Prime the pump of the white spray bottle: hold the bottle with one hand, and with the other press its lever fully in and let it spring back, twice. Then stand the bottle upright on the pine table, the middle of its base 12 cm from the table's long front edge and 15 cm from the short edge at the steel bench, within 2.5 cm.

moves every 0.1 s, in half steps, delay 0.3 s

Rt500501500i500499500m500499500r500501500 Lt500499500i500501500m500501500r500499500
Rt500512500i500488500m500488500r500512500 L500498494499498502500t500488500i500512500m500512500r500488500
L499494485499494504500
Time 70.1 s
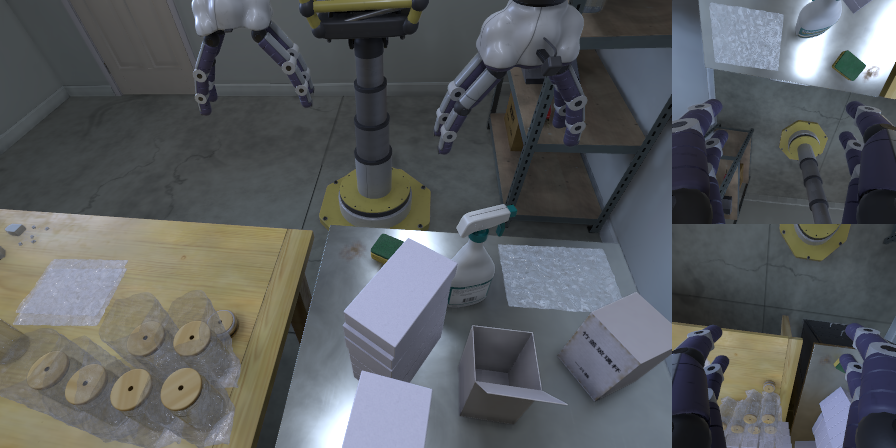C547 R442608452500600500600500497202t529383735i529616735m471616735r471384735e350528526 L569616410500600500400500503202t529617735i529383735m471383735r471617735e663551479

Rt500510500i500489500m500489500r500511500 L496488467500490506500t500490500i500511500m500511500r500489500
Rt500506499i500490499m500490499r500510499 L494482448501484511500t500494500i500511500m500511500r500489500
Rt500505500i500489500m500489500r500511500 L491476430500476515500t500495500i500511500m500511500r500489500
Rt500506500i500489500m500489500r500511500 L493470418498472518500t500494500i500511500m500511500r500489500
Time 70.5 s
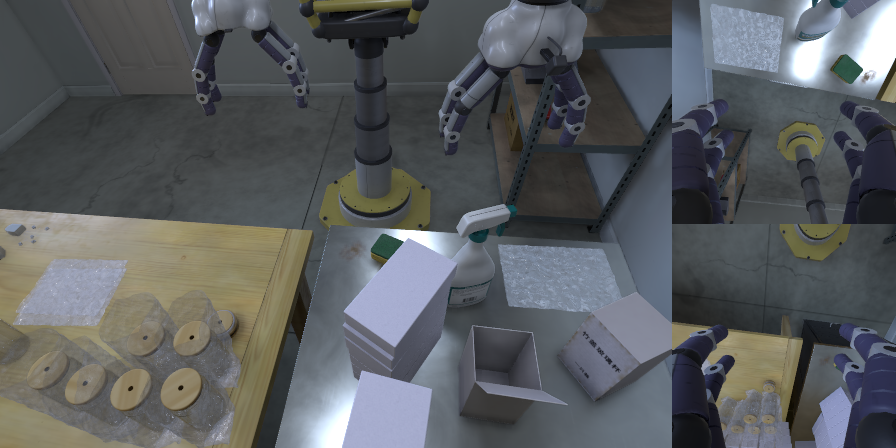C547 R443608452500600500600500497185t529395735i529605735m471605735r471395735e350528526 L569615407498600500400498500185t529606735i529395735m471395735r471605735e663551479

Rt500507500i500489500m500489500r500511500 L493468416498470520500t500493500i500511500m500511500r500489500
Rt500508500i500489500m500489500r500511500 L495470417498470520500t500492500i500511500m500511500r500489500
Rt500508500i500489500m500489500r500511500 L499474420500470521500t500492500i500511500m500511500r500489500e483500493
Rt500509500i500489500m500489500r500511500 L501478427500470519500t500492500i500511500m500511500r500489500
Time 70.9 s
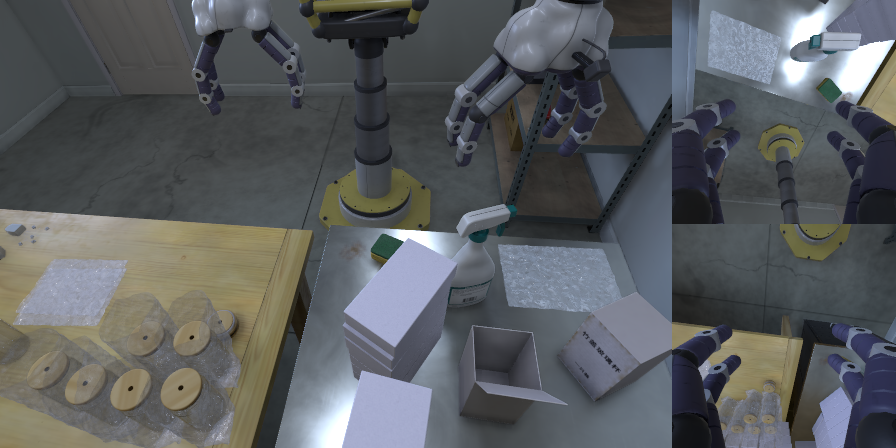C547 R443608452500600500600500497165t529402735i529592735m471592735r471408735e350528526 L567610393487599500402487483165t529598735i529407735m471407735r471593735e658552476

Rt500509500i500489500m500489500r500511500 L504480434500470519500t500491500i500511500m500511500r500489500
Rt500509500i500496500m500496500r500504500 L508482437500470519500t500491500i500511500m500511500r500489500
Rt500509500i500495500m500495500r500505500 L512488443502470520500t500491500i500511500m500511500r500488500
Rt500509500 L516490451504472520500t500491500i500512500m500512500r500488500
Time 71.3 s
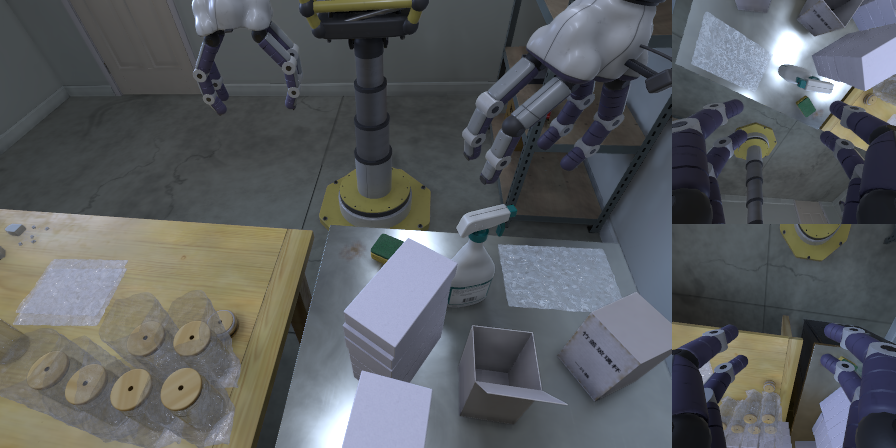C547 R443608452500600500600500497140t529413735i529579735m471579735r471421735e351528526 L566604377473596499411475462141t529588735i529421735m471421735r471579735e652552473

Rt500498500i500498500m500498500r500502500 L522494459503472522500t500490500i500512500m500512500r500488500
Rt500505500i500486499m500486499r500514499 L526498464505470523500t500490500i500505500m500505500r500495500
Rt500504500i500499500m500499500r500501500 L529504474508472521500t500491500i500505500m500505500r500495500
L531504481510474522500t500489500
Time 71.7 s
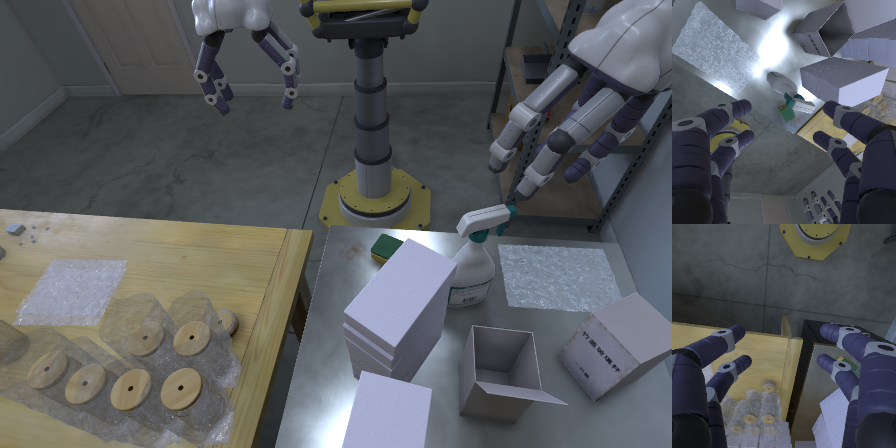C547 R442608452500600500600500497123t529424735i529573735m471573735r471427735e350528526 L568601365460592496425465444116t529576735i529435735m471435735r471565735e650555472

Rt500502500 L538510487510474522500t500498499i500505499m500505499r500495499
L544514493512474523500t500489498i500519497m500519497r500481497
L544518500514474523500t500497500i500504500m500504500r500496500
L547522505514476523500t500487499i500512498m500512498r500487498
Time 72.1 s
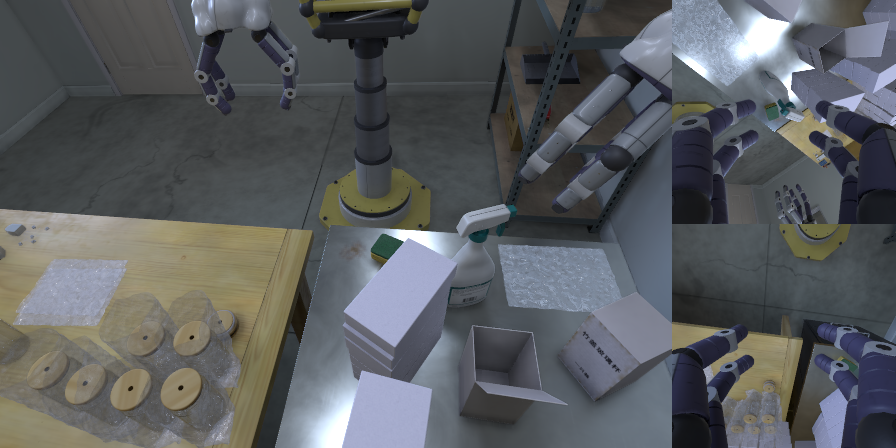C547 R442608452500600500600500497117t529427735i529570735m471570735r471430735e350528526 L573602360448585493444460428097t529563735i529441735m471441735r471559735e655560473

L549522510514478523500t500500501i500490502m500490502r500510502
L553524513516478522500i500491501m500491501r500509501
L546530513518480523500
L538540512520480523500t500502500
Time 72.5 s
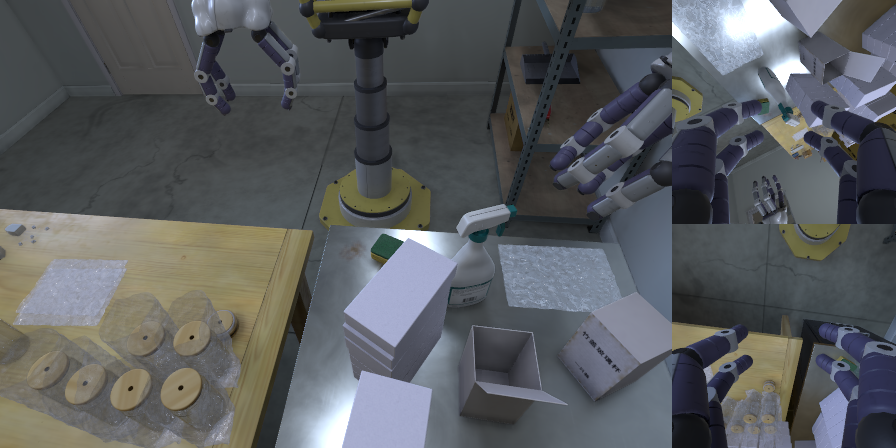C547 R443608452500600500600500497118t529428735i529571735m471571735r471429735e350528526 L582605360437577490465460415076t529554734i529452733m471452733r471547733e666567478

L518554510519480525500
L494568504519482525500e528548517
L472582497522484524500
L456592492522484524500
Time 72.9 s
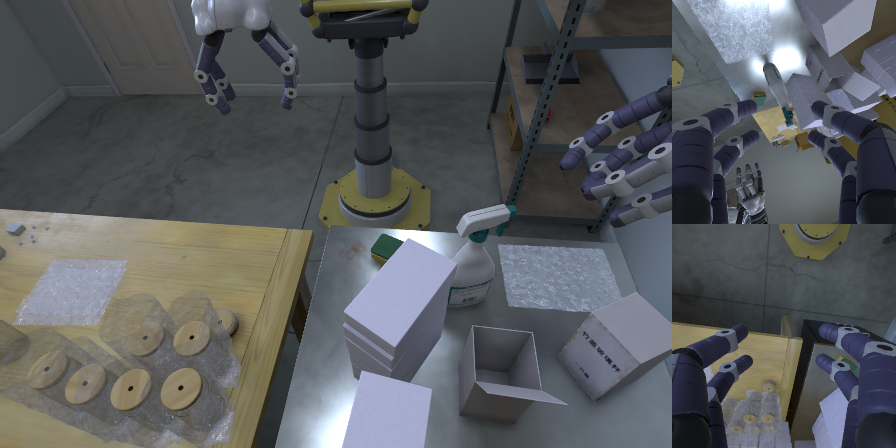C547 R443608452500600500600500497118t529428735i529571735m471571735r471429735e350528526 L591611362427567488485468407090t529558735i529442735m471442735r471558735e677575484

L448598492522484524500
L450596492522484524500
L452588493520484523500
L456578494517484520500
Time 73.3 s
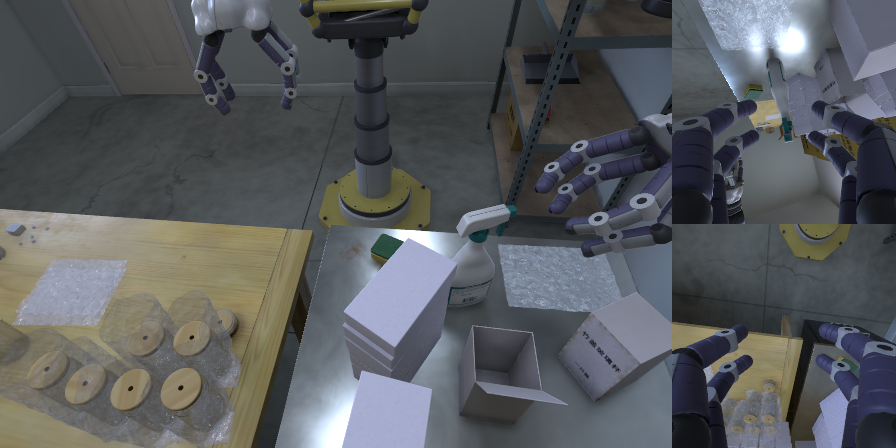C547 R442608452500600500600500497118t529428735i529571735m471571735r471429735e350528526 L584628362418556489501481402091t529558734i529442735m471442735r471558735e680586486

L465562497512488514500
L478540497508492509500
L489520496504496506500
L496508499
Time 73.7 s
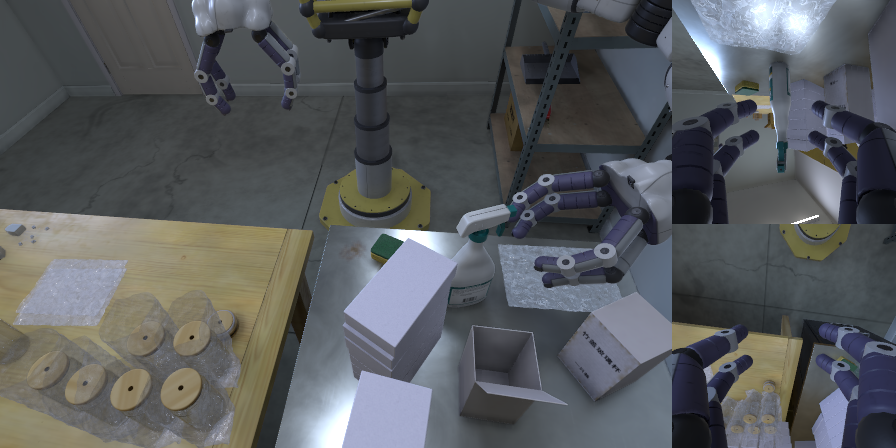C547 R443608452500600500600500497118t529428735i529571735m471571735r471429735e350528526 L574645360412545487513497401091t529558734i529442735m471442735r471558735e678600486

hold
hold
L497500501t500499500i500501500m500501500r500499500
L487506500t500495500i500505500m500505500r500495500
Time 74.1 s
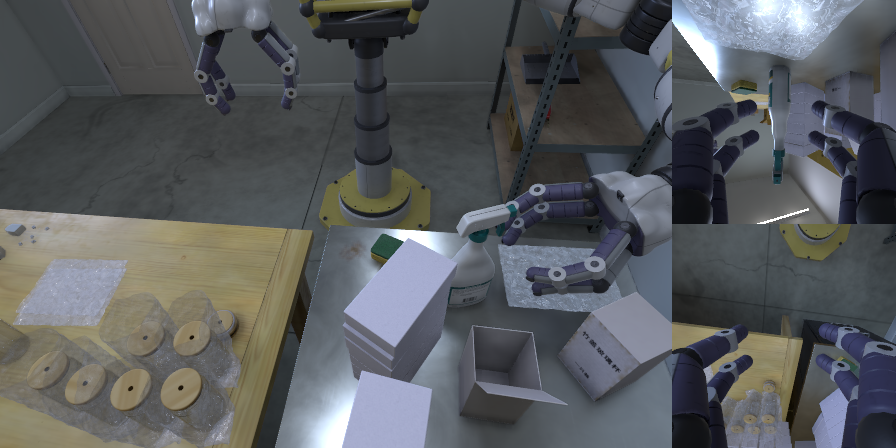C547 R443608452500600500600500497118t529428735i529571735m471571735r471429735e350528526 L572649360410542486516501401091t529558734i529442735m471442735r471558735e676604486

L477512501
L456524499t500495500i500505500m500505500r500495500
L442532498i500504499m500504499r500496499
L431536499t500491499i500514498m500513498r500487498e473514485
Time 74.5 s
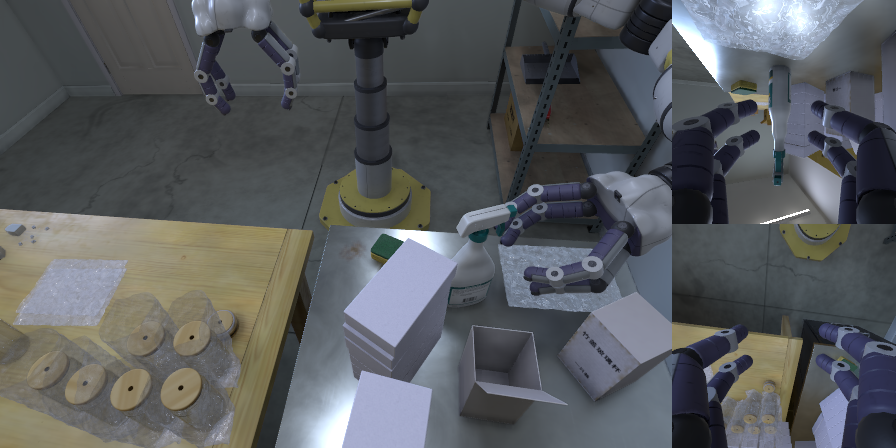C547 R443608452500600500600500497118t529428735i529571735m471571735r471429735e350528526 L570650360410542486516500401086t529556734i529444735m471444735r471556735e676604486

L431536499t500496499i500505499m500505499r500495499e475512488
L438530497t500501500i500498501m500499501r500501501
L449526496
L465518497t500503501
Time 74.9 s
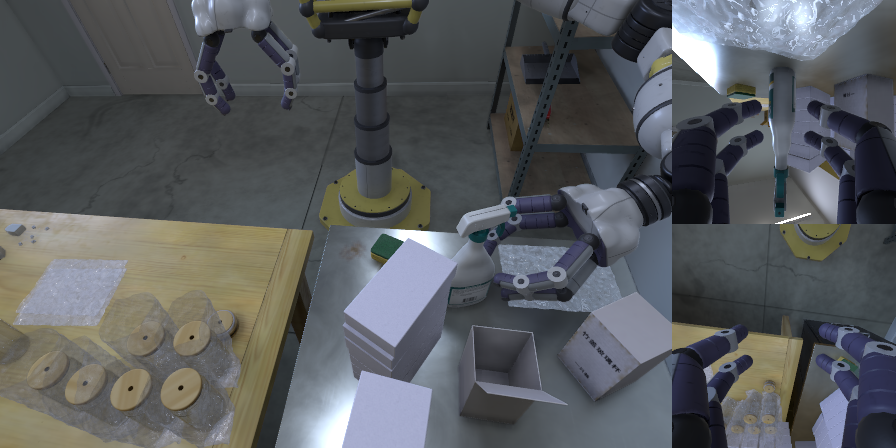C547 R442608452500600500600500497118t529428735i529571735m471571735r471429735e350528526 L558656360410542486515500401069t529548734i529454733m471453733r471547733e672607483

L480510498m500498500r500502500
L492502498
hold
L500500500
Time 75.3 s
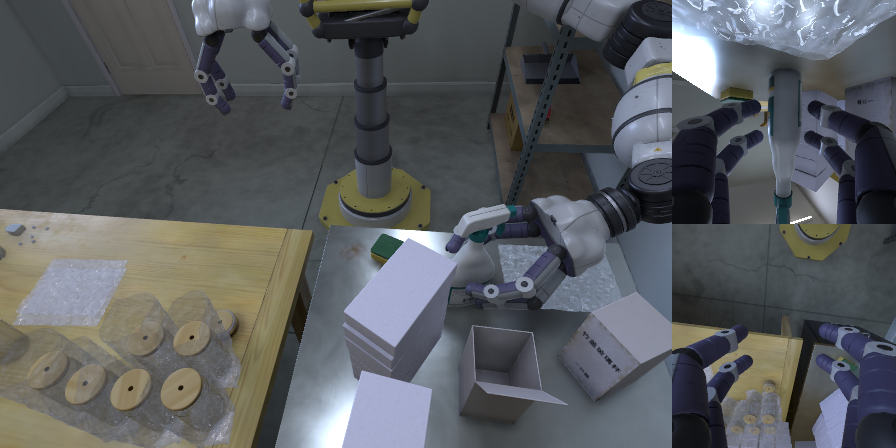C547 R443608452500600500600500497118t529428735i529571735m471571735r471429735e351528526 L549661359410542486516500401077t529552735i529449735m471450735r471550735e666610480

hold
Lt500494500i500506500m500506500r500494500
Lt500488500i500512500m500512500r500488500
Lt500488500i500512500m500512500r500488500
Lt500488500i500512500m500512500r500488500
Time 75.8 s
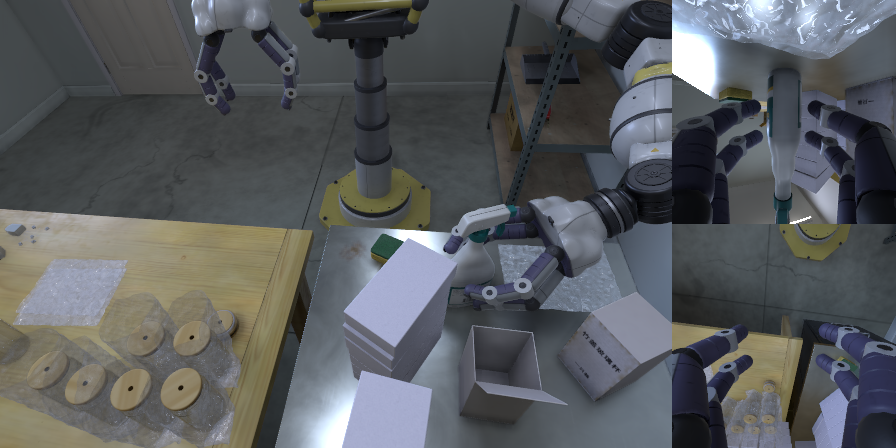C547 R442608452500600500600500497118t529428735i529571735m471571735r471429735e350528526 L548661359410542486516500401077t529552735i529449735m471449735r471551734e666610480

Lt500488500i500512500m500512500r500488500
Lt500499500i500507500m500512500r500488500
Lt500495498i500507497m500505498r500495498
Lt500487495i500520493m500517494r500484494
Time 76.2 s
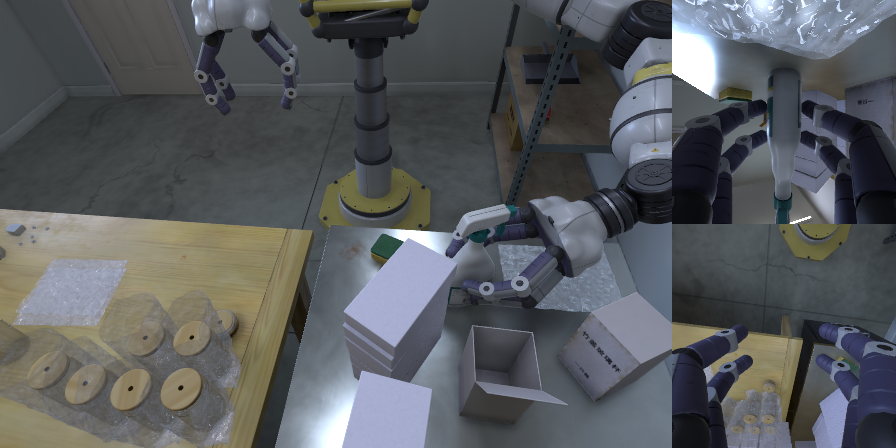C547 R442608452500600500600500497118t529428735i529571735m471571735r471429735e350528526 L548661359410542486516500401052t529538735i529461735m471461735r471539735e666610480

Lt500477492i500531488m500528488r500472488
Lt500476492i500534488m500532488r500468488
Lt500476492
hold
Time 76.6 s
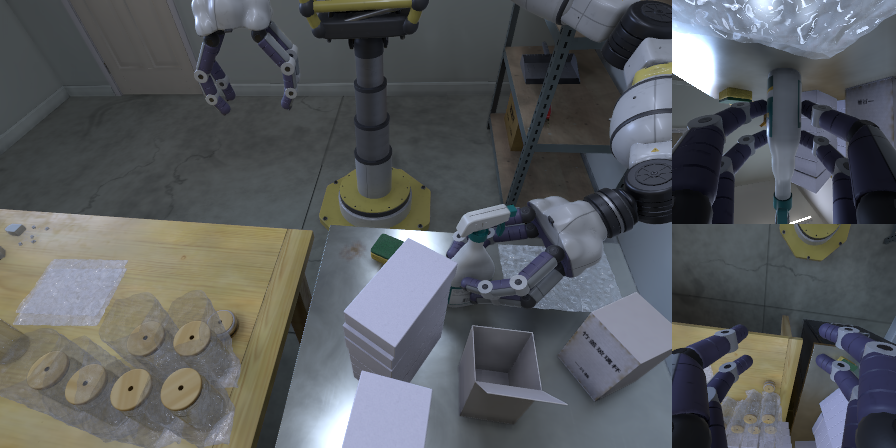C547 R442608452500600500600500497118t529428735i529571735m471571735r471429735e350528526 L548661359410542486516500401048t529536735i529463735m471465735r471535734e666610480

hold
R504498493500498500500 L502494501
R510496482497496501500 L501486504
R519492468495490503500 L495472515
R527486456493486502500 L488456530
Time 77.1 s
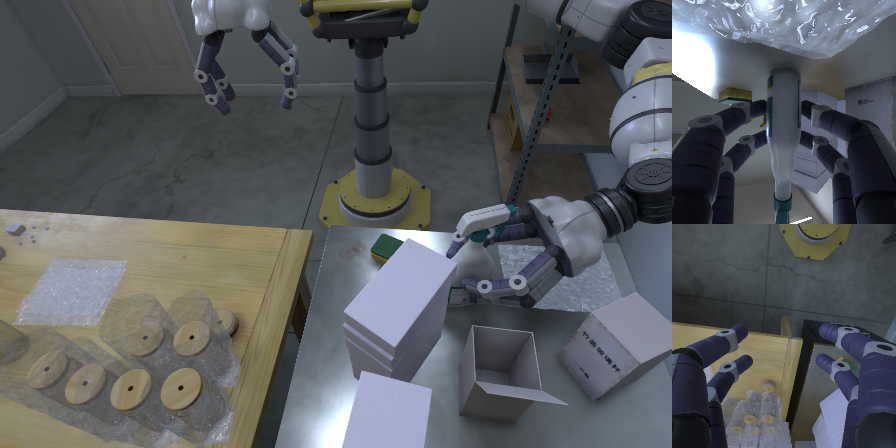C547 R443608452500600500600500497118t529428735i529571735m471571735r471429735e350528526 L548661359411542486516500401047t530536734i529463734m471465734r471534734e666610480

R535482442492482504500 L480448550
R542480429490480505500 L475446565
R548480423488478505500 L464452572500498500500
R547478420486478504500 L453456569499496502500
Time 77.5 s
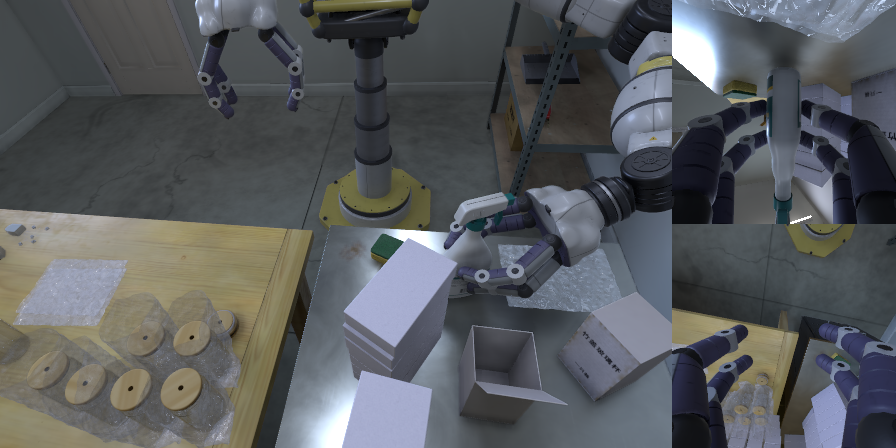C547 R447606444499600497600501505118t529428735i529571735m471571735r471429735e355528522 L546656363411542485516500401047t530536734i529463735m471465734r471534734e669608481

R544478422486478504500 L434470554499492502500
R544480422486478506500 L420482533500486500500e503470497
R547480420484478505500 L404488517502482501500e481462479
R543480426484480503500 L401492506500480500500e466454468
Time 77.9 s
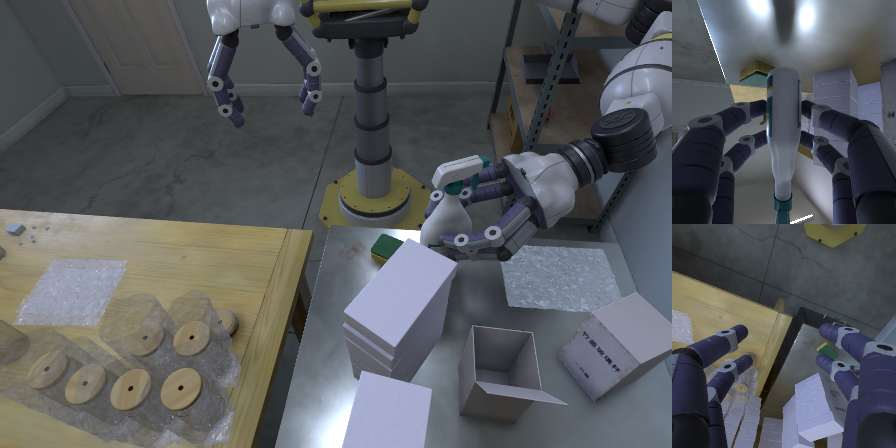C547 R456601428497600491598505521118t529428735i529571735m471571735r471429735e368527514 L537648377411543482520500402047t530536734i529463735m471465734r471534734e679602488

R539480433484482503500 L408496504499480502500e459444464
R531486443486484504500 L423498503500482500500e459440466
R529488450489486503500 L436498503500486500500e456426467
R524490457489488503500 L442496504500488500500e448414466
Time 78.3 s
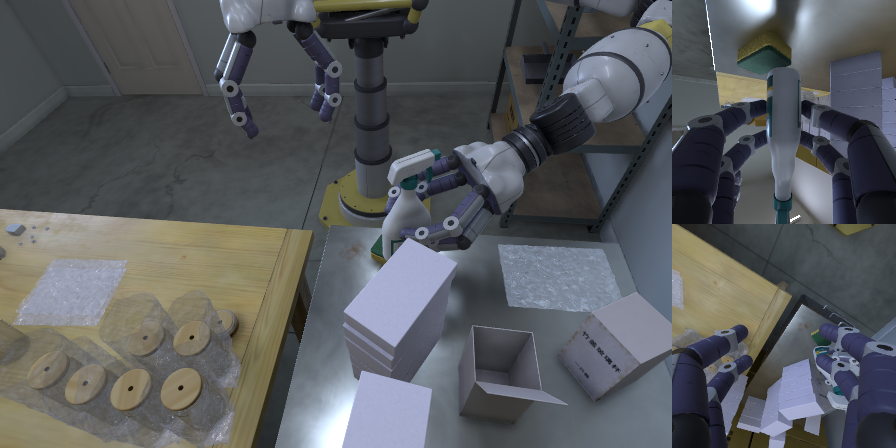C547 R466597412496599484593509536118t529428735i529571735m471571735r471429735e382527507 L517647379415543470534500406047t530536734i529463735m471465734r471534734e677595484

R517494466489490501500 L450500505500490500500
R514494469491490501500 L455500504499492497500
R516494471491490501500 L456500505499492497500
R516496469491490501500 L457500503501490496500e396356477
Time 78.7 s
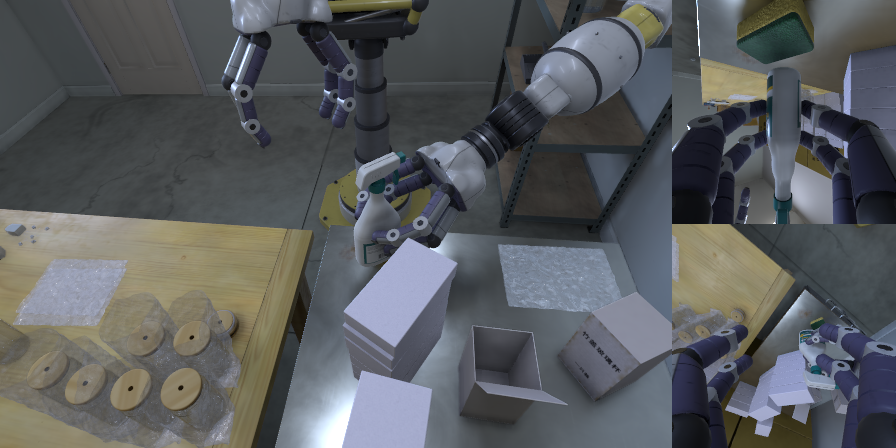C547 R471595402496598479589513544118t529428735i529571735m471571735r471429735e392528503 L504648380418542461544501410047t530536734i529463735m471465734r471534734e668581478

R515500467491488501500 L451502503501488496500e375366478
R516506463491486503500 L439506506501484496500e361384481
R517512461489484503500 L430508507501484496500e358402486
R514520463489484503500 L429510506500482494500e361426489
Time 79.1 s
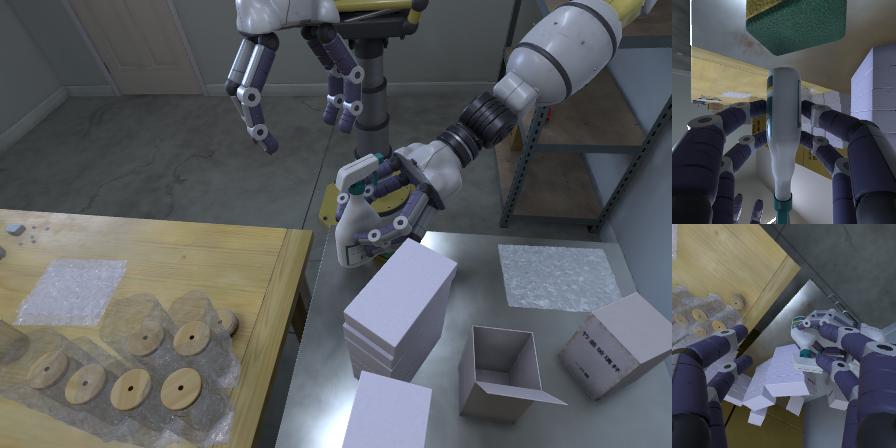C547 R475594395497597475585516550118t529428735i529571735m471571735r471429735e397529502 L495649381420540455549501413047t530536734i529463735m471465734r471534734e652559472

R510522470489484503500 L426506508500482494500e377450492
R507520477491486503500 L443506509501486496500e405468495
R502514486493492502500 L464504507501492498500e437482499
R502508494494496500500 L482500505e468490500
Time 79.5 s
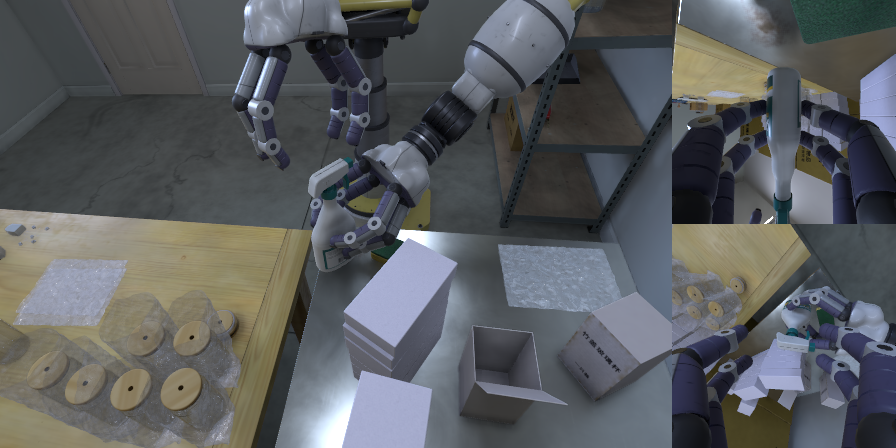C547 R478597387498595469578521559118t529428735i529571735m471571735r471429735e401531499 L481651381426541446559501419047t530536734i529463735m471465734r471534734e627542468

Le489496501
hold
hold
hold
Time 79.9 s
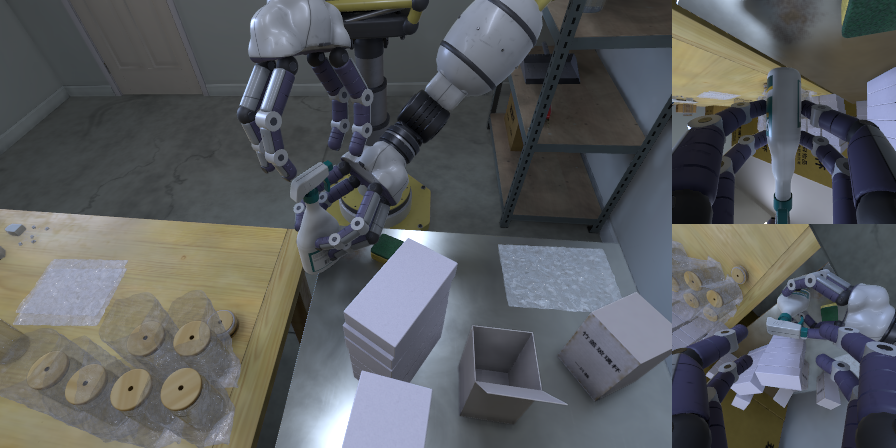C547 R479599384498594466574524563118t529428735i529571735m471571735r471429735e400533499 L474653382430542442563500423047t530536734i529463735m471465734r471534734e613538467

hold
R503510497
R504524493
R507546485501500503500
R505560478
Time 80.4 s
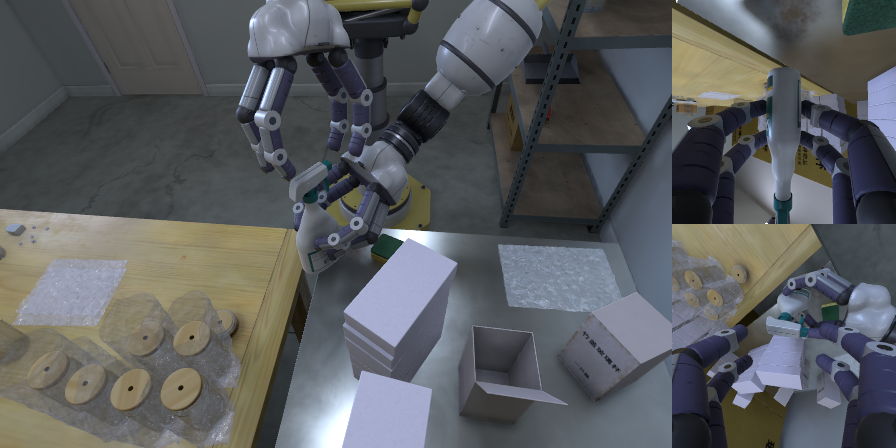C547 R479599384499594465574524562118t529428735i529571735m471571735r471429735e399533499 L474653382430542443563500422047t530536734i529463735m471465734r471534734e613538467

R505564478
R500556481
R498538487
R499520491
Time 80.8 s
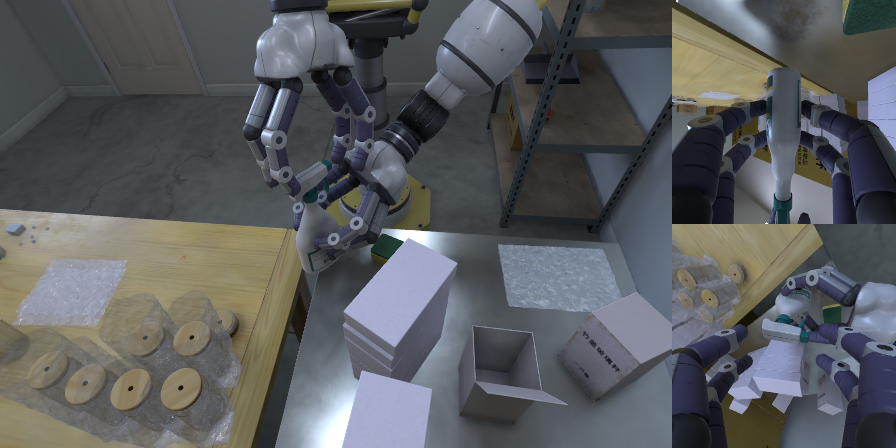C547 R480608381498594466574524563118t529428735i529571735m471571735r471429735e402538497 L474653382430542443563500422047t530536734i529463735m471465734r471534734e613538467

hold
R500502500
hold
hold
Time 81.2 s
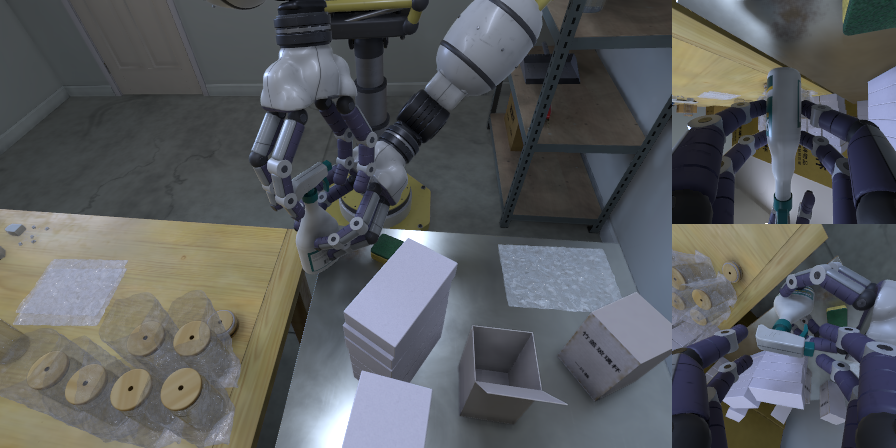C547 R480616378498594466574524562118t529428735i529571735m471571735r471429735e403542495 L474653382430542443563500422047t530536734i529463735m471465734r471534734e613538467

R500498500t500512500i500488500m500488500r500512500
R498498499
R498498499t500512500i500488500m500488500r500512500
R498498499t500512500i500488500m500488500r500512500
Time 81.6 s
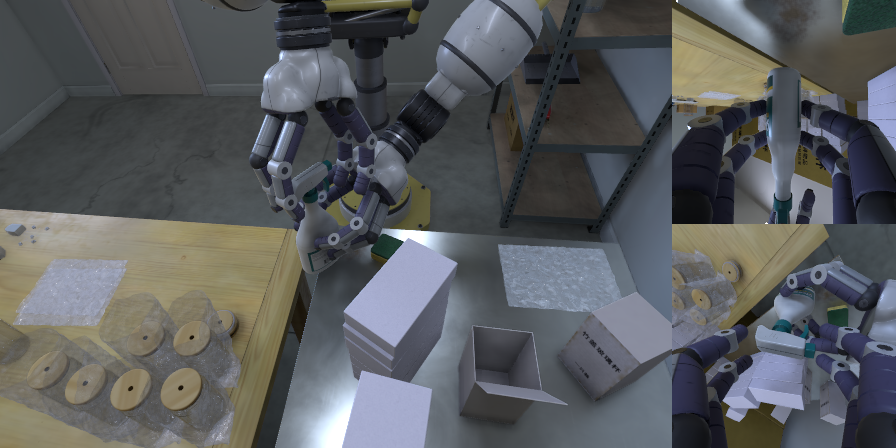C547 R480617378498594466574525562118t529428735i529571735m471571735r471429735e403543495 L474653382430542443563500422047t530536734i529463735m471465734r471534734e613538467

R499498497t500512500i500488500m500488500r500512500
Rt500512500i500488500m500488500r500512500
R496498499i500501500m500488500r500512500
R496498499t500499500m500487500r500513500
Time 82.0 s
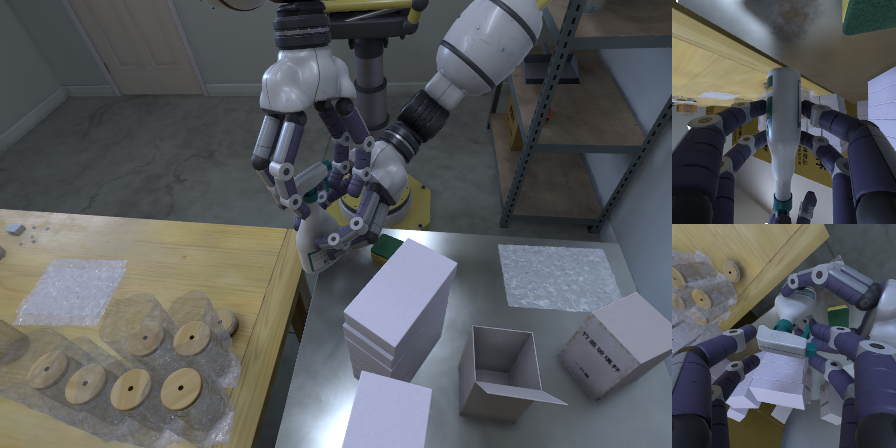C547 R479617378498594466574525562085t529445735i529556735m471556735r471444735e403543495 L474653382430542443563500422047t530536734i529463735m471465734r471534734e613538467

Rt500505498i500491498m500494498r500506498
R498500499t500515496i500472494m500483495r500517495
Rt500527493i500460490m500472490r500528490
R496498499t500529492i500459488m500470489r500530489 L501496503
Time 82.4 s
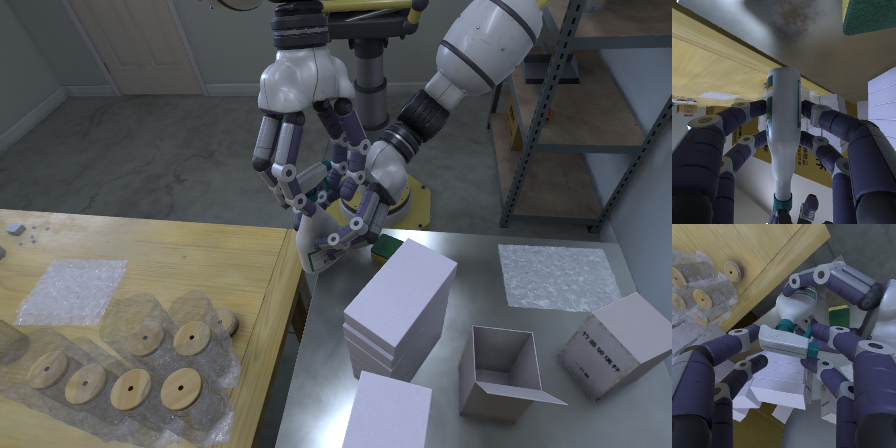C547 R479616377498594466574525562081t529450735i529557735m471541735r471459735e403543495 L474653382430542443563500422047t530536734i529463734m471465734r471534734e613538467

R500496500t500531491i500460488m500476491r500524491
R498496499t500531491i500459488m500488496r500512496
Rm500494499r500506499
R500498500i500458487
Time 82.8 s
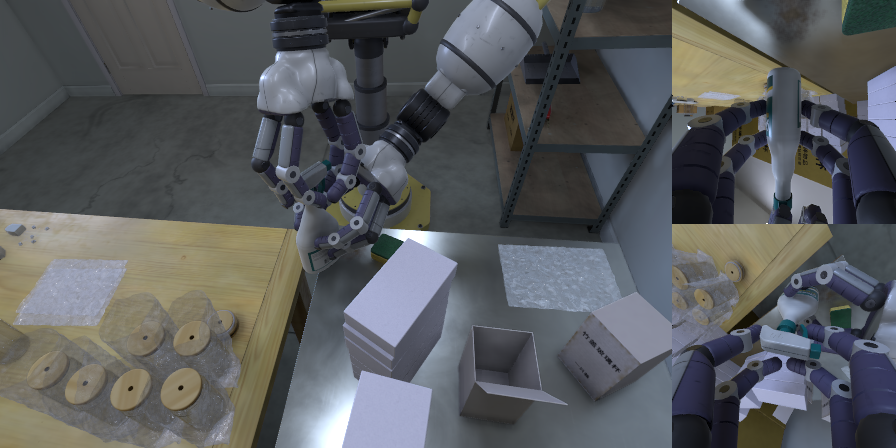C547 R478617377497594465574525562066t529456734i529547734m471512724r471488724e403543495 L474653382430542443563500422047t530536734i529463734m471465734r471534734e613538467

hold
hold
Rt500528492i500458487
hold
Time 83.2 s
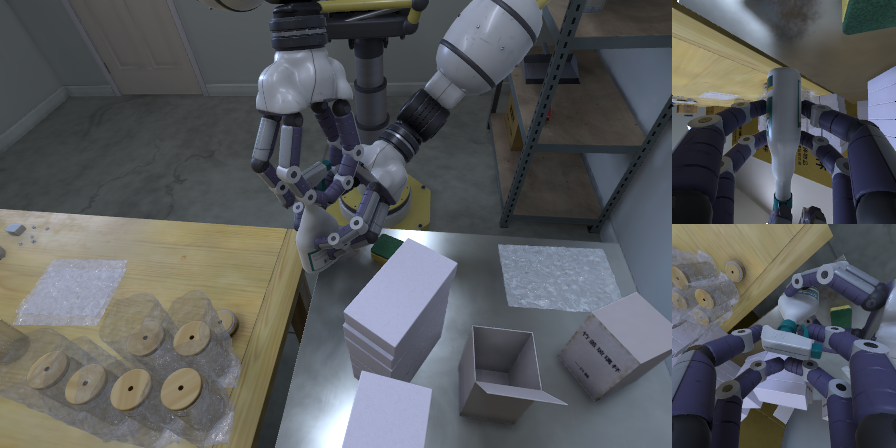C547 R478616376498594465574525562065t529457734i529548734m471511725r471489725e403543495 L474653382430542443563500422047t530536734i529463734m471465734r471534734e613538467

R501496503
Rt500527492i500460488m500496499r500504499
hold
Ri500461489m500497499r500503499
Rt500526493i500462489
Rt500525493m500498499r500502499
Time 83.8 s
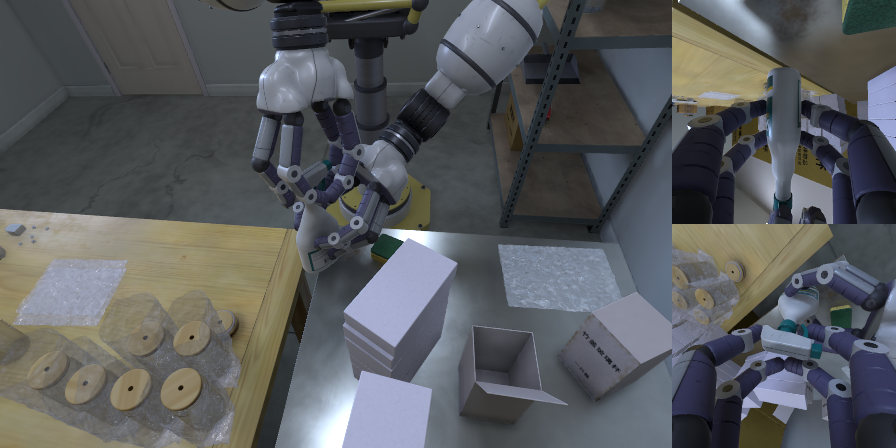C547 R478616377497594465574525562066t529457734i529548734m471511726r471489726e403543495 L474652382430542443563500422047t530536734i529463734m471465734r471534734e613538467

Rt500513497i500480496m500499500r500501500
R503498503t500500499i500499500m500499500r500501500
R504498506t500498500i500502500m500502500r500498500
R506500506t500496500i500504500m500504500r500496500
R506500506t500492499i500507499m500520503r500480503
R504502506t500479499i500519499m500542507r500458507
R503502503t500476499i500523499m500543507r500457507
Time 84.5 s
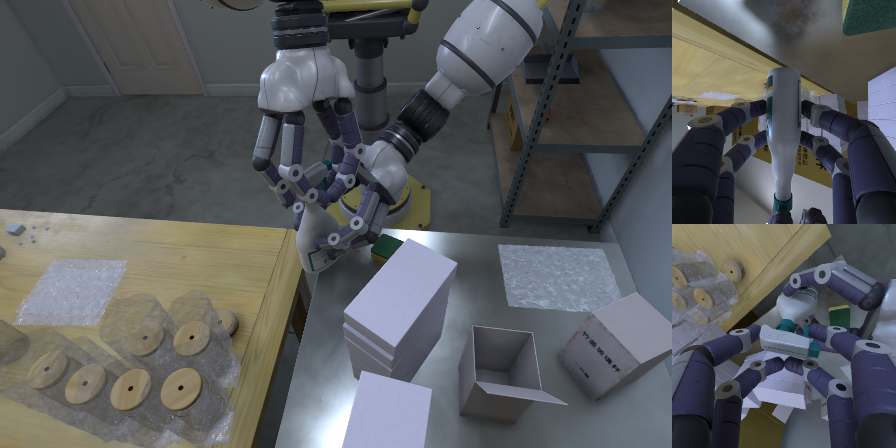C547 R479616377498594465574525562076t529452735i529553735m471512726r471488726e403542495 L474653382430542443563500422047t530536734i529463735m471465734r471534734e613538467

Rt500486500i500512500m500531505r500469505
R502500501t500502501i500498500m500515502r500485502
Rt500508501i500490501m500507501r500493501
Ri500491500
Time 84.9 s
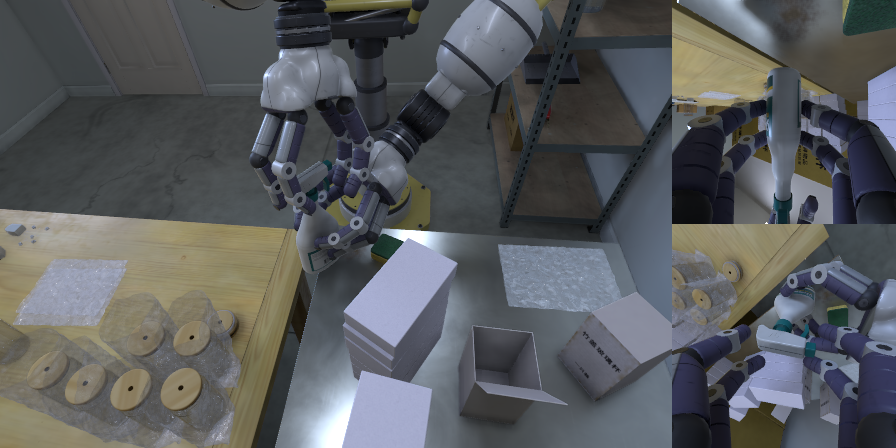C547 R480616378498594465574525562118t529430734i529573734m471553733r471447733e403542495 L474653382430542443563500422047t530536734i529463735m471465734r471534734e613538467

Rt500509500i500491500m500488500r500512500
R498498499t500512500i500488500m500488500r500512500
Rt500512500i500488500m500488500r500512500
R496498499t500512500i500488500m500488500r500512500
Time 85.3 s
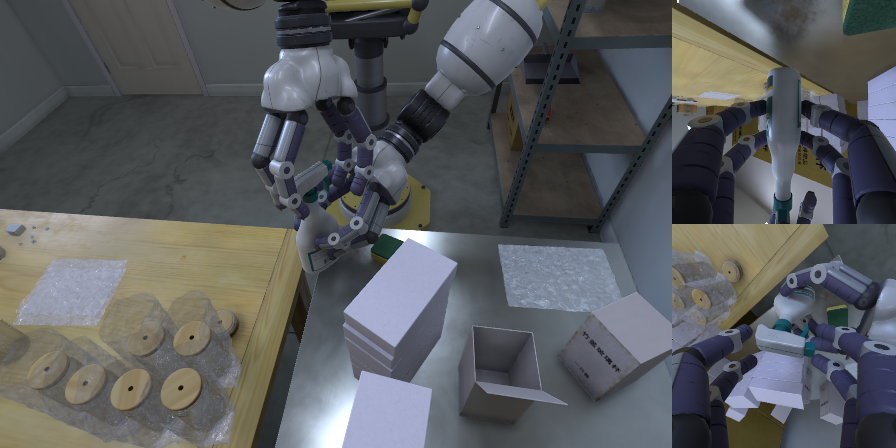C547 R480616378498594466574525562104t529436735i529565735m471563735r471437735e403542495 L474653382430542443563500422047t530536734i529463735m471465734r471534734e613538467

Rt500513500i500488500m500488500r500513500
R496498499t500499500i500500499m500487500r500513500
Rt500505498i500491498m500495498r500505498
R499498497t500515495i500475494m500484494r500516494
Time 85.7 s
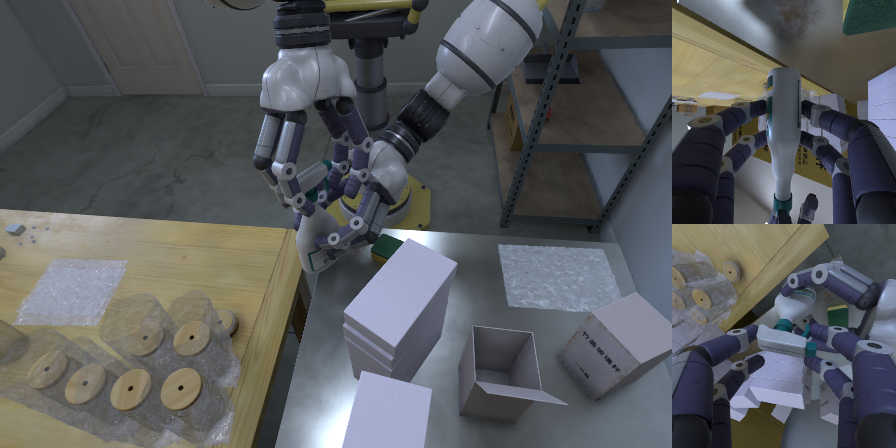C547 R479616378498594466574525562079t529449735i529554735m471547735r471453735e403542495 L474653382430542443563500422047t530536734i529463735m471465734r471534734e613538467

R497498497t500527493i500460490m500472489r500528489
R497498497t500528492i500459488m500471489r500529489
Rt500530492i500460488m500477492r500523492 Lt499477492i501534487m501531488r501470488
R498496499t500531492i500459488m500488497r500511497 Li501534487m501531488r501470488
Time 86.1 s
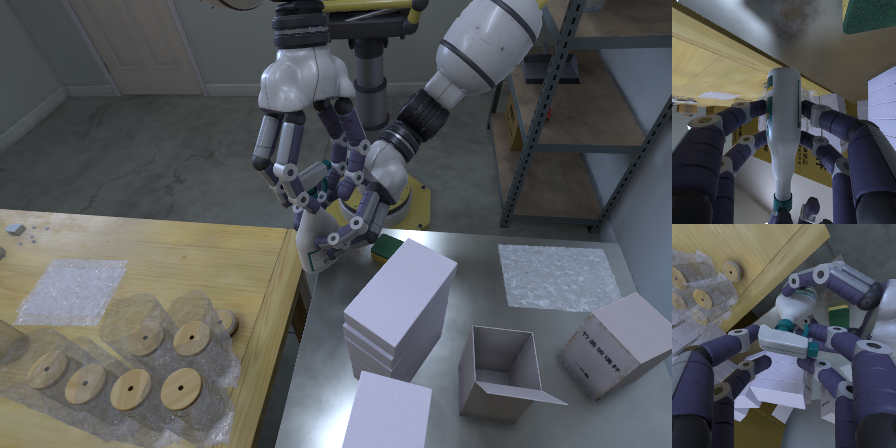C547 R479616377498594465574525562070t529453734i529549734m471532731r471469731e403543495 L474652382430542443563500422047t530536734i529463734m471465734r471534734e613538467

Rm500493499 Li501534488m501531488r501470489
Rt500529492i500458487
hold
Rt500526492i500460488m500495498r500505498
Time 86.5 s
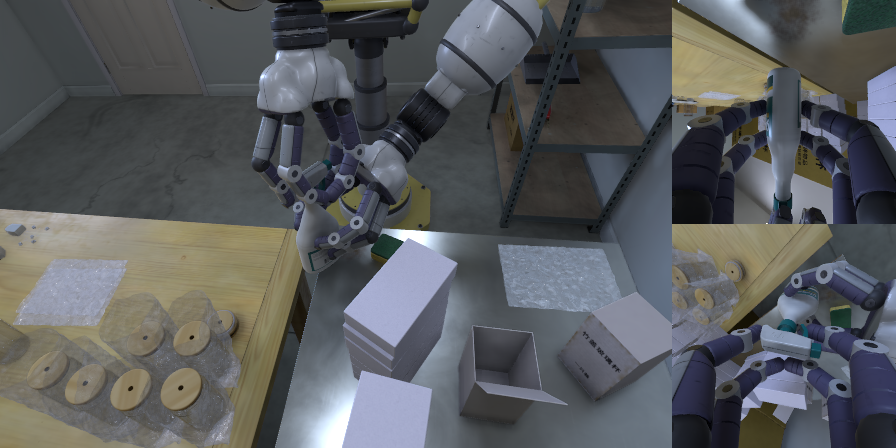C547 R478616377497594465574525562066t529457734i529548734m471511725r471489725e403543495 L474653382430542443563500422047t529536734i529463734m471465734r471534734e613538467

Rt500525493i500461489m500497499r500504499
R501498503t500513497i500480496m500498499r500502499
R503498503t500501500i500499500m500499500r500501500
R504500506t500498500i500502500m500502500r500498500
R506500506t500496500i500504500m500504500r500496500
R504502506t500492499i500507499m500520503r500480503
R504502506t500479499i500519499m500542507r500459507
Rt500467498i500531498m500551507r500449507
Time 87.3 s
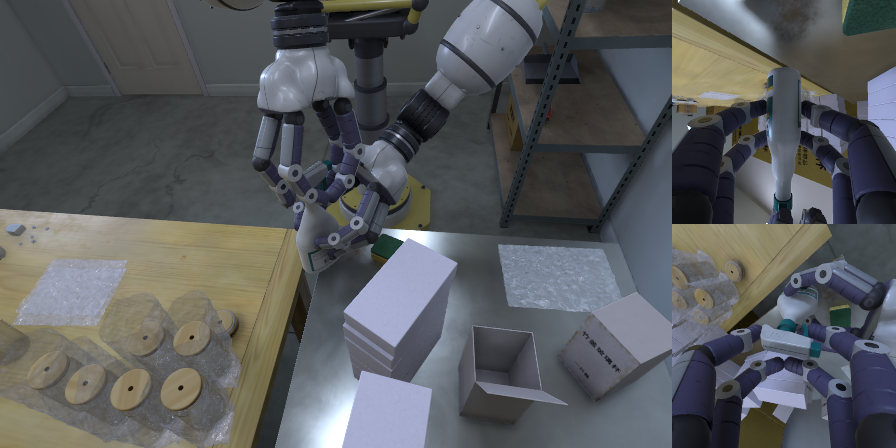C547 R479616377498594465574525562073t529453735i529552735m471512726r471488726e403543495 L474653382430542443563500422047t529536734i529463734m471465734r471534734e613538467

Rt500479500i500520500m500540505r500460505
Rt500496500i500505500m500522502r500477502
R502500501t500506501i500492501m500509501
Ri500492500m500504500r500496500
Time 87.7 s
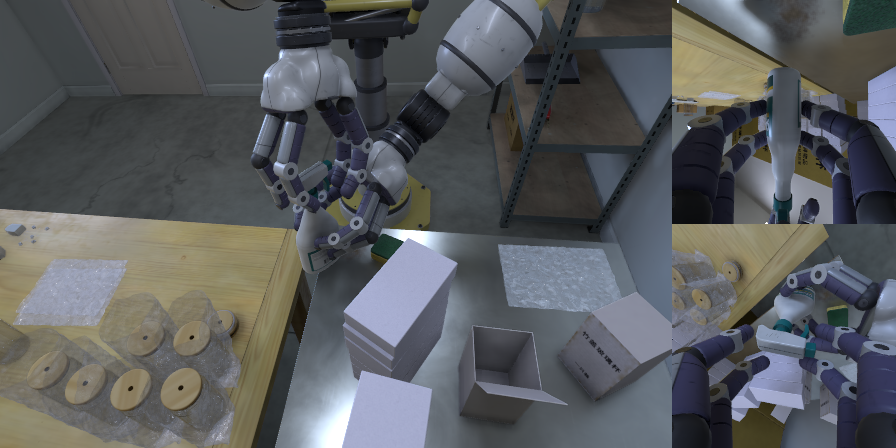C547 R480617378498594465574525562114t529431734i529571735m471548733r471452733e403542495 L474653382430542443563500422047t529536734i529463734m471465734r471534734e613538467

Rt500502500
R499496502
R500484506
R500468513e497476510 L499496502
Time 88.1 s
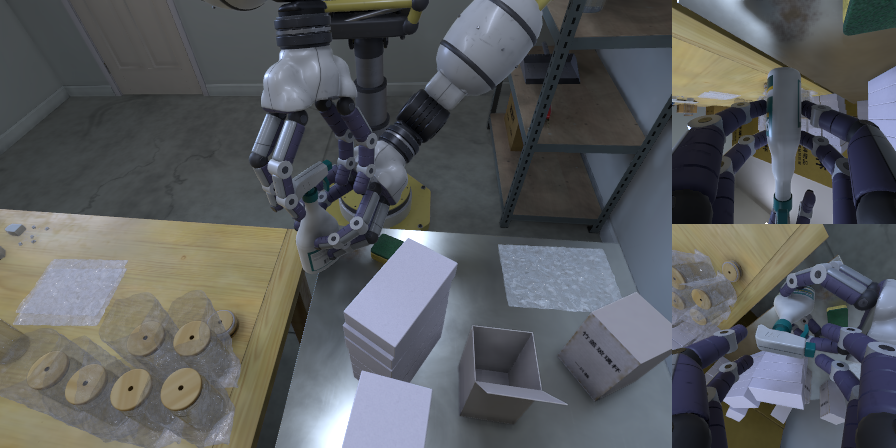C547 R480617378498594466574525562121t529427735i529574735m471570735r471430735e403543495 L474653382430542443563500422047t529536734i529463734m471465734r471534734e613538467

R501444521 L490498505e497508497
R501424530 L474500508e494520492
R499416542 L449508515e482534486
R495422553 L427516525e468548481
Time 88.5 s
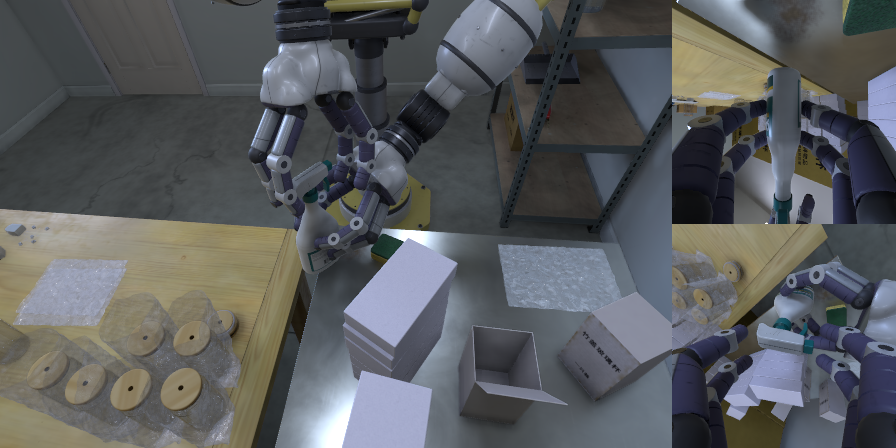C547 R480614379498594465574525562119t529428734i529572734m471571734r471429734e402540496 L474653382430542443563500422047t529536734i529463734m471465734r471534734e613538467

R492440565 L410520530e454554481
R488456570 L406520531499498497500e433540487
R490472558 L404518530e428538489
R492484539 L404518532500500500500e429538492
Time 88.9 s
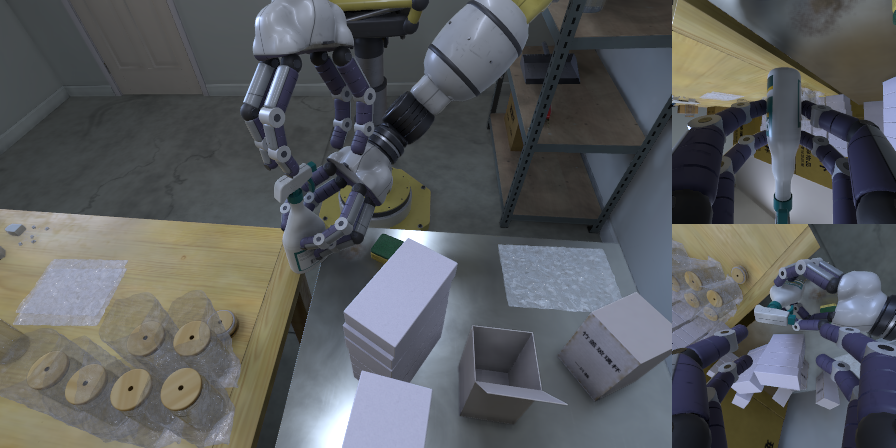C547 R480598387498593465574525562119t529428734i529572734m471572734r471428734e399530500 L464655385430542443563500422047t529536734i529463734m471465734r471534734e609545465

R498494520 L404522532e419534497
L406522531e415526502
L419520529e423524505
L438520522e442522504
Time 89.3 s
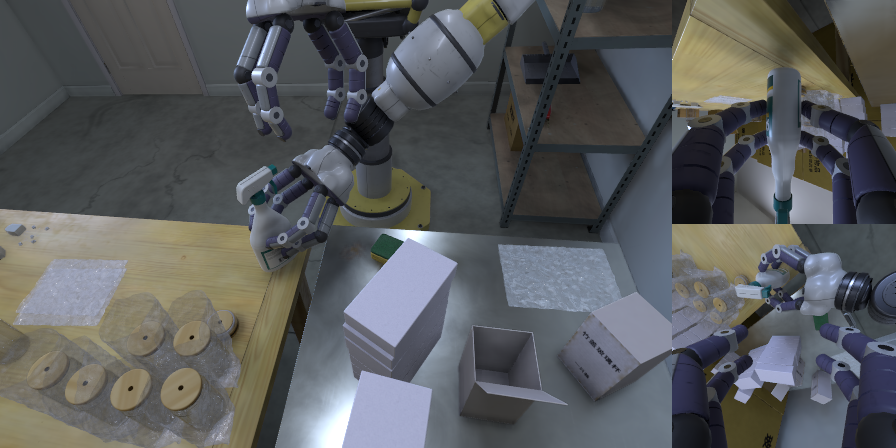C547 R478591399498593464574526562119t529428734i529572734m471572734r471428734e390525505 L444660391431544442564499423047t529536734i529463734m471465734r471534734e595553462

L469524513e466522502
L487520506e488520498
L500514500
L502508501
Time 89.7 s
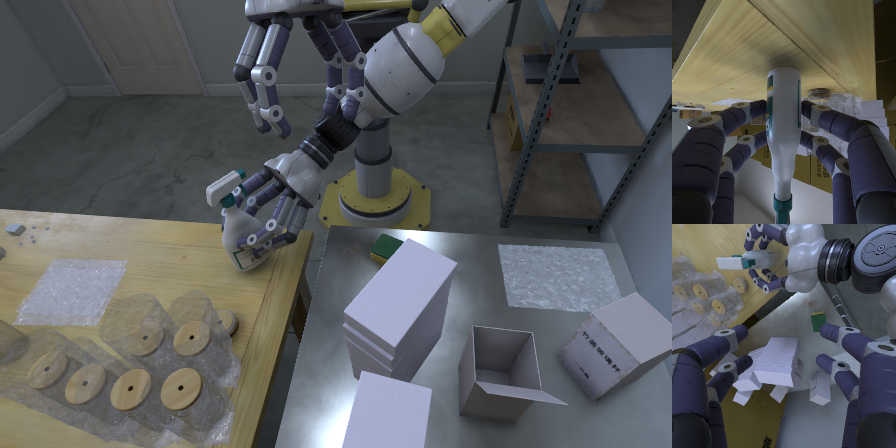C547 R477591400498594466574525562119t529428734i529572734m471572734r471428734e391525505 L427665396431544443564499423047t529536734i529463734m471465734r471534734e578558463

hold
hold
hold
hold
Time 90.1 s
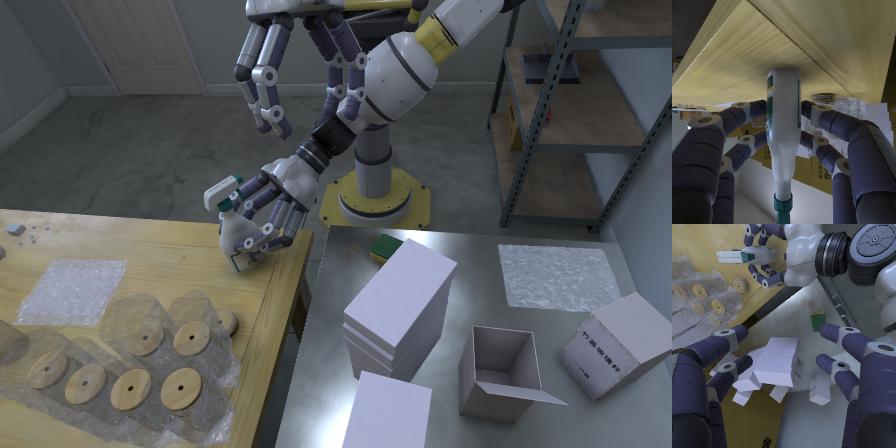C547 R478591400498594466574525562119t529428734i529572734m471572734r471428734e391525505 L426668397430543442564500423047t529536734i529463734m471465734r471534734e577561463

R500502500
hold
hold
hold
L500508500t500483494i501526491m501524492r501477492
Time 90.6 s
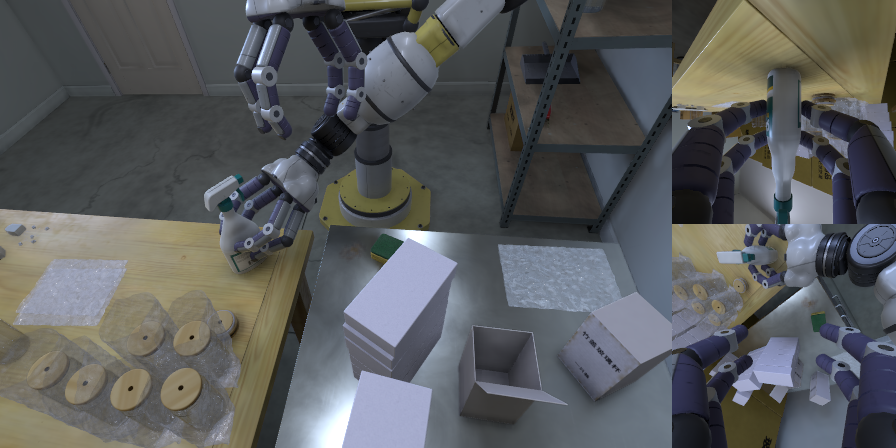C547 R478591400498594466574525562119t529428734i529572734m471572734r471428734e391525505 L426668397430543443564500423047t529536734i529463734m471465734r471534734e577561463

Lt500494499i500509498m500508498r500492498
Lt500501500i500499500m500499500r500501500
L499508502t500503500i500497500m500497500r500503500
Lt500505500i500495500m500495500r500504500
Lt500517500i500483500m500483500r500517500
Lt500518500i500483500m500481500r500522500
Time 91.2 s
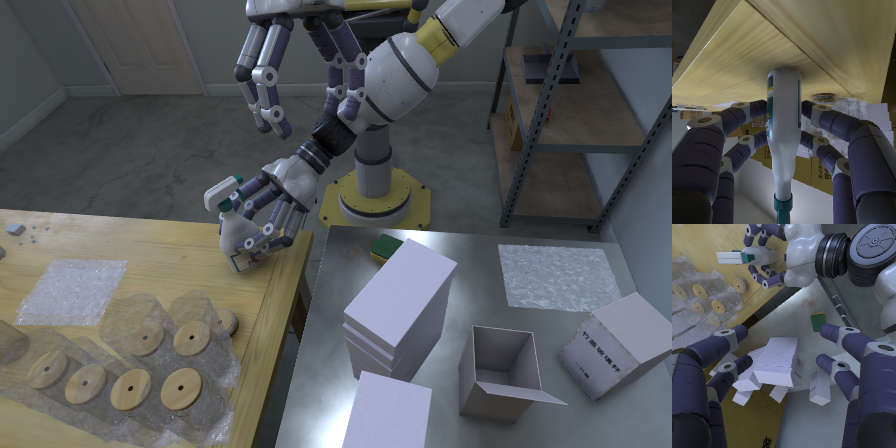C547 R478591400498594465574525562119t529428734i529572734m471572734r471428734e391525505 L426668396430543442564500423049t529537735i529463735m471464734r471536734e577562463

Lt500512500i500488500m500486500r500515500
Lr500505500
Lt500499500m500499500
hold
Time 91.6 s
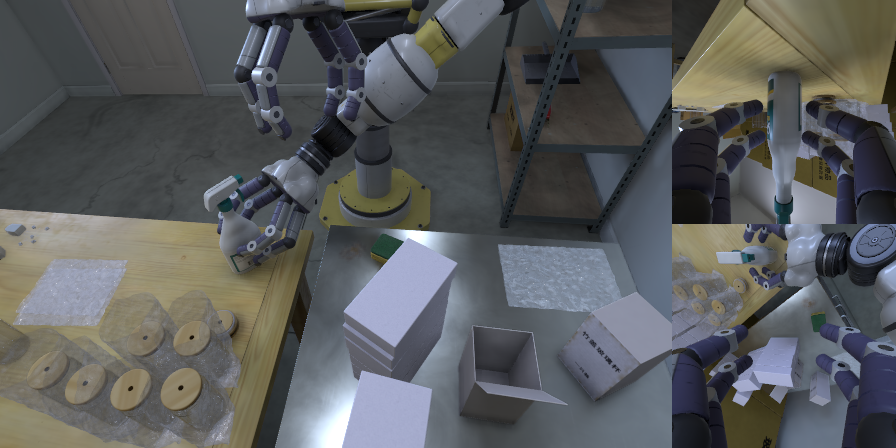C547 R478591400498594466574525562119t529428734i529572734m471572734r471428734e391525505 L426670397430543443563500423078t529552735i529449735m471450734r471550734e577562462

L505496504
L513490511
L525476519
L536466531
L546454540
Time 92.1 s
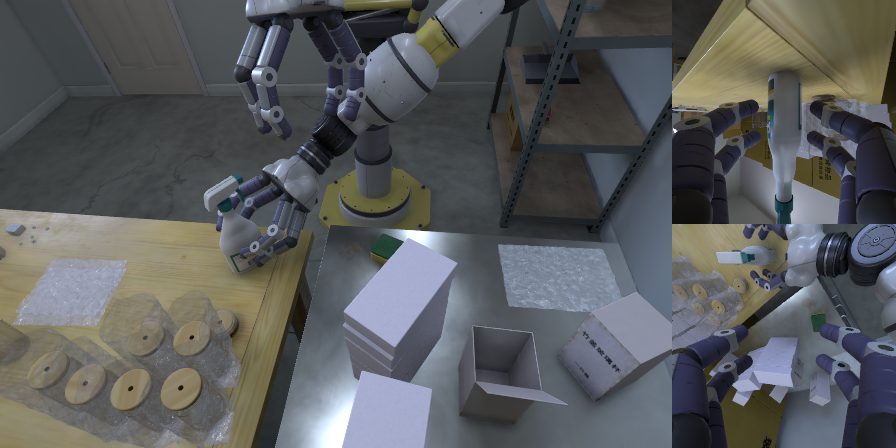C547 R478591400498594465574525562119t529428734i529572734m471572734r471428734e391525505 L426669397430543443563500423085t529555735i529445735m471445734r471556734e577562463

L555444545e551430510
L557442546e553430513
R500500500 L555444545e552434515
L541458534e540450513
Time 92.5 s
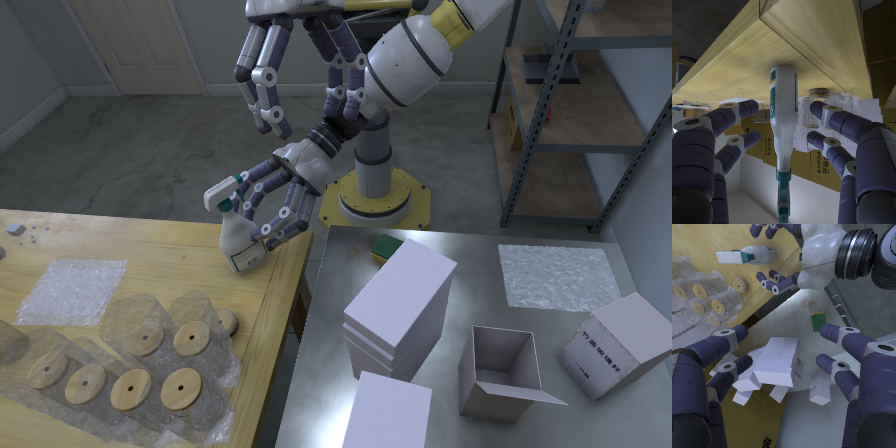C547 R478591400498594465574525562119t529428734i529572734m471572734r471428734e390525505 L434661404430543442564499423085t529555735i529445735m471445734r471555734e585555463

L526474523e529468509
L511490510e513486504
L503498503e504496501
hold
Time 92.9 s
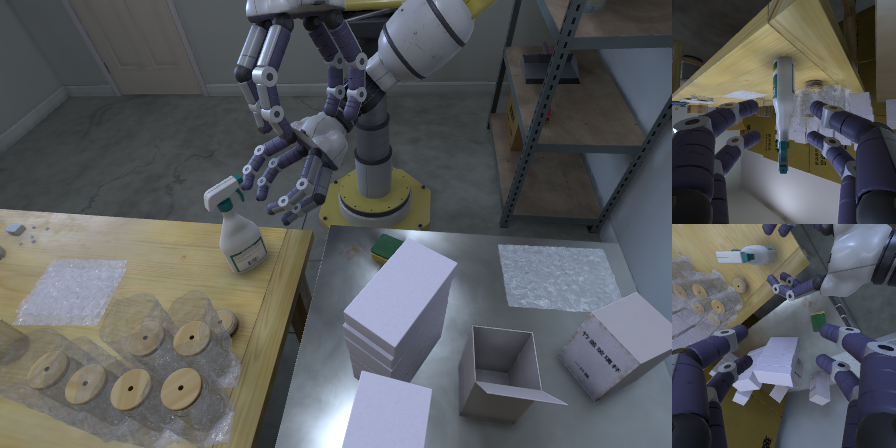C547 R478591400498594465574525562119t529428734i529572734m471572734r471428734e390525505 L445650412430543442564499423085t529555735i529445735m471445734r471555734e595542465

hold
hold
hold
hold
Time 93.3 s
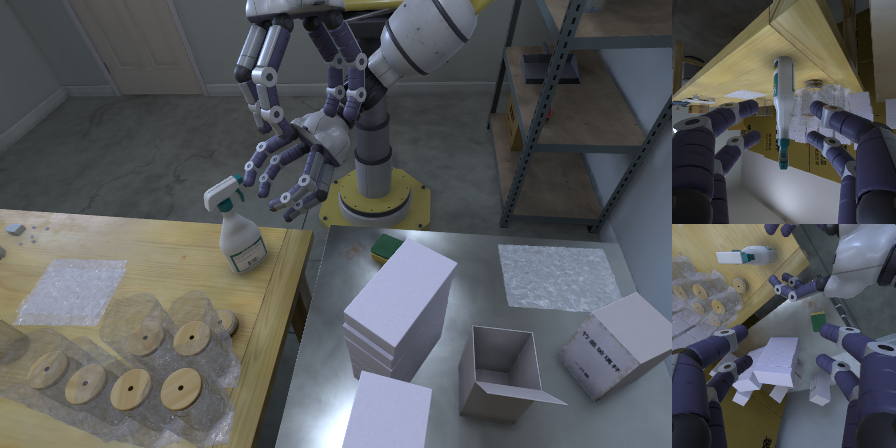C547 R478591400498594466574525562119t529428734i529572734m471572734r471428734e391525505 L446650413430543443563500423085t529555735i529445735m471445734r471555734e596540466

hold
hold
hold
hold
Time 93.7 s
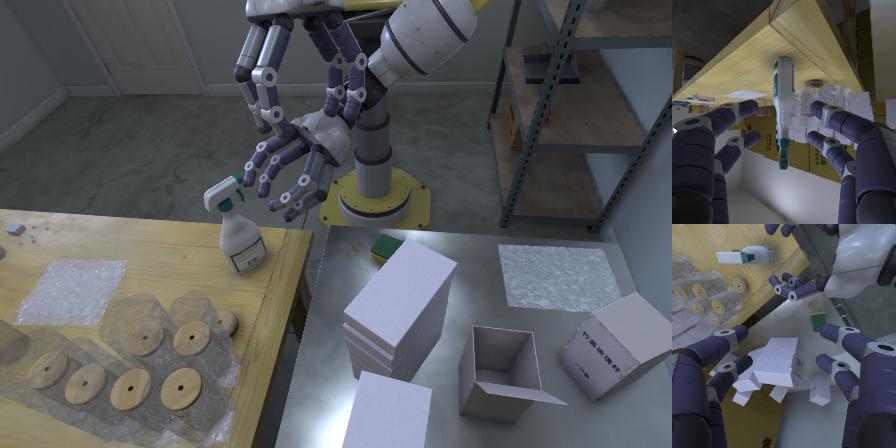C547 R478591400498594465574525562119t529428734i529572734m471572734r471428734e391525505 L446650413430543443563500423085t529555735i529445735m471445734r471555734e596540466

hold
hold
hold
hold
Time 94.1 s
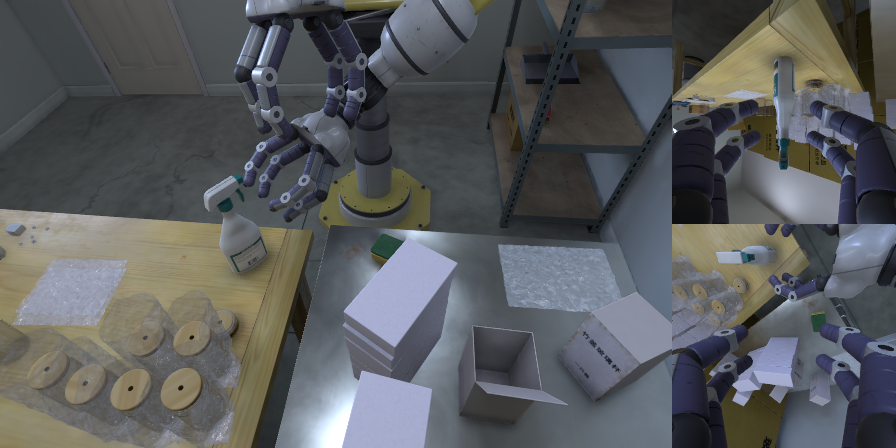C547 R478591400498594465574525562119t529428734i529572734m471572734r471428734e391525505 L446650413430543443563500423085t529555735i529445735m471445734r471555734e596540466

done
